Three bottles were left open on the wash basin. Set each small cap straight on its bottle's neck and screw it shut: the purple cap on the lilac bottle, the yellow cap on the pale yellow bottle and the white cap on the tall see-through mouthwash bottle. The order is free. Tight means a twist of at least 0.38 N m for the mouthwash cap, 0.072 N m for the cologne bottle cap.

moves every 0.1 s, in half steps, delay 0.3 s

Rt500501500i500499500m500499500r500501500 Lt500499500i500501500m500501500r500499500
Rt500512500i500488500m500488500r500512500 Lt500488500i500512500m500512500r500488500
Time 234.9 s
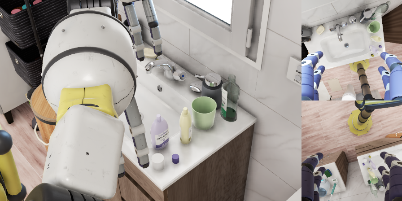C544 R467699434500600500461500592202t529383735i529616735m471616735r471384735e470621316 L476713553500600500540500408202t529617735i529383735m471383735r471617735e375648610

hold
R504502503503502501500t500510500i500489500m500489500r500511500 L502502499t500489500i500511500m500511500r500489500
R506504504503504501500t500506499i500490499m500490499r500510499 L504502498t500494500i500511500m500511500r500489500
R512506505505506502500t500505500i500489500m500489500r500511500 L508502498t500495500i500511500m500511500r500489500
R516508510509510504500t500506500i500489500m500489500r500511500 L510504497502498499500t500495500i500511500m500511500r500489500
R524514512512516505500t500507500i500489500m500489500r500511500 L513508496t500493500i500511500m500511500r500489500
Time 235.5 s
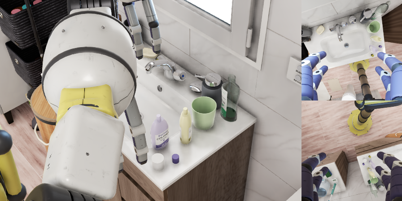C544 R467699435500600501461499592183t529395735i529604735m471604735r471396735e470621316 L476713553500600500540500408183t529605735i529396735m471396735r471604735e375648610

R530518516516518505500t500508500i500489500m500489500r500511500 L519510493503498496500t500492500i500511500m500511500r500489500
R537520520520522508500t500508500i500489500m500489500r500511500 L523510493503498496500t500492500i500511500m500511500r500489500
R542522521521526512500t500509500i500489500m500489500r500511500 L527512491503496496500t500492500i500511500m500511500r500489500
R548524525524528512500t500509500i500488500m500488500r500512500 L532514488502496495500t500492500i500511500m500511500r500489500
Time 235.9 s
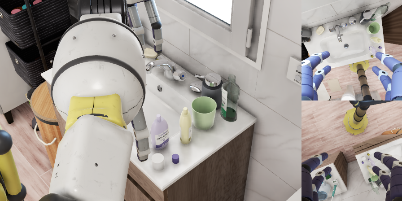C544 R471701437498600506469493595162t529403735i529591735m471591735r471409735e472624314 L478714552500600501540500409163t529597735i529409735m471409735r471591735e376648609

R550526529525528514500t500509500i500489500m500489500r500511500e511540459 L535516489504496494500t500491500i500511500m500511500r500488500
R548528529526530516500t500509500i500488500m500488500r500512500e492522462 L537516488504496494500t500491500i500511500m500511500r500488500
R550528529527530518500t500509500i500488500m500488500r500512500e482508464 L538516487504496494500t500490500i500512500m500512500r500488500
R550528529525530519500t500510500i500488500m500488500r500512500e485508470 L538516487504496494500t500490500i500512500m500512500r500488500
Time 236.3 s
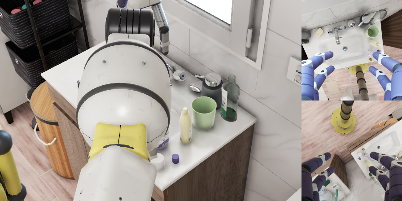C544 R480706443492597522488477597137t529414735i529577735m471577735r471423735e477632307 L484716550503600502543501410139t529587735i529422735m471422735r471578735e380649606

R553528529526530521500t500510500i500488500m500488500r500512500e491512473 L540518487505496493500t500490500i500512500m500512500r500488500
R552530528524530521500t500510500i500488500m500488500r500512500e500520478 L540522487505496493500t500491500i500512500m500512500r500488500
R552530528523528524500t500511500i500490500m500490500r500510500e510528479 L540520487504496494500t500489500i500512500m500512500r500488500
R553532529523526524500t500512500i500495500m500495500r500505500e521538483 L539518489504496494500t500489500i500512500m500512500r500488500
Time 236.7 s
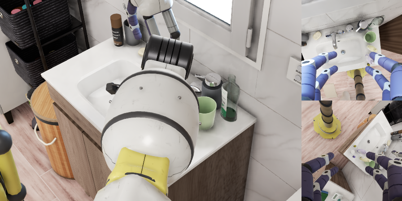C544 R490712450485590541514461591112t529426735i529563735m471563735r471437735e475635301 L493720548506600505546502411113t529575735i529436735m471436735r471564735e386649602

R554530531523526524500t500512500i500497500m500497500r500504500e527546482 L541518488503496492500t500488500i500512500m500512500r500488500
R553530529522526527500t500506500r500501500 L540518487504496491500t500488500i500513500m500513500r500487500
R550530529522524529500t500506499i500487498m500487498r500513498 L538518487504496491500t500488500i500506500m500506500r500494500
R551532530522524531500t500505500i500499500m500499500r500501500 L540518487503496492500t500487500i500506500m500506500r500494500
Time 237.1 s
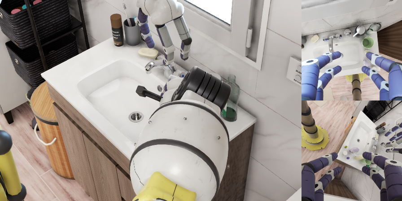C544 R501718458479578558540453578086t529439735i529551735m471551735r471449735e478640299 L502724545509599509549503413086t529561735i529450735m471450735r471549735e392650596

R552534532522522531500t500510499i500488498m500488498r500512498 L541518488503496492500t500487500i500504500m500504500
R552534532521520532500t500502501i500506501m500506501r500494501 L540520487504496494500t500497499i500506499m500506499r500494499
R551534530522518534500 L540520487503496492500t500489496i500520494m500520494r500481494
R552532532522518534500t500497500i500507501m500507501 L540518487503496492500t500494498i500507498m500507498r500493498
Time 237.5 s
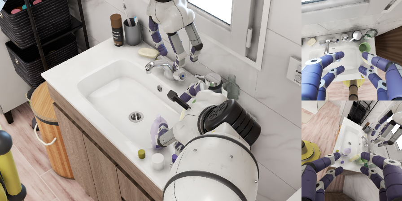C544 R512724465474563573563454562070t529448734i529544734m471544734r471456734e487653297 L511728542513598512552503415060t529546735i529461735m471461735r471539735e398652591

R551532530520516535500r500497500 L539516489503496492500t500486497i500514496m500514496r500486496e517500476
R548530529520514535500 L538518487504496491500t500502502i500489503m500489503r500511503e517500476
R548532529520514535500 L540518487504496491500
R546532529519512533500 L541518488503496492500
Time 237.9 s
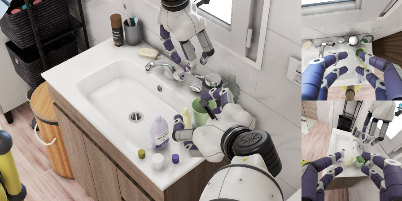C544 R523731473470545584581466547072t529451735i529548735m471548735r471452735e497669299 L520732540517598514555503417033t529534732i529475731m471475731r471525731e404654586

R540528527517510529500 L539520489503496492500t500502501
R532522524514508524500 L539518489503496492500
R527518518513506521500 L538518487503498492500
R521514514511506517500 L538518487503498492500
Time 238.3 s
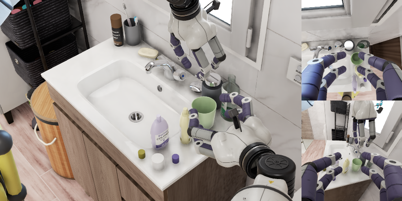C544 R533737480467527591591484537073t529451734i529549735m471549735r471451735e506684303 L529736537520596518558503419044t529536734i529466734m471466734r471534734e409655579

R515510512508504512500 L537518488503496492500
R511504508504504507500 L535516489503496492500
R504502504502502504500 L531514491503498492500
R501500502 L525512492504498494500
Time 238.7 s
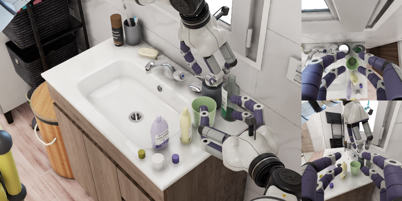C544 R539740484467514593594497534073t529451734i529549735m471549735r471451735e510694308 L538740535523595520561502421045t529536734i529465734m471465734r471535734e414659573

L521508494502498495500
L517508494502498495500
L513506496
L510504497
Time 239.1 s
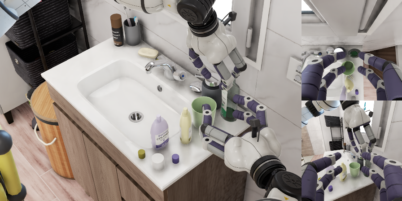C544 R540741485468511594595499533073t529451734i529549735m471549735r471451735e511696309 L545744533526594523563501422045t529536734i529465734m471465734r471535734e418661568

L506504499
hold
hold
hold
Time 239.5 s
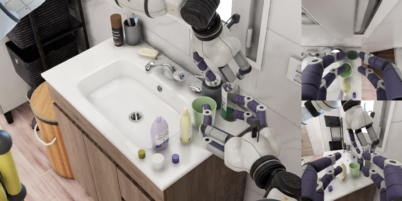C544 R541741485468511594595499532073t529451734i529549735m471549735r471451735e511696309 L548745532528593524564500423045t529536734i529465734m471465734r471535734e420663565

L502500499
hold
hold
hold
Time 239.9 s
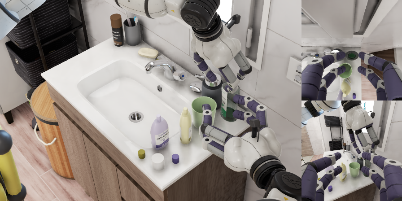C544 R541741485468511594595499532073t529451734i529549735m471549735r471451735e511696309 L549745532528593524564500423045t529536734i529465734m471465734r471535734e420663565

L498504501501500497500
L498510501
L500520500
L502526499
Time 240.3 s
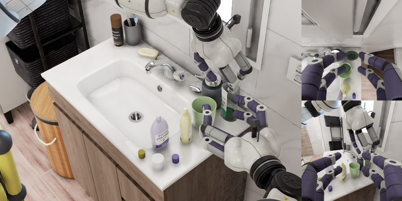C544 R541741485468511594595499532073t529451734i529549735m471549735r471451735e511696309 L549745531528593524564500423045t529536734i529465734m471465734r471535734e420663565

L500530500
L500528500
L500522500
L500514500
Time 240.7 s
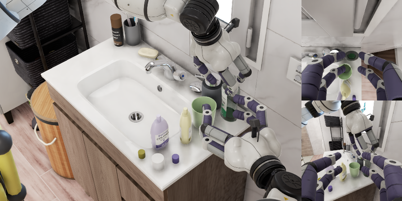C544 R541741485468511594595499532073t529451734i529549735m471549735r471451735e511696309 L549749532529592524564500423045t529536734i529465734m471465734r471535734e420664566

L500506500
hold
Lt500494500i500505500m500505500r500495500
Lt500488500i500511500m500511500r500489500
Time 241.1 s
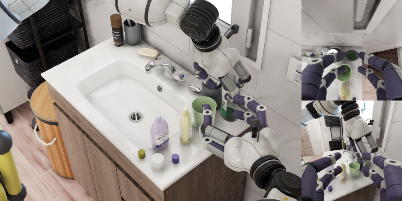C544 R541741485468511594595499532073t529451734i529549735m471549735r471451735e511696309 L549754531529592524564500423045t529536734i529465734m471465734r471535734e421666567

Lt500488500i500511500m500511500
Lt500488500i500511500m500511500r500489500
Lt500499500i500501500m500499500r500500501
Lt500494497i500510496m500507497r500493497
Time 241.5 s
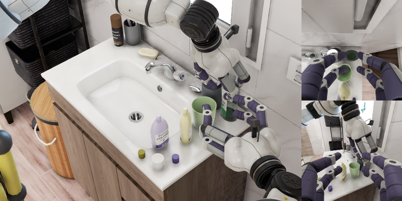C544 R541741485468511594595499532073t529451734i529549735m471549735r471451735e511696309 L549754531529592524564500423031t529528735i529471734m471471734r471529734e421666567

Lt500488494i500521491m500515493r500485493
Lt500482492i500527489m500524490r500477490
Lm500518492
Lt500481493i500528490m500512496r500488496
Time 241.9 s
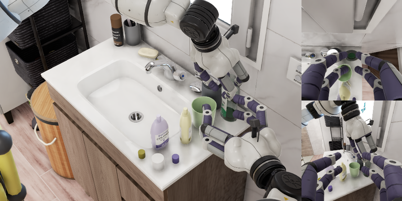C544 R541741485468511594595499532073t529451734i529549735m471549735r471451735e511696309 L549754531529592524564500423025t529525735i529474735m471478733r471522733e421666567

Lt500483494i500525491m500508497r500492497
Lt500489497i500516495m500500501r500500501
Lt500491497i500513496m500497502r500503502
R500500500501500502500
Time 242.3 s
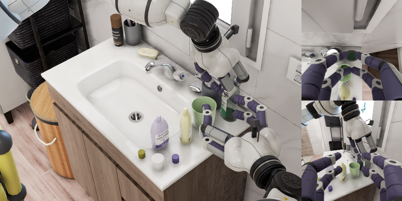C544 R541741485468511594595499532073t529451734i529549735m471549735r471451735e511696309 L549754531529593524564500423023t529524734i529475734m471490729r471510729e421666567

R498500501 L500496500
L500486500r500501500
L498464501
L498442501e492472488
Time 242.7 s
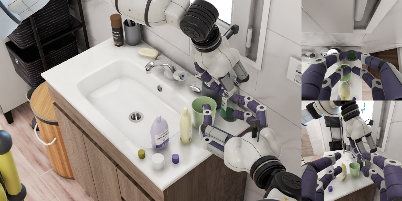C544 R541741485468510594595500532073t529451734i529549735m471549735r471451735e511696309 L549754531529592524564500423025t529524735i529474735m471487731r471513731e421666567

L500422500t500489496i500516494m500502499r500498499e490466485
L499414498t500487495i500519493m500505497r500495497e491466482
L500412500t500485494i500522491m500508496r500492496
L500410500t500483493i500524490m500509496r500491496
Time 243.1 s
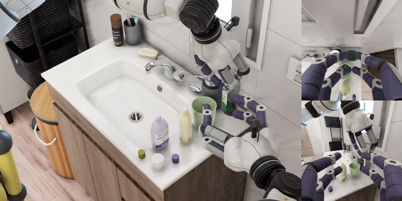C544 R540741486468510594595500532073t529451734i529549735m471549735r471451735e511696309 L549745532530592524564500423025t529524735i529474735m471487731r471514731e420663566

L499410498t500481493i500527490m500510496r500489496
L497410499t500481492i500528489m500511495r500489495
L487408500500504500500
L473406500502508499500
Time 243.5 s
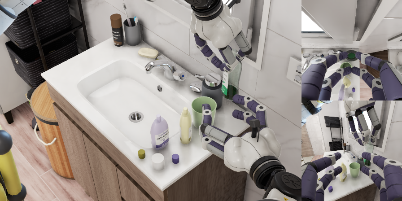C544 R540741486468510594595500532073t529451734i529549735m471549735r471451735e511696309 L549725532529593524564499423024t529524734i529475734m471490729r471511729e418656563

R498500501 L453420501502514499500
R496500506 L441442498500518500500
R489504528 L438472502500520500500
R482506554 L440494501499522503500e451480563
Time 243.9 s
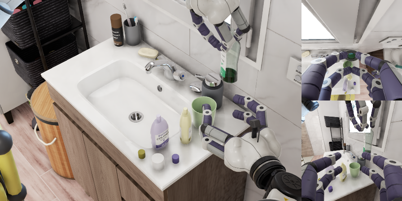C544 R540741485468510594595500532073t529451734i529549735m471549735r471451735e511696309 L544705531531592523560500420023t529524734i529475734m471490729r471510729e414648560

R474510582 L438520502497522504500e454492565
R466510602 L438542502497520504500
R460514616 L438570502499520503500
R461512614e527512580 L448584504497518504500
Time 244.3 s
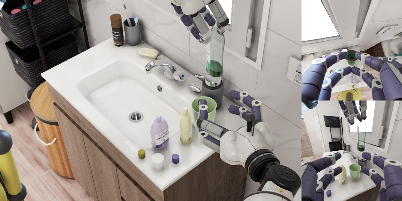C544 R538742494468510594595500533073t529451734i529549735m471549735r471451735e513696313 L531699531535592518546500411023t529524734i529475734m471490729r471510729e402641573

R463512608e525514586 L462584499497514504500
R470510596e519514573 L480568501497508504500
R478508567 L490556498
R489502537501504502500 L498542501t500483493i500525490m500509496r500492496
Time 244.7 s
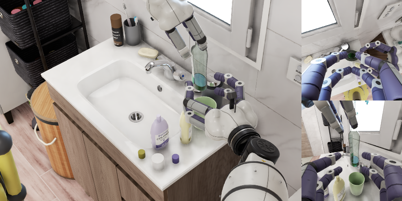C544 R529745518467510594594500533073t529451734i529549735m471549735r471451735e520698331 L519714531537592514533500406023t529524734i529475734m471490729r471510729e393643589

R497502513 L500522500t500481492i500528489m500511495r500489495
L499508498
hold
R500498500
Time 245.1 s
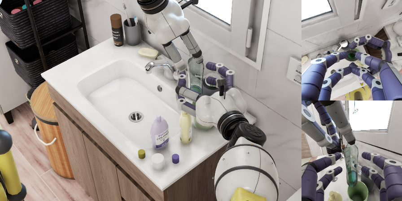C544 R524746531467510594595501533073t529451734i529549735m471549735r471451735e523700344 L517725531536592512531500405023t529524734i529475734m471490729r471510729e393648594

hold
hold
R499500498499500498500
R499502498t500505500i500494500m500494500r500506500
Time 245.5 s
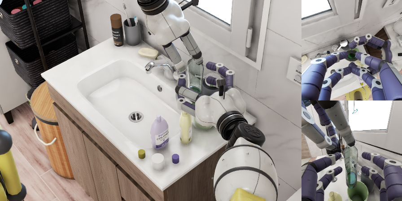C544 R525746531468510594595501532073t529451734i529549735m471549735r471451735e523701343 L517726531536593512531500405023t529524734i529475734m471490729r471510729e393649594

Rt500511500i500488500m500488500r500512500
R499500498t500511500i500488500m500488500r500512500
Rt500511500i500488500m500488500r500512500
Rt500511500i500488500m500488500r500512500
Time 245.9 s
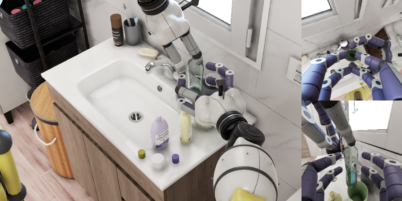C544 R524746531468511594595500532068t529453734i529546735m471546735r471453735e523701343 L517726531536593512531500405023t529524734i529475734m471490729r471510729e394649594

Rt500501500i500497499m500497499r500503499
Rt500510496i500483493m500485494r500515494
Rt500521491i500468486m500471487r500528488
Rt500527489i500461483m500464484r500536484
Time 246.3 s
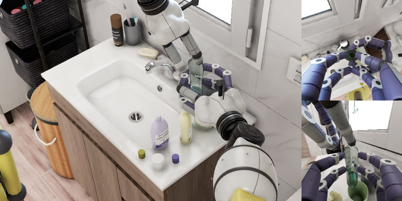C544 R524746531468511594595500532045t529464735i529535736m471533735r471468735e523701343 L517726531536593512531500405023t529524734i529475734m471490729r471510729e394649594

Rm500466486r500535486
Ri500463485
Rr500533487
hold
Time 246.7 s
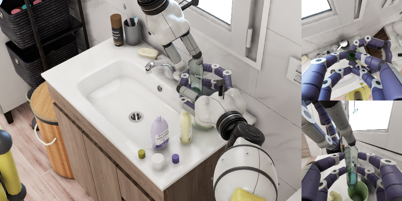C544 R524746531468511594595500532041t529466733i529533733m471530732r471470732e523700343 L517726531536593512531500405023t529524734i529475734m471490729r471510729e394649594

Lt500486495i500521492m500508497r500492497
Lt500495499i500507498m500503499r500497499
Lt500501500i500499500m500499500r500501500
R500500500 Lt500503500i500497500m500497500r500503500
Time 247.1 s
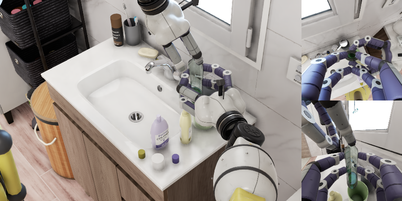C544 R524746531468511594595500532041t529466733i529533733m471530732r471470732e523700343 L517726531536593511531500405023t529524734i529475734m471490729r471510729e394649594

Lt500505499i500495500m500495500r500505500
Lt500510500i500490500m500484503r500515503
Lt500508500i500493500m500483504r500517504
Lt500504500i500497500m500485504r500515504
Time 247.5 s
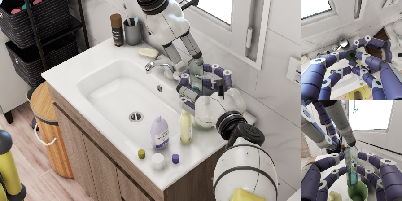C544 R524746531468511594595500532041t529466733i529533733m471530732r471470732e523700343 L517726531536593512531500405029t529527735i529472735m471488729r471513729e393649594

Lm500491503r500509503
Lt500499500
Lm500497501r500503501
hold
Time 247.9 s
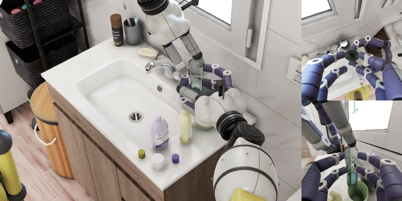C544 R524746531468511594595500532041t529466733i529533733m471530732r471470732e523701343 L517726531536593512531500405044t529535735i529465735m471470733r471530733e394649594

hold
L502492499t500507500i500493500m500492500r500508500
L500484496498500501500m500492500r500508500
L492472484497494504500
L482468469494486505500t500502500
L473470446488476508500
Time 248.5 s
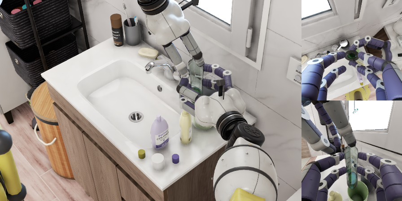C544 R524746531468511594595500532041t529466733i529533733m471530732r471470732e523701343 L517725531536593512531500405044t529535735i529465735m471466735r471534735e394648594

L462476429485468510500e512472456
L460488420486462512500e515472450
L457502414485460514500e521480449
L457524414485460514500
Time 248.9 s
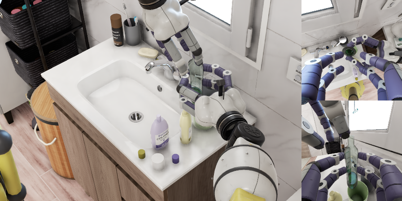C544 R524746531468511594595500532041t529466733i529533733m471530732r471470732e523701343 L513719524531594510541496409056t529541735i529459735m471459735r471541735e395645589

L457544419488462515500
L456572417488460515500
L461594417488460515500
L461610421488462517500e540526464
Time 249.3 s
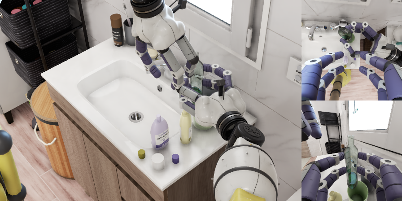C544 R524746531468511594595500532041t529466733i529533733m471530732r471470732e523701343 L503719506521598507567491426056t529541735i529459735m471459735r471541735e398640579

L464612429490464516500
L469612439493470513500
Rt500525490m500468487r500532487 L478608455493478508500
L488598477496488504500
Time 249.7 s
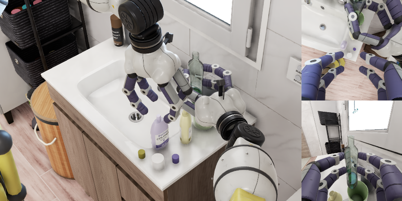C544 R524746531468511594595500532041t529466733i529533733m471530732r471470732e523701343 L493739488508600503587495451056t529541735i529459735m471459735r471541735e406643570

L495590489496496502500
L499584498
L501578502e515530504
L498562501
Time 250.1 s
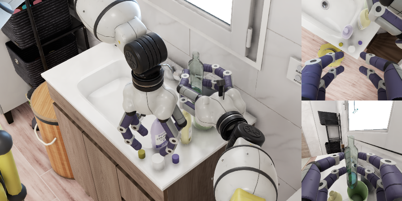C544 R524746531468511594595500532041t529466733i529533733m471530732r471470732e523701343 L488762477500600501595500468056t529541735i529459735m471459735r471541735e414652565

L499540498
L501518502
hold
L500500500
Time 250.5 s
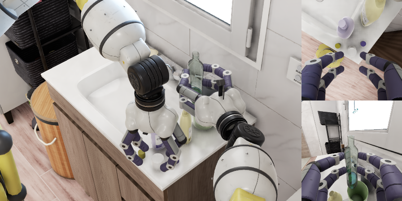C544 R524746531468511594595500532041t529466733i529533733m471530732r471470732e523701343 L488779477499600500595501469056t529541735i529459735m471459735r471541735e418659565

hold
hold
hold
L500502500
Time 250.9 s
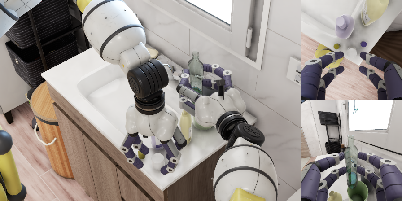C544 R524746531468511594595500532041t529466733i529533733m471530732r471470732e523701343 L488782477500600500595500468056t529541735i529459735m471459735r471541735e419660565

L499508498500498500500
L499518498
L500526500
L500530500
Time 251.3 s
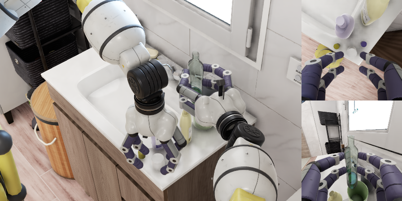C544 R524746531468511594595500532041t529466733i529533733m471530732r471470732e523701343 L488782477500600500595500468056t529541735i529459735m471459735r471541735e419660565

L500530500
L500522500
L500514500
hold
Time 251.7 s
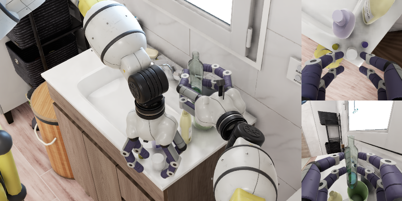C544 R524746531468511594595500532041t529466733i529533733m471530732r471470732e523701343 L488787477500600500595500469056t529541735i529459735m471459735r471541735e420663565

hold
hold
Lt500494500i500506500m500506500r500494500
Rt500526490i500462484m500468488r500532488 Lt500488500i500512500m500513500r500488500
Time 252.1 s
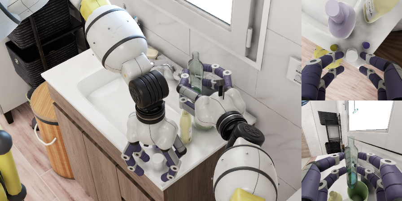C544 R524746531468511594595500532041t529466733i529533733m471530732r471470732e523701343 L488791477500600500595500469056t529541735i529459735m471459735r471541735e421664564

Lt500488500i500512500r500488500
Lt500489500i500512500m500512500r500488500
Lt500494497i500510496m500509496r500491496
Lt500484492i500526489m500522490r500478490
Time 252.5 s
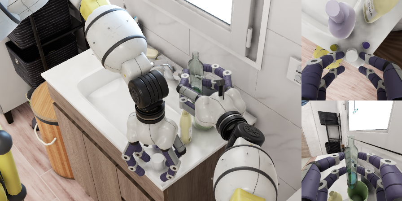C544 R524746531468511594595500532041t529466733i529533733m471530732r471470732e523701343 L488791477500600500595500469046t529535735i529464735m471464735r471536735e421664565

Lt500474487i500540481m500533483r500467483
Lt500473489r500472487
Lt500471489i500540483m500519492r500481492
hold
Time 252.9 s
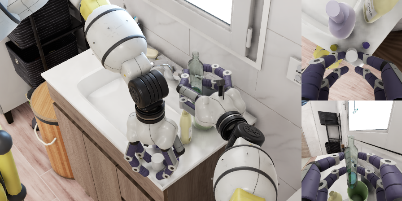C544 R524746531468511594595500532041t529466733i529533733m471530733r471470732e523701343 L488790477500600500595500469036t529531734i529469734m471480731r471521731e421664565

hold
L500494500
L500486500
L500464500
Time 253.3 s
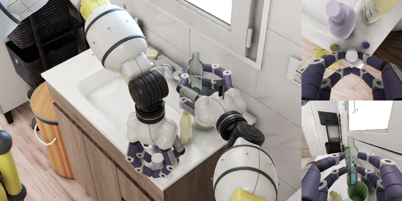C544 R524746531468511594595500532041t529466733i529533733m471530733r471470732e523701343 L488791477500600500595500469034t530530734i529470734m471490727r471510727e421664565

L500444500
L501426502
L500416500e479462499
L500414500e480460496
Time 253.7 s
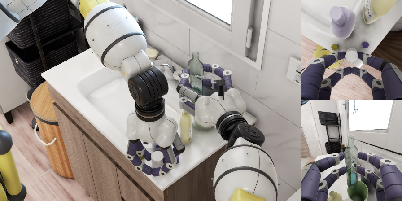C544 R524746531468511594595500532041t529466733i529533733m471530733r471470732e523701343 L488787477500600500595500469034t530530734i529470734m471490727r471510727e420663565

L500412500e480464496
L501410502e480464496
L504408503501498502500e481466494
L513394509501486502500e479460488
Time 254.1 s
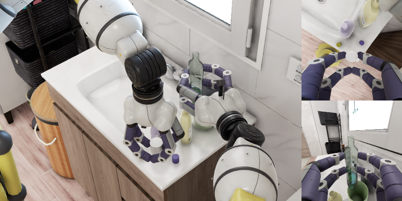C544 R524746531468511594595500532041t529466733i529533733m471530733r471470732e523701343 L488769477501600500595499469034t530530734i529470734m471490727r471510727e415654566

L522378518499468503500e475452481
L541372537501442502500
L558378554501418502500
L571390570501400502500
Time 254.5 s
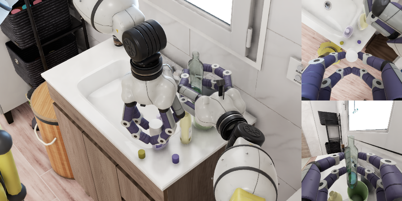C544 R524746531468511594595500532041t529466733i529533733m471530733r471470732e523701343 L489748478501600500596499473034t530530734i529470734m471490727r471510727e410646565

L576406580500392500500
L575420588502390499500e495476455
L572434594504390500500
L567460598505388497500
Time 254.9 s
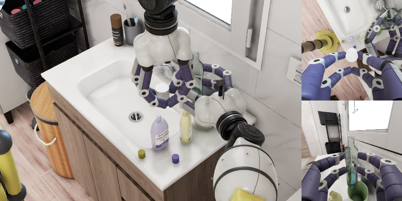C544 R524746531468511594595500532041t529466733i529533733m471530733r471470732e523701343 L500720489499600499595501532034t530530734i529470734m471490727r471510727e405636559

L561488599505390497500
L557502604505390497500
L550506600504392498500
L540512589505404497500e520528508
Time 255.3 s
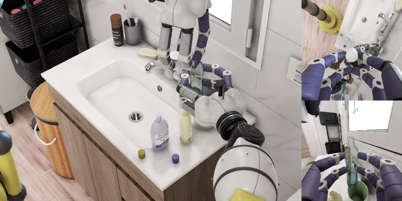C544 R524746531468511594595500532041t529466733i529533733m471530733r471470732e523701343 L516706509498600498538502592034t530530734i529470734m471490727r471510727e407634551

L531516574505418497500
L520520553504442498500
L513516529504470498500
L504510513504488498500
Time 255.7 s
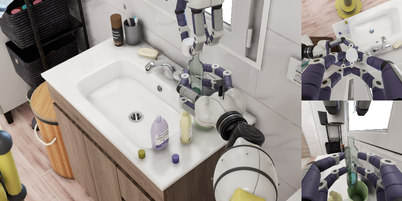C544 R524746531468511594595500532041t529466733i529533733m471530733r471470732e523701343 L526707530499600498460501592034t530530734i529470734m471490727r471510727e412640550

L502504504504496498500
hold
hold
hold
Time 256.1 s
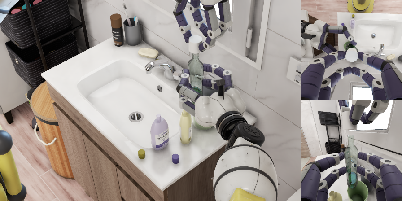C544 R524746531468511594595500532041t529466733i529533733m471530733r471470732e523701343 L529710538499600499434501575034t530530734i529470734m471490727r471510727e414643552

L500502500
L498506501502502499500
L498508501
L498510501
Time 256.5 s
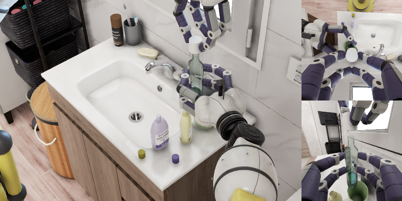C544 R524746531468511594595500532041t529466733i529533733m471530733r471470732e523701343 L529710538500600500434500575034t530530734i529470734m471490727r471510727e413643551

L500510500
L500510500
L500510500
L500510500
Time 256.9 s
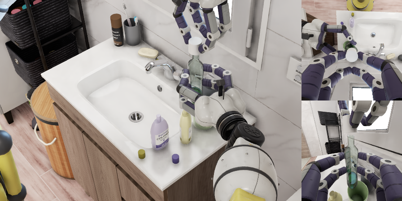C544 R524746531468511594595500532041t529466733i529533733m471530733r471470732e523701343 L529712538500600501435500576034t530530734i529470734m471490727r471510727e412642552

Rt500527489m500469489r500531488 L500510500
L500510500
L500510500
L500508500
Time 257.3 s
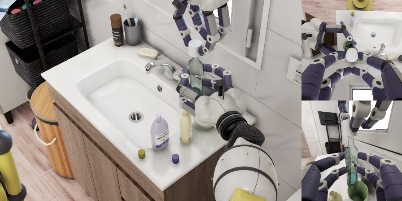C544 R524746531468511594595500532041t529466733i529533733m471530733r471470732e523701343 L529714538500600501435500576034t530530734i529470734m471490727r471510727e412642553

L500508500
L500510500
L500510500
L500510500
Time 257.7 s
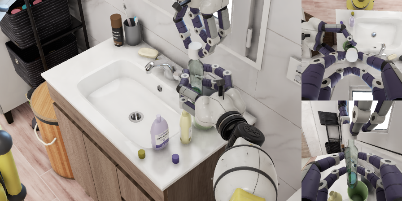C544 R524746531468511594595500532041t529466733i529533733m471530733r471470733e523701343 L529716538500600501435500576034t530530734i529470734m471490727r471510727e412643554

L500510500
L500510500
L500506500
L500502500
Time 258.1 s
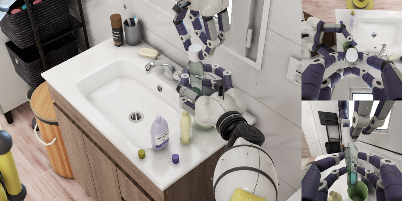C544 R524746531468511594595500532041t529466733i529533733m471530733r471470733e523701343 L529718538500600501435500576034t530530734i529470734m471490727r471510727e412643555

hold
hold
L498502501
L498504501
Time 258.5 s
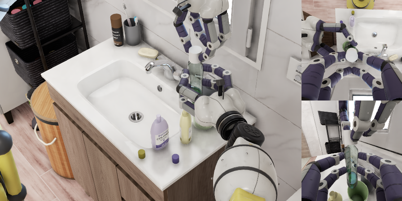C544 R524746531468511594595500532041t529466733i529533733m471530733r471470732e523701343 L529720538500600501435500576034t530529734i529470734m471490727r471510727e412643555

L500504500
L500506500
L500508500
R500500500500500500500 L500498500500500500500
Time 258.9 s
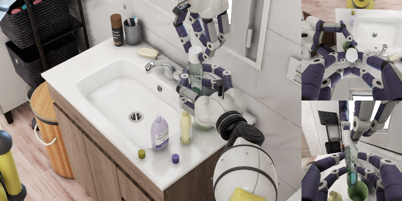C544 R524746531468511594595500532041t529466733i529533733m471530733r471470732e523701343 L529720538501600500435500576034t530529734i529470734m471490727r471510727e412643555

hold
hold
hold
hold
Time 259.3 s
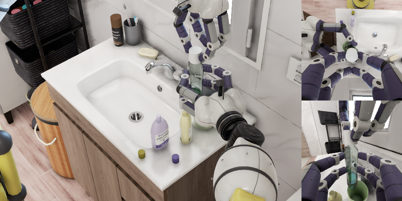C544 R524747531468511594595500532041t529466733i529533733m471530733r471470733e523701343 L529720538500600500435500576034t530529734i529470734m471490727r471510727e412643555

hold
L499500498501510502500
L500500496501520502500
L503500492499536503500
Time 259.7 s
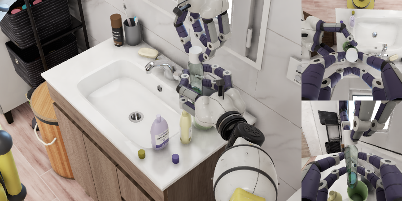C544 R524747531468511594595500532041t529466733i529533733m471530733r471470732e523701343 L529720538501600500435500576034t530529734i529470734m471490727r471510727e412643555

L505500488498552501500
L507502483500570500500
L504500478500584500500
L501500475501596502500
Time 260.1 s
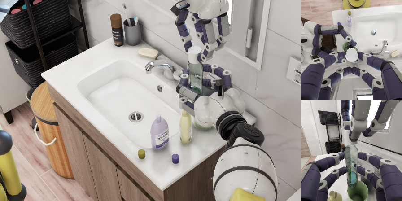C544 R524746531468511594595499532041t529466733i529533733m471530733r471470733e523701343 L529720537500600500447500585034t530529734i529470734m471490727r471510727e414645555

L496500475500600500500
L492500475500602500500e499502507
L487500478500604500500
L483500479498602501500
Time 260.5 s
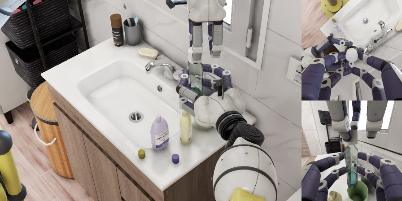C544 R524747531468511594595499532041t529466733i529533733m471530733r471470732e523700343 L531720533500600500508500600034t530529734i529470734m471490727r471510727e416649556

L479500484499602503500
L477502489499604503500
L474500493498602501500
L472500498498602501500e488504535
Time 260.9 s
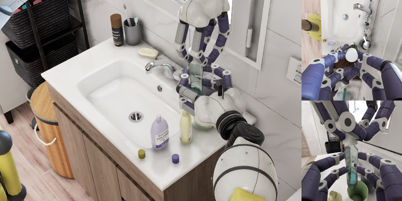C544 R524747531468511594595499532041t529466733i529533733m471530733r471470732e523700343 L528720528500600501577499564034t530529734i529470734m471490727r471510727e415649559

L473500505499600503500e489506532
L476498505499598503500e494514532
L479500513499598503500e496516531
L479502517500598504500e496520529
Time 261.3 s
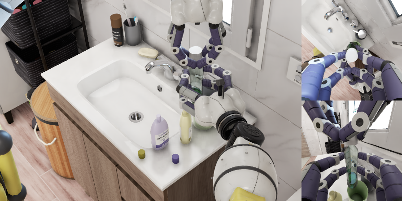C544 R524747531468511594595500532041t529466733i529533733m471530733r471470732e523700343 L523721526501600501599499488034t530529734i529470734m471490727r471510727e412650567

L485498519500594504500e497520526
L488500521500594504500e499520521
Rm500469488r500530489 L494500523499592503500
R500500500 L497500521499586503500
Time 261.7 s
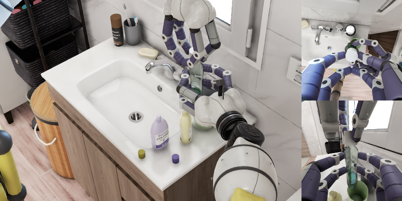C544 R524747531468511594595500532041t529466733i529533733m471530733r471470733e523700343 L518721528501600501563500423034t530529734i529470734m471490727r471510727e410653575

L499500521501582502500
L503500519501578502500i501541482
L506500517501572502500
L507500514501562502500e503510501
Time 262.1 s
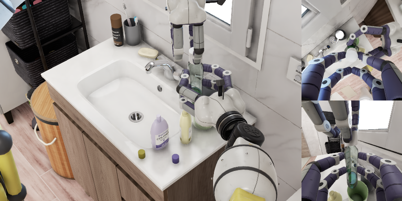C544 R524747531468511594595500532041t529466733i529533733m471530733r471470733e523701343 L516721533500600500497500400034t530529734i529469734m471490727r471510727e410658580

L508500512500556500500e500504500
L506500508500548500500
L505500506500540500500
L506500504500532500500
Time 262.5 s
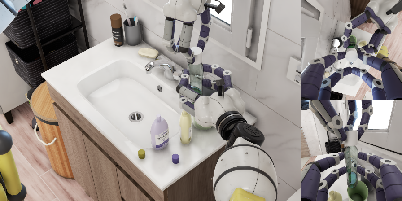C544 R524747531468511594595500532041t529466733i529533733m471530733r471470733e523700343 L517721537499600500444499417034t530529734i529470734m471490727r471510727e412662581

L504500503500524500500
L504500503500520500500
L504500503500520500500
L503500501501516502500
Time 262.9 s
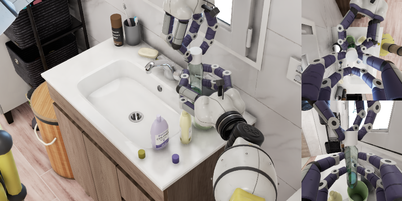C544 R524747531469511594595500532041t529466733i529533733m471530733r471470733e523700343 L519721539499600500421499439034t530529734i529470734m471490727r471510727e413664581

L502500499501510502500
Rt500528488m500471489r500532487 L502500499500508500500i501541482
R500500500500500500500 L500500500500498500500i502541482
L498500501500498500500i502541482
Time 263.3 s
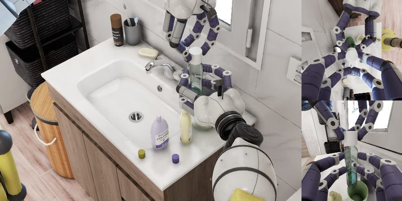C544 R524747531470511595595500530041t530465733i529532732m471529732r471469734e523701343 L520721539499600500414499450034t531529734i529470734m471490727r471510727e413664580

Li502541482
L500500500500506500500i502541482
Li502541482
L499500498498502501500t499483494i501526491m500511495r500489495
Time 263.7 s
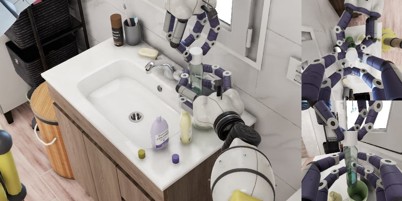C544 R525747531472512595596500529041t530465733i529531732m471529732r471469734e523701342 L520721539499600501414500449034t531529734i529470734m471490727r471510727e413664580

L497500499t500497499i500505499m500502499r500498499
L497500499497500499500t500502500i500498500m500498500r500502500
Rt500529488i500464486m500472490r500533487 L496500497496494497500t500503500i500496500m500497500r500503500
L492502497494478496500t499508500i500493500m500487502r500513502
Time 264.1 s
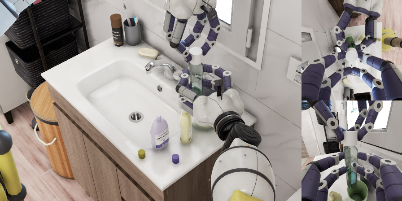C544 R525747531471512595596500529041t530465733i529531732m471529732r471469734e523701342 L520721539499600500414500449034t531529734i529470734m471490727r471510727e413664580

L488504495489454492500t499509500i500492500m500481504r500518504
Ri500463485m500470489 L485506492486434485500t499504500i500492500m500480505r500519505e451486563
L484504490485426483500t499500500i500499500m500485504r500514504e437474563
L483502484486424480500i500502500m500491503r500509503
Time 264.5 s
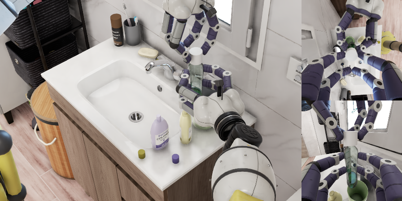C544 R525747531470511595595500530041t529466733i529532733m471530733r471470733e523701342 L519721539501600498419500442043t531534734i529465734m471486728r471515728e412664583

L488504481489430479500
L492506479492430479500i500502500r500503501
L494504479495430480500m500499501
L498504479497434481500t500498500i500502500m500501500r500499500e479452484
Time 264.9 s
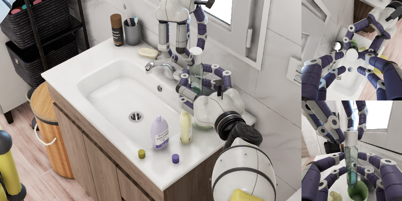C544 R524747531470511595595500530041t529466733i529532733m471530733r471470733e523701342 L516722536516598495461501408052t530538734i529460734m471465733r471534733e400660595

L499504485499450485500t500489500i500511500m500511500r500489500e489458479
L499500489502470490500t500489500i500511500m500512500
L500500496500486496500t500490500i500511500m500511500r500490500
Lt500499499i500502499m500501499r500500499
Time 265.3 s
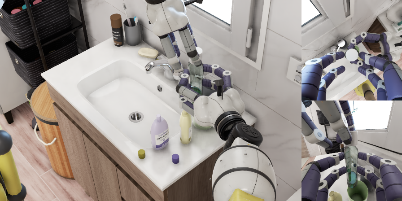C544 R524747531470511595595500530041t529466733i529532733m471530733r471470733e523701342 L516724532532594505515500401050t530537734i529462734m471463734r471537734e393651596

Lt500492496i500514494m500509495r500491496
Lt500484492i500525489m500519490r500481491
Lt500481492i500527489m500521491r500479491
Lt500478492i500529489m500517493r500482493
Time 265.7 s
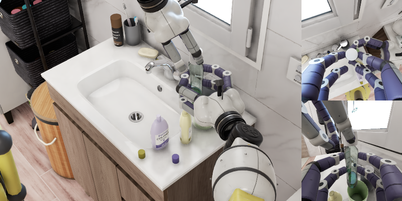C544 R524747531470512595595500530041t529466733i529533733m471530733r471470733e523701343 L516724530536593511530500405037t530531735i529468736m471475734r471526734e393647593

Rt500525490i500466487m500472490r500528489 Lt500479493m500509498r500491497
Rt500511496i500484495m500487496r500513496
Rt500499500i500500501m500501500r500499500
Rt500498500i500502500m500502500r500498500
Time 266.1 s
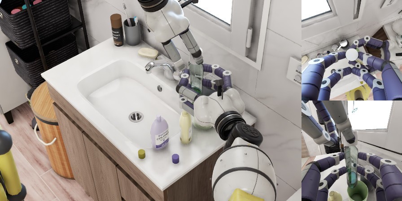C544 R524747531470511595595500530041t529466733i529533733m471530733r471470733e523701342 L516724531536593511530500404035t530530734i529470734m471490726r471511727e393648594

Rt500496500i500504500m500504500r500496500
Rt500487500i500513500m500517500r500483500
Rt500484501i500516500m500520500r500480500
Rt500490502i500512501m500514501r500486501
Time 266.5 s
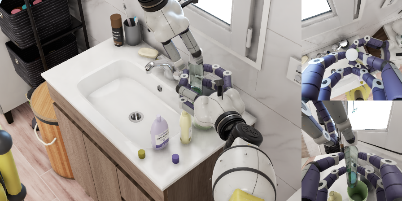C544 R525747531470511595595500530046t529463733i529535734m471532734r471468734e523701342 L516724531535593511530500404034t530530734i529470734m471490728r471511728e393648594

Rt500498501i500505500m500504500r500495500
Ri500500501r500501501
Rm500499500
hold
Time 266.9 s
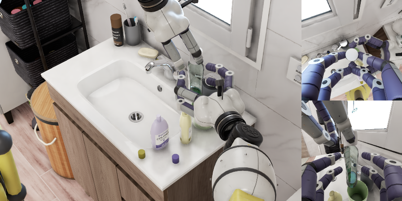C544 R524747531470511595595500530075t529449734i529549734m471550734r471450734e523701342 L516724531536593511530500404034t530530734i529470734m471490728r471511728e393648594

hold
hold
hold
R502498495500498500500 L499496507502498499500
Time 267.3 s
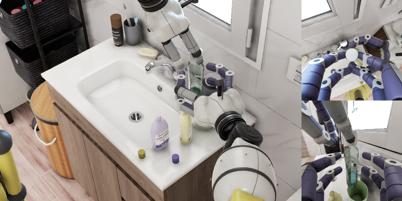C544 R524747531470511595595500530074t529450734i529549735m471550734r471451735e523701342 L516724531536593511530500404034t530530734i529470734m471490728r471511728e393648594

R507496483503496501500 L503486514502496499500
R523496457 L513460518500490500500
R544498431500498500500 L528432520500486500500
R562498409 L545412509501482502500
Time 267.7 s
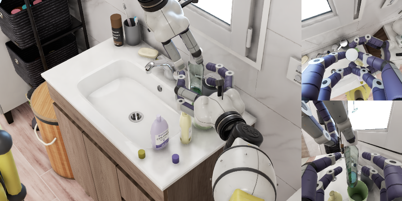C544 R524747531469511595595500531073t529450734i529549735m471550734r471451735e523700342 L516724531536593511530500405034t530530734i529470734m471490728r471511728e393647593

R571502397 L558406500503478501500
R579504391 L568406493504474498500
R579502391 L569420486504476498500
R578502392 L569458486504476498500
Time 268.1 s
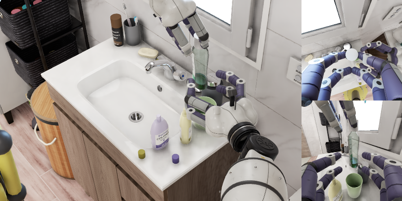C544 R533746517468510594595500532073t529450734i529549735m471549734r471451735e521699333 L522710535534593514539499408034t530530734i529470734m471490728r471511728e395644588

R576502397e485496461 L570508483504476496500
R561504420 L567560486506476495500
R542500445 L560592490506478495500e545540451
R520500472 L543616492504486496500e532542484
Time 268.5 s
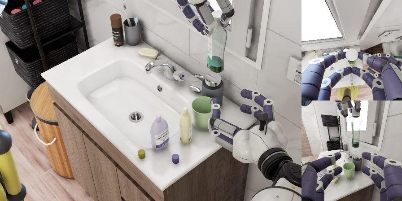C544 R550746493468510594595500532073t529450734i529549735m471549734r471451735e517699320 L536694533529594519555499417034t530530734i529470734m471490728r471511728e407642566

R507502492 L522626495504494496500e518538518
R499500503 L508626498e509536536
L502622499e505536540
R500500500 L499606498e504532534
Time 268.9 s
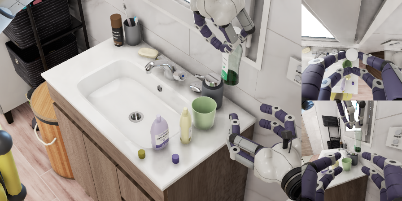C544 R560746479468510594595500532073t529450734i529549735m471549734r471451735e515699315 L548712531526593525568501426034t530530734i529470734m471490728r471511728e418651554

L497592499e506530526
L498574501e507526519
R500500500 L500558500
L500536500
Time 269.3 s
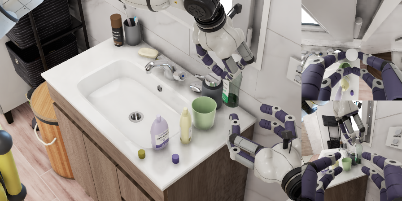C544 R560746479468511594595500532073t529450734i529549735m471549734r471451735e515699315 L549738531527592527568501427034t530530734i529470734m471490728r471511728e420659560

L499516498
hold
L500498500498500501500
L501500502
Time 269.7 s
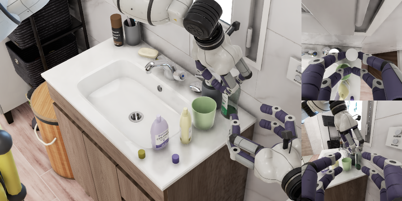C544 R560746479468511594595500532073t529450734i529549735m471549734r471451735e515699315 L549752531527593526568501427034t530530734i529470734m471490728r471511728e422664563

hold
hold
Lt500489496i500515495m500504498r500495498
Lt500499500i500501500m500501500r500499500
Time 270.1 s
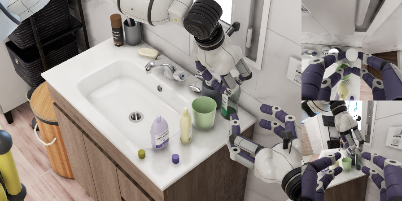C544 R560746479468511594595500532073t529450734i529549735m471549734r471451735e515699315 L549752531527593526568500427034t530530734i529470734m471490728r471511728e422665563

Lt500502500i500498500m500498500r500502500
Lt500504500i500496500m500496500r500504500
Lt500511500i500490500m500481503r500517503
Lt500513500i500487500m500476505r500522505
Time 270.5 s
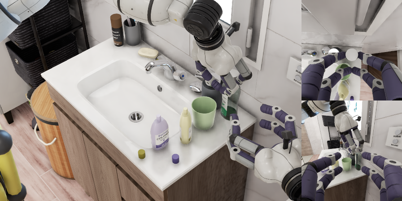C544 R560746479468511594595500532073t529450734i529549735m471549734r471451735e515699315 L549752531527593526568500427036t530530734i529469734m471490728r471512728e422665564

Lt500506500i500491500m500477505r500521505
Li500499500m500485503r500514503
Lm500492502r500508502
hold
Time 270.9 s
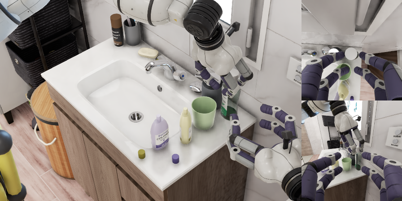C544 R560746479468511594595500532073t529450734i529549735m471549734r471451735e515699315 L549752531527593526568500427055t530541734i529460734m471475731r471525731e422665563

Lm500498501r500503501
hold
hold
L499492498t500490500i500509500m500505500r500495500
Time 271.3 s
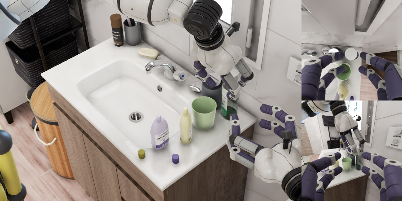C544 R560746479468511594595500532073t529450734i529549735m471549734r471451735e515699315 L549752531527593526568500427057t530541734i529459734m471460734r471540734e422665563

L496482497
L487468491497498499500t500496500i500504500r500495500
L473462482496494500500t500498500i500504500m500505500r500495500
L452460471493490504500t500499500i500502500m500502500r500498500
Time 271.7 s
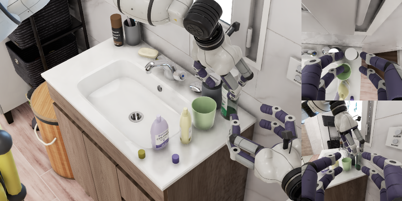C544 R560746479468511594595500532073t529450734i529549735m471549734r471451735e515699315 L549751531527593526568500427054t530540734i529460734m471460734r471540735e422664563

L432464458489486505500t500491498i500511497m500510497r500489497
L415474451487482506500t500497499i500504499m500505499r500494499
L407490448485480510500t500491497i500513496m500514496r500485496e472470521
L405504445483480511500t500504502i500495502m500497502r500504502
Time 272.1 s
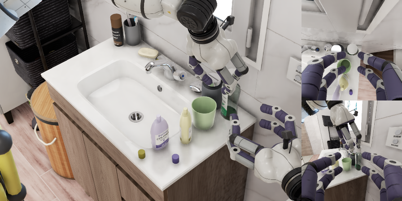C544 R560746479468511594595500532073t529450734i529549735m471549734r471451735e515699315 L543744527526594524571498430040t530533734i529467734m471466734r471534735e418659565

L405510445486480512500
L402514444487480513500
L402516444485480514500t500502500
L404520443485480514500r500501500e486492516
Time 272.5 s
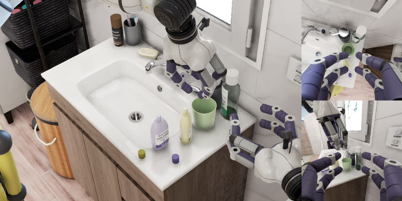C544 R560746479468510594595500532073t529450734i529549735m471549734r471451735e515699315 L523741516521596517580493441023t530525732i529477732m471476732r471523732e411651571

L406526446485478514500e487494513
L405544445486478516500e494506514
L409564447488480515500e502518517
R501500502 L422580456489484514500e510524515
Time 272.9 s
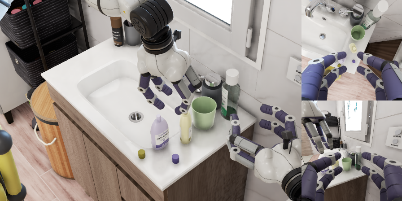C544 R560746479468511594595500532073t529450734i529549735m471549734r471451735e515699315 L502744503513599511589493454037t530531734i529468734m471469734r471532735e406648575

L435584463490486512500
L453584474491490509500
L472580485495496507500
L487582493496498506500
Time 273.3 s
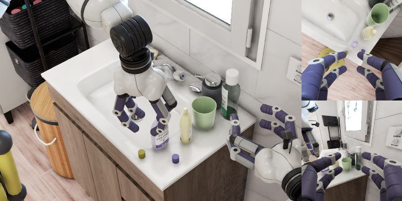C544 R560746479468511594595500532073t529450734i529549735m471549734r471451735e515699315 L482757492505600504595497469038t530531734i529468734m471469734r471532735e405649578

L498576496
L500562500
L498548501e509518500
L497528499
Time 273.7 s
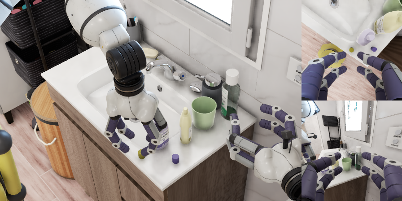C544 R560746480468511594595500532073t529450734i529549735m471549734r471451735e515699315 L475775487501600501597500474038t530532734i529468734m471469735r471532735e410656579

L500510500499500498500
hold
hold
hold
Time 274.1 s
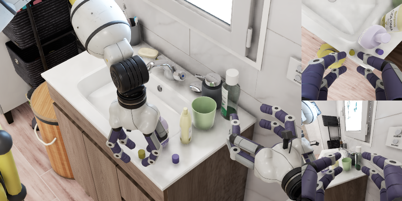C544 R560746480468511594595500532073t529450734i529549735m471549734r471451735e515699315 L474786487499600501597501474038t530532734i529468734m471469735r471532735e413661579

L499502498
L499508498
L500516500
L500522500
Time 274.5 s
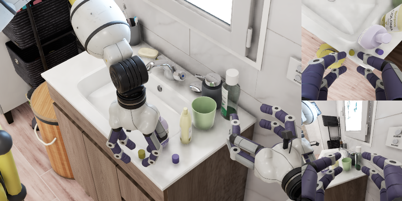C544 R560746479468511594595500532073t529450734i529549735m471549734r471451735e515699315 L475786488500600500597500474038t530532734i529468734m471469735r471532735e412661579

L500526500
L500526500
L500518500
L500510500
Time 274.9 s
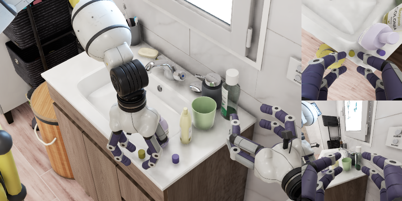C544 R560746480468511594595500532073t529450734i529549735m471549734r471451735e515699315 L474790487500600500597500474038t530532734i529468734m471469735r471532735e413662579

L500504500
hold
hold
Lt500495500i500505500m500506500r500494500
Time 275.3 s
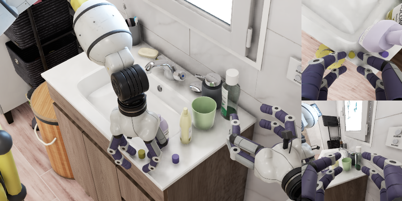C544 R560746479468511594595500532073t529450734i529549735m471549734r471451735e515699315 L474793487500600500597500474038t530532734i529468734m471469735r471532735e414665579

Lt500489500i500511500m500512500r500488500
Lt500489500i500512500m500512500r500488500
Lt500489500i500512500m500511500r500488500
Lt500496498i500507497m500506497r500493497
Lt500486493i500522490m500519491r500481491
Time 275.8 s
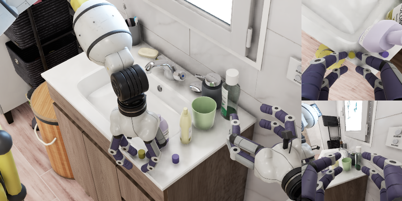C544 R560746480468511594595500532073t529450734i529549735m471549734r471451735e515699315 L474793487500600500597500474024t530524734i529475735m471476735r471525735e414665579

Lt500477488i500536481m500531483r500470483
Lt500473487i500538481m500530484r500470484
Lt500472487i500539481m500528485r500472485
hold
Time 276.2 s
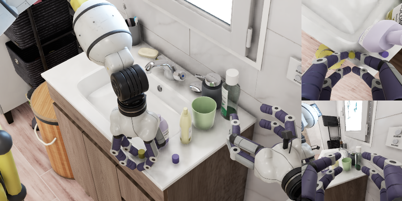C544 R560746480468511594595500532073t529450734i529549735m471549734r471451735e515699315 L474793487500600500597500474018t530522734i529478734m471489730r471511730e414665579

hold
L500494500
L500486500
L500464500
L498444501
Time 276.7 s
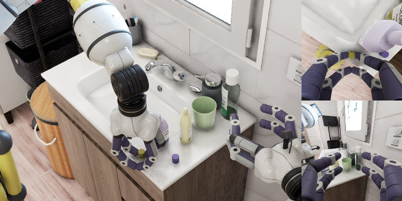C544 R560746480468511594595500532073t529450734i529549735m471549734r471451735e515699315 L474793487500600500597500474016t530521734i529479734m471491729r471510730e414665579

L500424500
L503416501500498500500e478460500
L515408504501484502500e477454494
L529406508499466503500e481456485
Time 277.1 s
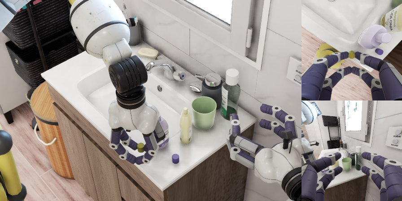C544 R560746479468511594595500532073t529450734i529549735m471549734r471451735e515699315 L474784487501600500597499474016t530521734i529479734m471491729r471510730e412661580

L553400516499438503500e482450473
L574396528501414502500
L588394537501396502500
L590406542500392500500
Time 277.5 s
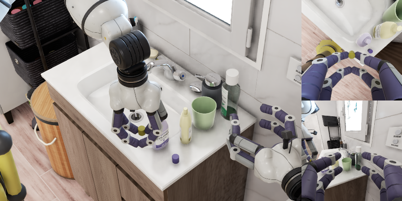C544 R560746479468511594595500532073t529450734i529549735m471549734r471451735e515699315 L479763489501600500600499492016t530521734i529479734m471491729r471510730e407652579

L589436547502390499500
L584472552504390498500e509478446
L582508557504388498500e514490453
L577530560503390496500e519502462
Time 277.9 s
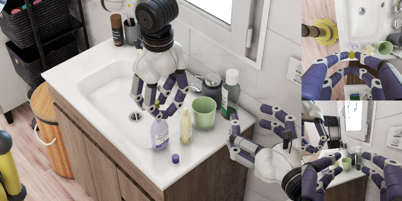C544 R560746479468511594595500532073t529450734i529549735m471549734r471451735e515699315 L498741497499600499575502566016t530521734i529479734m471491729r471510730e405641569

L565546559503396496500
L555548551504410496500
L538548535504438496500
L519544520504466496500
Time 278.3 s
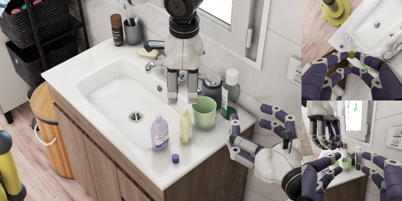C544 R560746479468511594595500532073t529450734i529549735m471549734r471451735e515699315 L514743509498600499500501600016t530521734i529479734m471491729r471510730e409641559

L507534510503484496500
L504516503
hold
hold
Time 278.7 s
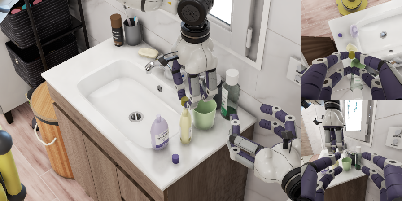C544 R560746479468511594595500532073t529450734i529549735m471549734r471451735e515699315 L521753516499600499459500591016t530521734i529479734m471491729r471510730e413645556

L498502501
L498506501501500497500
L498510501
L498510501
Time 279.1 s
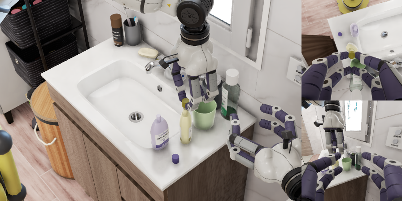C544 R560746479468511594595500532073t529450734i529549735m471549734r471451735e515699315 L521754516500600500459500591016t530521734i529479734m471491729r471510730e413645556

L498510501500502500500
L500512500
L500510500
L500510500
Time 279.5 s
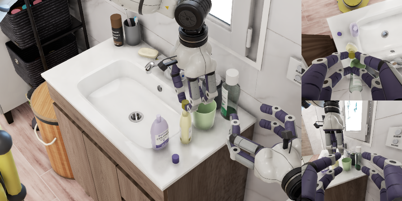C544 R560746480468511594595500532073t529450734i529549735m471549734r471451735e515699315 L521756516501600500459500591016t530521734i529479734m471491729r471510730e413644556

L500510500
L500510500
L500510500
L500510500
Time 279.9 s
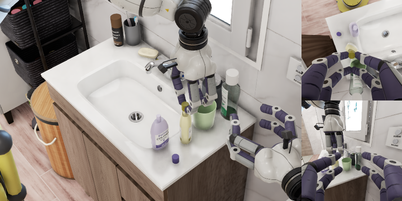C544 R560746480468511594595500532073t529450734i529549735m471549734r471451735e515699315 L521758516501600500460500592016t530521734i529479734m471491729r471510730e413645557

L500510500
L500510500
L500510500
L502508499
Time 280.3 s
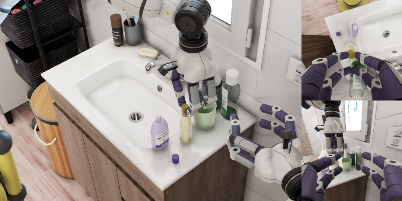C544 R560746480468511594595500532073t529450734i529549735m471549734r471451735e515699315 L521761516501600500460500592016t530521734i529479734m471491729r471510730e414646557

L500500500
hold
hold
hold
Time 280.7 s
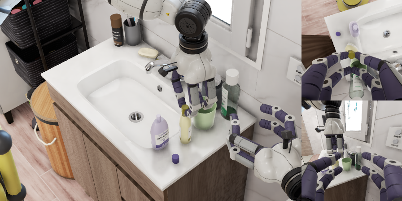C544 R560746480468511594595500532073t529450734i529549735m471549734r471451735e515699315 L521761516500600500460500592016t530521734i529479734m471491729r471510730e414647557

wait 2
L504502498500508500500
L506502495500520500500
L506504490500536500500
L503506487500552500500
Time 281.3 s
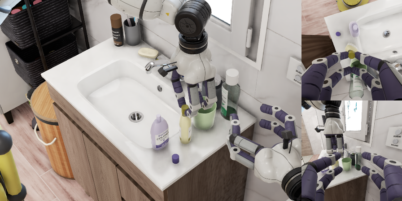C544 R560746479468511594595500532073t529450734i529549735m471549734r471451735e515699315 L521761516501600500460500592016t530521734i529479734m471491729r471510730e414647557

L502508481500570500500
L500510478500584500500
L495510476500596500500
L492510475500602500500
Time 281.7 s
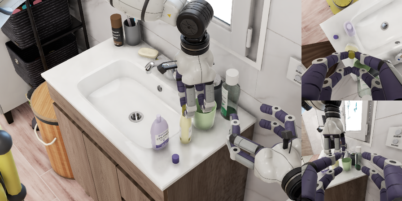C544 R560746479468511594595500532073t529450734i529549735m471549734r471451735e515699315 L522761514500600500486500599016t530521734i529479734m471491729r471510730e416650558

L486510476500604500500e504522521
L483510479499602498500e498514523
L479510486499594498500e497518530
L478510491498588501500e498522532
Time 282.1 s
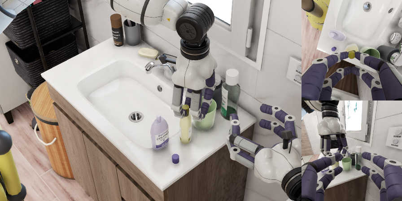C544 R560746479468511594595500532073t529450734i529549735m471549734r471451735e515699315 L521762509500600500554500584016t530520733i529479734m471491729r471510730e418656562

L481508494498578501500
L483510497498570501500
L485510501498562501500
L485508501498554501500
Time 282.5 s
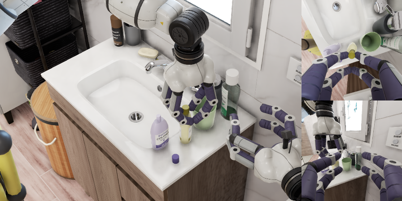C544 R560746480468511594595500532073t529450734i529549735m471549734r471451735e515699315 L517762506500600501597499526016t530520733i529479734m471491729r471510730e418659567

L487508502498546501500
L490508503498538501500
L493508504498528501500
L495508503496522502500
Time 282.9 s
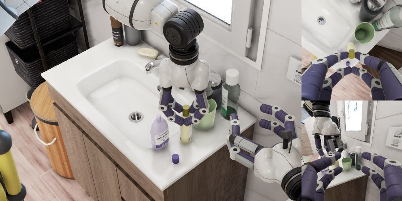C544 R560746480468511594595500532073t529450734i529549735m471549734r471451735e515699315 L513762506501600501598500478016t530520733i529479733m471491729r471510730e417662572

hold
L500508500499504503500
hold
L499510498498500501500
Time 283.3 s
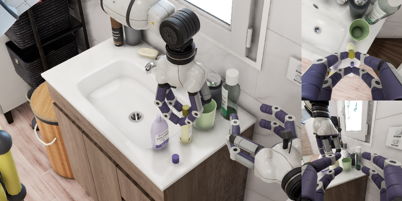C544 R560746479468511594595500532073t529450734i529549735m471549734r471451735e515699315 L512762506501600501590499456016t530520733i529479733m471491729r471510730e416664575

hold
hold
L500504500
L500502500t500479491i500530487m500521490r500479490
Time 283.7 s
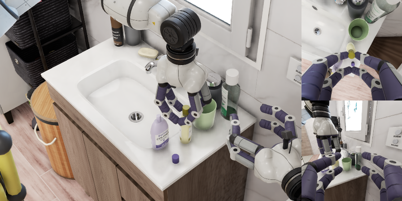C544 R560746479468511594595500532073t529450734i529549735m471549734r471451735e515699315 L511762506501600501589500454016t530520733i529478733m471491729r471510730e416664575

L500502500t500493497i500511496m500507497r500493497
Lt500501500i500499500m500499500r500501500
Lt500503500i500497500m500497500r500503500
Lt500505500i500496500m500495500r500504500
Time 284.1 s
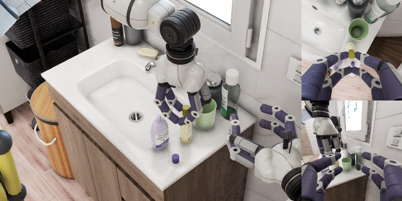C544 R560746479468511594595500532073t529450734i529549735m471549734r471451735e515699315 L511762506501600501589500454016t530521733i529478734m471490730r471510730e416664575

Lt500507500i500494500m500488502r500511502
Li500494500m500487503r500513503
Lt500502501i500494501m500488504r500512504
Lt500500501i500499501r500508503
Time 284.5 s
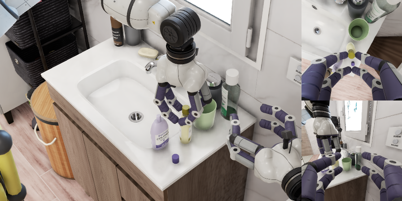C544 R560746479468511594595500532073t529450734i529549735m471549734r471451735e515699315 L511762506500600500589500454023t529524734i529475734m471487730r471513730e416664575

L502500499500496500500i500501501m500496502
L504500498500488500500
L507500496500468500500i500502500e501486484
L512498496500448500500m500499500r500501500
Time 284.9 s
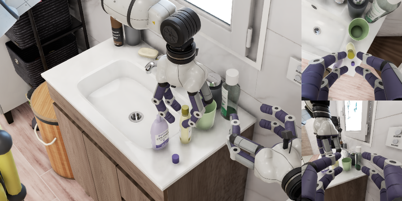C544 R560746479468511594595500532073t529450734i529549735m471549734r471451735e515699315 L511762506500600500589500454034t529529734i529469735m471474734r471526734e416664575

L520498499500426500500
L524500499500412500500
L525500505502402499500
L524498508502398499500e501474466
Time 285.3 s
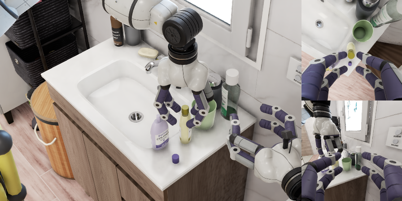C544 R560746480468511594595500532073t529450734i529549735m471549734r471451735e515699315 L513762506500600500597500477032t529529735i529471735m471472735r471528735e417662572

L521498514499402498500
L521498519501402497500
L515498521501400497500
L511498521501400497500
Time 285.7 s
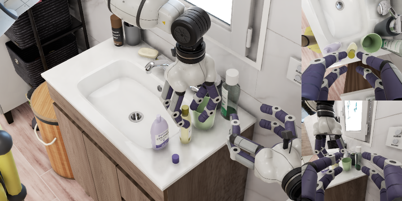C544 R560746479468511594595500532073t529450734i529549735m471549734r471451735e515699315 L518762507499600500587501549032t529529735i529471735m471471735r471529735e418658565

L505498524499402498500e489470483
L501498524500408500500
L497498521500422500500
L496500515502442499500t500494500i500507500m500506500r500494500
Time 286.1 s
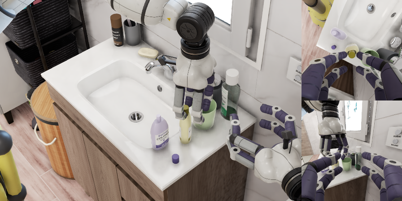C544 R560746479468511594595500532073t529450734i529549735m471549734r471451735e515699315 L522762511500600500527500596032t529529735i529471735m471471735r471529735e417654560

L497500513502462499500t500488500i500513500m500512500r500488500
L497498504500484500500t500488500m500512500r500488500
L498500501500496500500t500498498i500503498m500503498r500497498
Lt500490494i500518491m500513493r500487493
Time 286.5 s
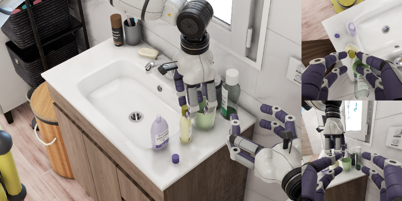C544 R560746479468511594595500532073t529450734i529549735m471549734r471451735e515699315 L522762516500600500467500594030t529528735i529472735m471472735r471528735e415648557

Lt500480489i500532483m500525486r500475486
L500500500500500500500t500474488i500537481m500531484r500469484
Lm500524487r500476487
Lt500472487i500539481m500526487r500474487
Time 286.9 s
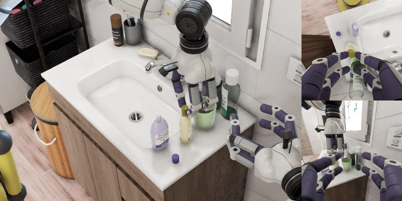C544 R560746480468511594595500532073t529450734i529549735m471549734r471451735e515699315 L521762516500600500460500591019t529523734i529478735m471483732r471517732e414647557

hold
hold
L500496500
hold
hold
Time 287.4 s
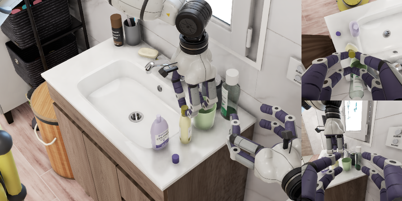C544 R560746479468511594595500532073t529450734i529549735m471549734r471451735e515699315 L521762516501600500460500591016t529521734i529479733m471490729r471510729e414647557

hold
L500498500500502500500
L501504497499510503500
L504508494499520503500
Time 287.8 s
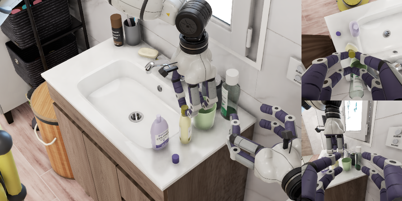C544 R560746480468511594595500532073t529450734i529549735m471549734r471451735e515699315 L521762516501600500460500591016t529521734i529479733m471490729r471510729e414647557

L504510491499536503500
L504510485500552500500
L501510479500570500500
L496512475500588500500
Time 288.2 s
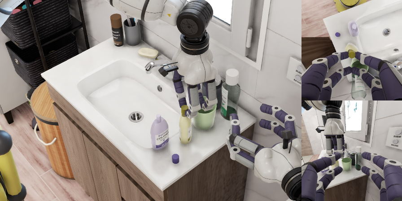C544 R560746480468511594595500532073t529450734i529549735m471549734r471451735e515699315 L522762516500600500467500594016t529521733i529479733m471490729r471510729e415649557

L493516472499596498500
L488518472499602498500e505520518
L483520475499602498500
L478522478500604500500
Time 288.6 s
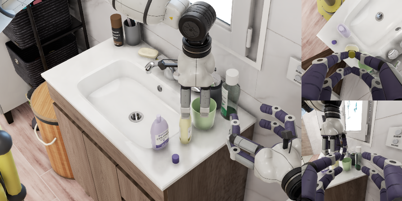C544 R560746479468511594595500532073t529450734i529549735m471549734r471451735e515699315 L522762512499600500518500598016t529521733i529479733m471490729r471510729e418654560

L476522483497596499500
L476522488496588500500
L476522492496580500500
L479522497496570500500
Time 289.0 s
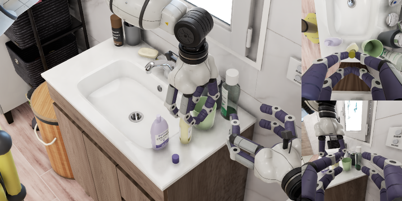C544 R560746479468511594595500532073t529450734i529549735m471549734r471451735e515699315 L519763506499600501582500557016t529520733i529479733m471490729r471510729e419658563

L479522499496562502500
L483520502495554503500e496520529
L486520503495548503500
L487520502495538503500
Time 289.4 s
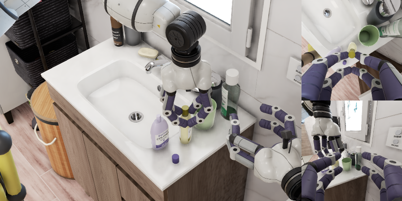C544 R560746479468511594595500532073t529450734i529549735m471549734r471451735e515699315 L514763505500600502600500499016t530520733i529479733m471490729r471510729e418661569

L490520503495530503500
L492520502495522503500
L496520500497512504500
hold
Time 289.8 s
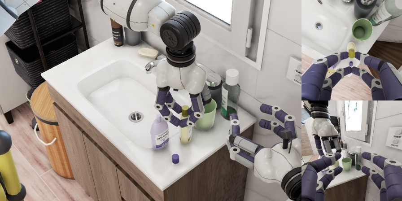C544 R560746479468511594595500532073t529450734i529549735m471549734r471451735e515699315 L511763505501600502593500464016t530520733i529479733m471490729r471510729e417663573

hold
L497512499495502503500
L497504499t499480492i500530487m500520491r500480491
L498502501t500493497i500511496m500507497r500493497
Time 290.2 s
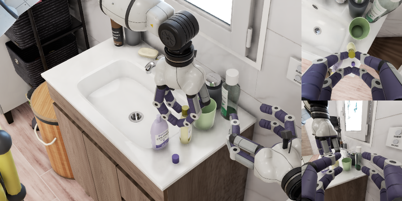C544 R560746479468511594595500532073t529450734i529549735m471549734r471451735e515699315 L511763506501600502589500455016t531520733i529479733m471490729r471510729e416663574

L498500501t501501500i500499500m500499500r500501500
Lt501503500i500497500m500497500r500503500
Lt500504500i500495500m500495500r500504500
Lt499509500i500491500m500486502r500514502
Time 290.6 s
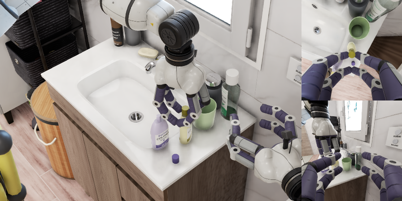C544 R560746479468511594595500532073t529450734i529549735m471549734r471451735e515699315 L510763505500600501589500454017t530521734i529479733m471490730r471510730e416664575

Lt499511501m500484504r500516504
Lt499505501i500494501m500486504r500514504
Li500498501m500492503r500509503
Lm500496501
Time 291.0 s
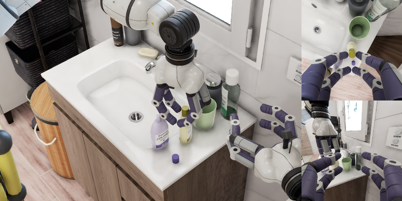C544 R560746480468511594595500532073t529450734i529549735m471549734r471451735e515699315 L510763506500600500589500454027t531527734i529474734m471484730r471516730e416664575

Lm500497501
hold
L500502500r500501500
hold
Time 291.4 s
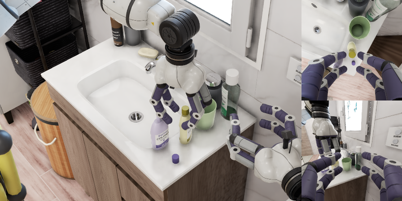C544 R560746480468511594595500532073t529450734i529549735m471549734r471451735e515699315 L510763506500600500589500454038t530532735i529468735m471470734r471530734e416664575

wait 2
L499494498500498500500
L499488494502494499500
L500482482502482499500
L498482470500466500500
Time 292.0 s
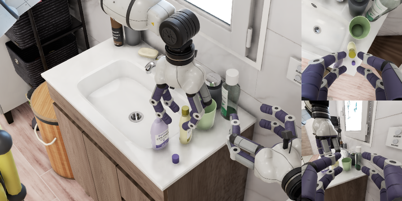C544 R560746480468511594595500532073t529450734i529549735m471549734r471451735e515699315 L510763506500600500589500454038t530532735i529468735m471469735r471531734e416664575

L497490459500452500500
L496502448500444500500e507476456
L496522448500442500500e511482454
L497544450500440500500
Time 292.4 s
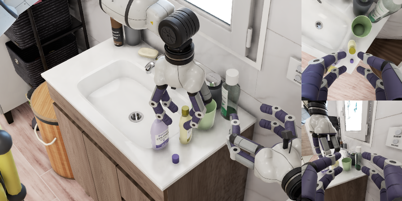C544 R560746479468511594595500532073t529450734i529549735m471549734r471451735e515699315 L510759502500600500595500467038t530532735i529468735m471469735r471532734e416661572

L497570454500440500500
L495586455499442498500
L497586463499452498500
L496572475499464498500
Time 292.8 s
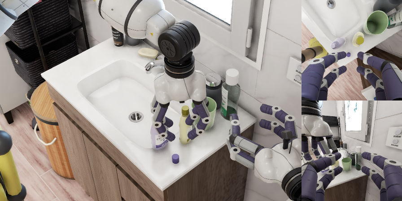C544 R560746479468511594595500532073t529450734i529549735m471549734r471451735e515699315 L509764491500600501599500513038t530532735i529468735m471468735r471532734e419658562

L497552486497478499500
L500528496
hold
L500502500
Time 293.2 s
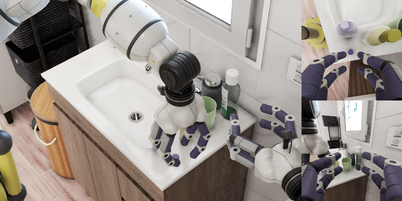C544 R560746479468511594595500532073t529450734i529549735m471549734r471451735e515699315 L508782483499600501587500549038t530532735i529468735m471468735r471532734e424662555

hold
hold
L500504500
L500508500499500498500
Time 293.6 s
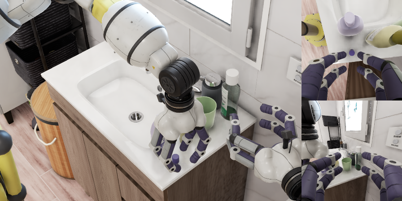C544 R560746480468511594595500532073t529450734i529549735m471549734r471451735e515699315 L508785482500600500586500552038t530532735i529468735m471468735r471532734e424664555

L500516500
L498522501
L499526498
L499526498
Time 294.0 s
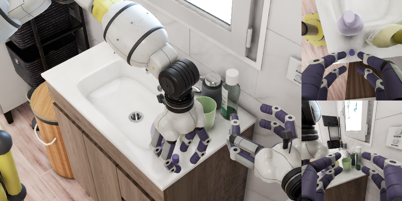C544 R560746479468511594595500532073t529450734i529549735m471549734r471451735e515699315 L509787482500600500586500552038t530532735i529468735m471468735r471532734e424664555

L500518500
L500510500
L500504500
L500502500
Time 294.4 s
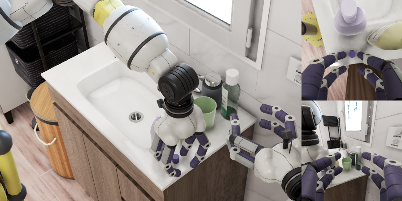C544 R560746480468511594595500532073t529450734i529549735m471549734r471451735e515699315 L508792482500600500586500552038t530532735i529468735m471468735r471532734e425667555

hold
Lt500488500i500512500m500512500r500488500
hold
Lt500488500i500512500m500513500r500488500
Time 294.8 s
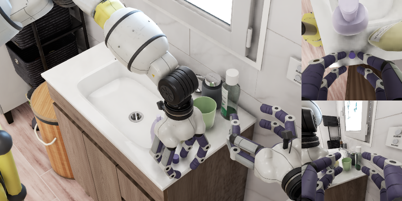C544 R560746479468511594595500532073t529450734i529549735m471549734r471451735e515699315 L508793482500600500586500552038t530532735i529468735m471468735r471532734e426667555

Lt500498499i500504499m500504499r500497499
Lt500488494i500518492m500516492r500485493
Lt500478489i500533484m500528485r500472486
Lt500472487i500539480m500534482r500466482
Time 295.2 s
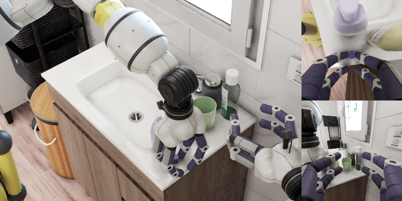C544 R560746479468511594595500532073t529450734i529549735m471549734r471451735e515699315 L508793482500600500586500552020t530522735i529476736m471481735r471520735e426667555

Lm500526486r500474486
Lt500472487i500540480m500527486r500473486
hold
hold
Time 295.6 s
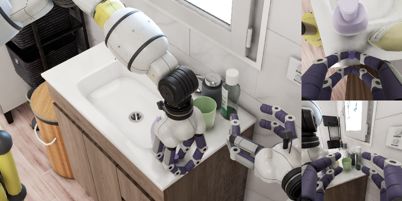C544 R560746480468511594595500532073t529450734i529549735m471549734r471451735e515699315 L508793482500600500586500552016t530521734i529479734m471491729r471510729e426667555

L500492500
L499480503500502500500e494482496
L493450508500508500500e485468505
L485420514500514500500
L476398523500520500500
L471388530501526502500
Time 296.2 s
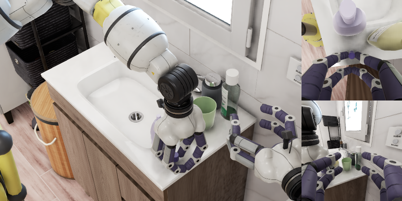C544 R560746480468511594595500532073t529450734i529549735m471549734r471451735e515699315 L508790482500600500586500550016t530520734i529479734m471491729r471510729e425665555

L470386533501528502500
L468394534500530504500
L466418535500530504500
L467450537502530504500
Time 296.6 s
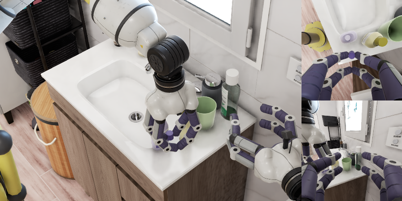C544 R560746480468511594595500532073t529450734i529549735m471549734r471451735e515699315 L503767487502600500594498535016t530520734i529479734m471491729r471510729e417654562

L471478535502528504500
L474496529500524504500
L482512518500514504500
L491520509502506504500
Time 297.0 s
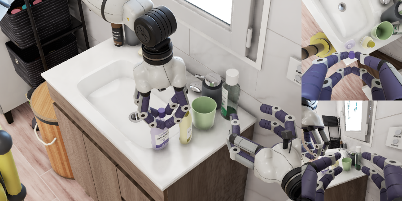C544 R560746480468511594595500532073t529450734i529549735m471549734r471451735e515699315 L495752495502600500599498512016t530520734i529479734m471491729r471510729e408648572

L499516503
hold
hold
hold
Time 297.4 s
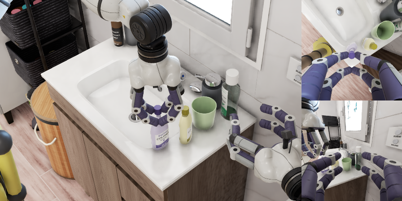C544 R560746480468511594595500532073t529450734i529549735m471549734r471451735e515699315 L492754498501600500600499503016t530520734i529479734m471491729r471510729e406649577

L501502502
L502506504e498498501
L500508504e498498501
L499510503e501502502
L500510500e501504502
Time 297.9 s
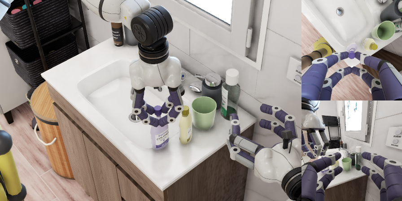C544 R560746480468511594595500532073t529450734i529549735m471549734r471451735e515699315 L492754499500600500600500503016t530520734i529479734m471491729r471510729e407650577

L502510499e503504501
L499510498e503504501
L499510498e501504502
L500512500e501504502
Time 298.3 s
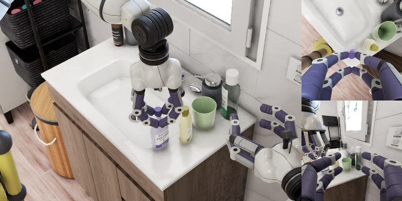C544 R560746480468511594595500532073t529450734i529549735m471549734r471451735e515699315 L492756499500600500600500503016t530520734i529479734m471491729r471510729e407650577

L501512502e501504502
L500510500e501504502
L500510500e501504502
L500510500e503504501
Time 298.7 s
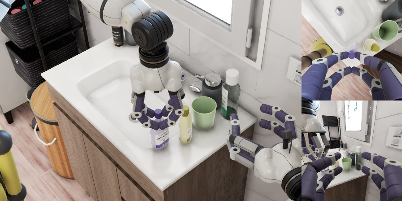C544 R560746480468511594595500532073t529450734i529549735m471549734r471451735e515699315 L492759499500600500600500503016t530520734i529479734m471491729r471510729e407651577

L500512500e503504501
L500510500e501502502
Le501502502
L500500500
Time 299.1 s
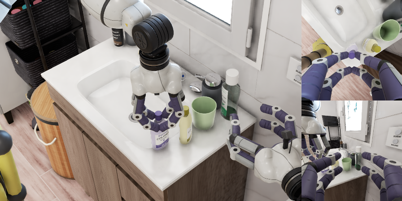C544 R560746479468511594595500532073t529450734i529549735m471549734r471451735e515699315 L493761499500600500600500503016t530520734i529479734m471491729r471510729e408652577

hold
hold
hold
hold
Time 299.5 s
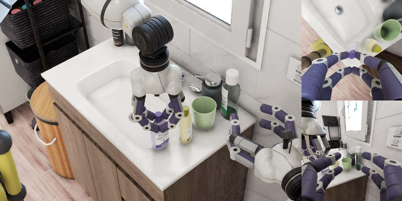C544 R560746480468511594595500532073t529450734i529549735m471549734r471451735e515699315 L493762499500600501600500503016t530520734i529478734m471491729r471510729e408652577

hold
L498502501498510501500
L496502500498522501500
L492504502498536501500
L487504502499552498500
L483508506499570498500
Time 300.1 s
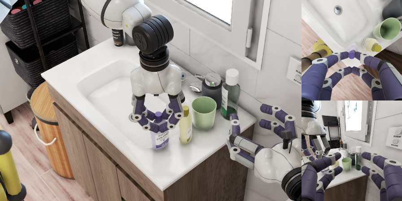C544 R560746479468511594595500532073t529450734i529549735m471549734r471451735e515699315 L492762499500600500600500498016t530520734i529478734m471491729r471510729e408653578

L480510510498586501500e498532532
L482508513499594503500
L484510517498598501500
L486510521498598501500
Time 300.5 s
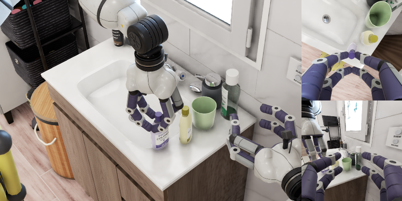C544 R560746479468511594595500532073t529450734i529549735m471549734r471451735e515699315 L489762500501600500589499454016t530520734i529478734m471491729r471510729e408657583

L489510523498598501500e496540533
L494510523501594502500
L497508521501586502500
L502508521499580503500
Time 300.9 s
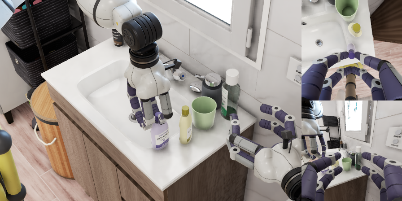C544 R560746480468511594595500532073t529450734i529549735m471549734r471451735e515699315 L485762504501600499533499406016t530520734i529479734m471491729r471510729e407664591

L505508518499572503500
L505510515501564502500e504520504
L505508511501554502500
L506508508501548502500
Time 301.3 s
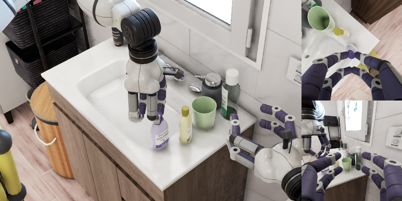C544 R560746479468511594595500532073t529450734i529549735m471549734r471451735e515699315 L485762508501600499469499405016t530520734i529479734m471491729r471510729e406672596

L506508508501540502500
L505508506503532501500
L504508503503522501500
L503508501501512502500
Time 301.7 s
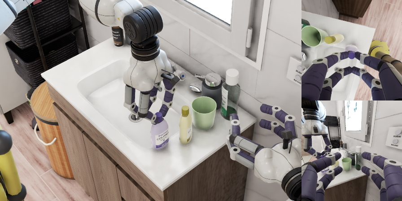C544 R560746480468511594595500532073t529450734i529549735m471549734r471451735e515699315 L487762511501600498434499425016t530520734i529478734m471491729r471510729e405676599

L500508500501504502500
hold
hold
L499504498
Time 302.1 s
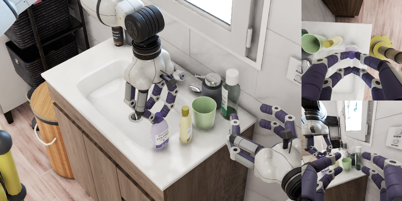C544 R560746480468511594595500532073t529450734i529549735m471549734r471451735e515699315 L487762512501600498424499435016t530520734i529479734m471491729r471510729e406678599

L499502498t500479491i500531486m500520490r500479490
L499502498t500493497i500511496m500507497r500493497
Lt500501500i500499500m500499500r500501500
L500502500t500503500i500497500m500497500r500503500
Lt500505500i500496500m500496500r500505500
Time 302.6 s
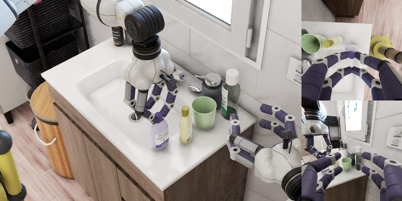C544 R560746480468511594595500532073t529450734i529549735m471549734r471451735e515699315 L487762512501600499424500435017t530521734i529478734m471491729r471510730e406678599

Lt500507500i500494500m500489502r500511502
Lm500487504r500512504
Lt500503501i500498501m500487504r500511504
Lr500507503
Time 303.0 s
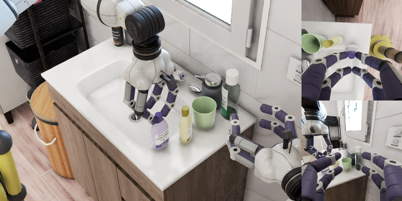C544 R560746480468511594595500532073t529450734i529549735m471549734r471451735e515699315 L487762512500600499424500435025t530525734i529474734m471487730r471514730e406678599

L499500498501496502500i500501500m500495501r500504501
L498500496501488502500m500497501
L496498493500470500500r500502500
L493498490500448500500
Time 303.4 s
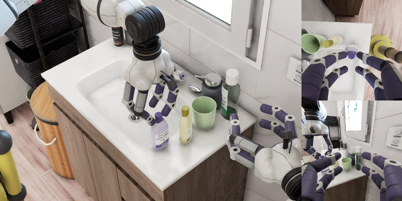C544 R560746480468511594595500532073t529450734i529549735m471549734r471451735e515699315 L487762512500600499425499434032t530529735i529471735m471473734r471527734e406678599

L490500485500428500500e496472491
L492500479500414500500e498464483
L495498478500410500500e498466483
L498498479500410500500e501468479
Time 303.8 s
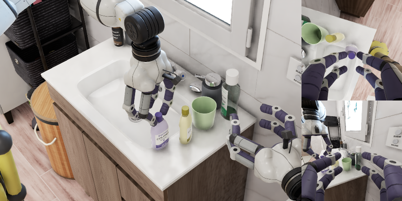C544 R560746480468511594595500532073t529450734i529549735m471549734r471451735e515699315 L486762510500600499448499414032t530529735i529472734m471471734r471529734e406676597

L503498479498410501500e501470479
L506498477498406501500e504470473
L512498479500406500500e505468470
L515500481500408500500e504468469
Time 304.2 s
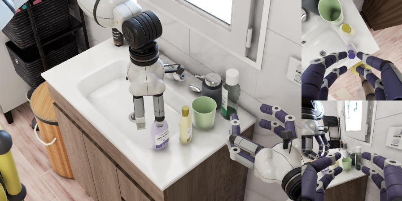C544 R560746480468511594595500532073t529450734i529549735m471549734r471451735e515699315 L485762505500600500516500401032t530529735i529472734m471471734r471529734e406668593

L518498487500406500500e502466468
L521498487500406500500e503470470
L521498492499414498500e502472472
L518498495499430498500e498474479
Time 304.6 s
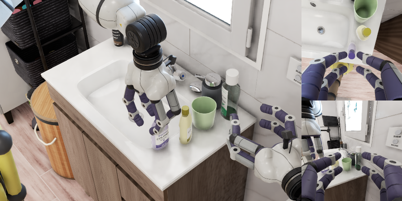C544 R560746479468511594595500532073t529450734i529549735m471549734r471451735e515699315 L488762501499600500579500438032t530529735i529472734m471471734r471529734e408660586

L511500499499452498500t500488500i500511500m500512500r500488500
L507500501499474498500
L502500499500492500500t500488500i500512500m500512500r500488500
L500500500500498500500t500496497i500507496m500504497r500496497
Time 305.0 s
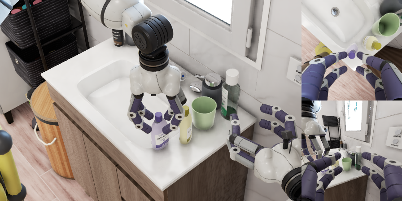C544 R560746479468511594595500532073t529450734i529549735m471549734r471451735e515699315 L492762499499600500600501495031t530529735i529472734m471471734r471529734e408654579

Lt500486492i500522489m500516491r500484491
Lt500476487i500535481m500527484r500473484
Lt500474488i500536482m500527486r500473486
Lt500474488i500537482m500524488r500476488
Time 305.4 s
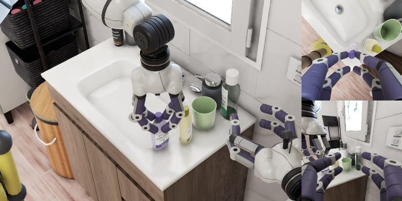C544 R560746479468511594595500532073t529450734i529549735m471549734r471451735e515699315 L493762499500600499600500504019t530522736i529477735m471484733r471516733e408653578

Lt500472487i500539481m500526487r500474487
hold
hold
L500496500
hold
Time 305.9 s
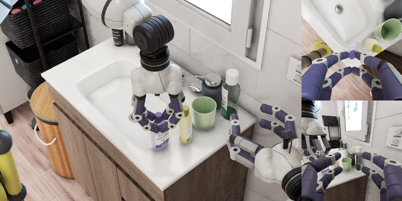C544 R560746480468511594595500532073t529450734i529549735m471549734r471451735e515699315 L493762499500600499600500503017t530521734i529478734m471491729r471510729e408653578

hold
hold
L497502499502510499500
L496508500502522499500
L491508500502538499500
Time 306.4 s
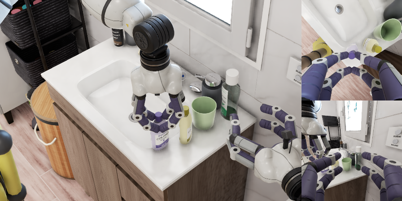C544 R560746480468511594595500532073t529450734i529549735m471549734r471451735e515699315 L493762499500600499600500503017t530521734i529478734m471491729r471510729e408653578

L487508502500552500500
L482510505501570502500
L479512508501584502500e498530528
L481512512499594503500e496534533
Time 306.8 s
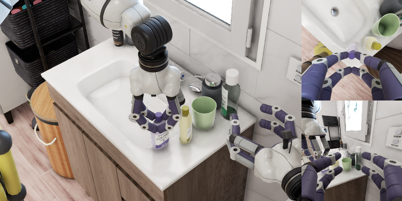C544 R560746479468511594595500532073t529450734i529549735m471549734r471451735e515699315 L491762499500600500599500486017t530521734i529478734m471491729r471510729e408654580

L481514516499600503500e497542539
L486516521499600503500e499546538
L490518521499596503500e498542532
L493518521500592504500
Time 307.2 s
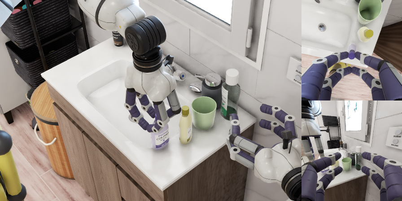C544 R560746479468511594595500532073t529450734i529549735m471549734r471451735e515699315 L488762501501600501573500432017t530521734i529478734m471491729r471510729e408660585

L497520521498586505500
L501518520498580505500
L503520519500574504500
L504518513502564504500e507526505
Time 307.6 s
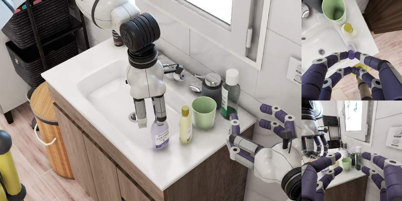C544 R560746479468511594595500532073t529450734i529549735m471549734r471451735e515699315 L485763505502600501508501400017t530520734i529478733m471491729r471510729e406667593

L506518513503556505500e509520500
L506518508503548505500e512520496
L506518508502540504500
L503518505502530504500
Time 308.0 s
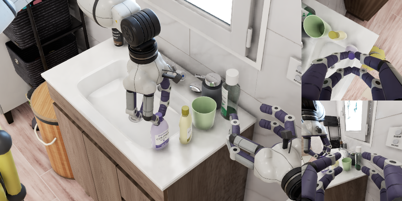C544 R560746480468511594595500532073t529450734i529549735m471549734r471451735e515699315 L486763509502600499453501412016t530520733i529478733m471491729r471510729e405674598

L502518504503524505500
L501518502503514505500
hold
L497518499504502503500
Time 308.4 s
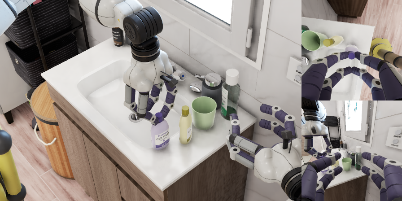C544 R560746479468511594595500532073t529450734i529549735m471549734r471451735e515699315 L487763511502600499428501430016t530520733i529478733m471491729r471510729e406677599

hold
hold
L499512498
L499504498t499476490i500534485m500522489r500478489
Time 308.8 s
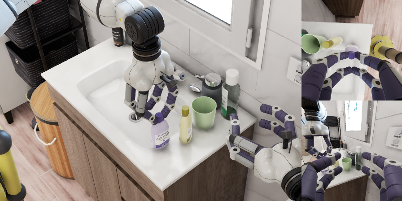C544 R560746479468511594595500532073t529450734i529549735m471549734r471451735e515699315 L488763512501600499424500435016t530520733i529478733m471491729r471510729e406678599

L499502498t500490496i500515495m500510496r500490496
L497500499t500501500i500499500m500499500r500501500
Lt500502500i500498500m500497500r500503500
L499502498t500504500i500496500m500496500r500504500
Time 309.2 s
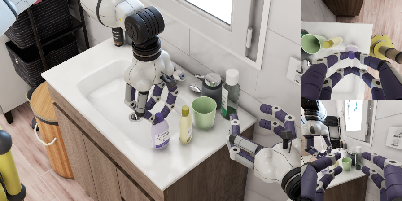C544 R560746480468511594595500532073t529450734i529549735m471549734r471451735e515699315 L488763512501600499424500435017t530520734i529478734m471491729r471510729e406677598

Lt500510500i500492500m500487502r500513502
Lt499509500i500490500m500484504r500515504
Li500493500m500485504r500514504
Li500499501m500491503r500509503
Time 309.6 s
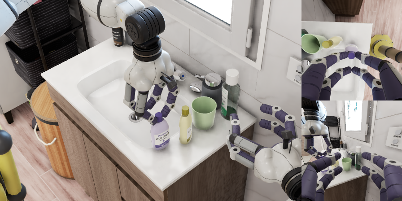C544 R560746480468511594595500532073t529450734i529549735m471549734r471451735e515699315 L487763512500600500424500435023t530523734i529475734m471488729r471513729e407677598

Lm500495501
Lt500500501m500497501r500503501
Li500501500
L500502500
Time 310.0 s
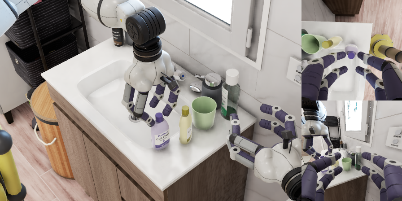C544 R560746480468511594595500532073t529450734i529549735m471549734r471451735e515699315 L487763511500600500424500435040t530532734i529466734m471471734r471528734e407677597

Lr500501500
hold
hold
L500490500
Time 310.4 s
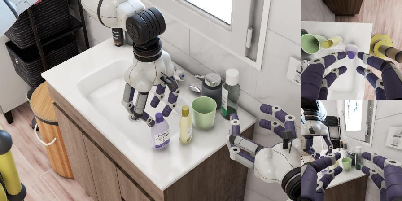C544 R560746480468511594595500532073t529450734i529549735m471549734r471451735e515699315 L487763511500600500424500435038t529532735i529468735m471469735r471531734e407677597

L500476500
L500448500
L500424500e489462492
L500408500e487454488
L499408498500498500500e490456485
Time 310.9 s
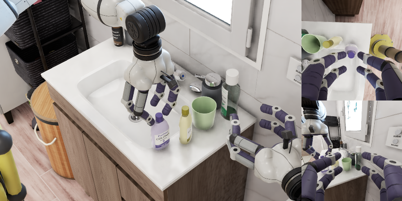C544 R560746480468511594595500532073t529450734i529549735m471549734r471451735e515699315 L487760512500600500424500435038t529532735i529468735m471469735r471531734e407676597

L502420499e493462486
L500442500e496472487
L500466500e496484493
L500490500e500494496
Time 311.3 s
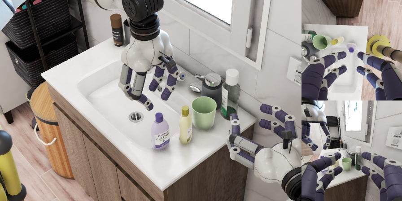C544 R560746480468511594595500532073t529450734i529549735m471549734r471451735e515699315 L487741511501600500424500434038t529532735i529468735m471469735r471531734e404667595

hold
hold
L500500500
hold
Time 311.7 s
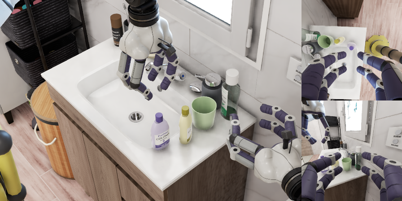C544 R560746479468511594595500532073t529450734i529549735m471549734r471451735e515699315 L487733511501600500425500434038t529532735i529468735m471469735r471531734e403663594

hold
hold
hold
hold
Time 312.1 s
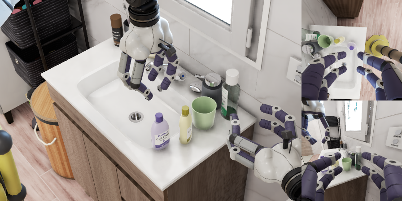C544 R560746480468511594595500532073t529450734i529549735m471549734r471451735e515699315 L487733512500600500425500434038t529532735i529468735m471469735r471531734e403663593

hold
hold
hold
hold
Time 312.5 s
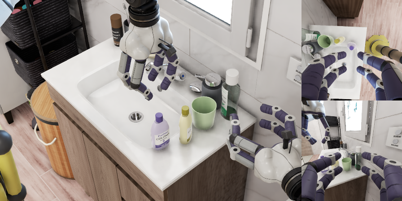C544 R560746480468511594595500532073t529450734i529549735m471549734r471451735e515699315 L487733512500600500425500434038t529532735i529468735m471469735r471531734e403663593

done
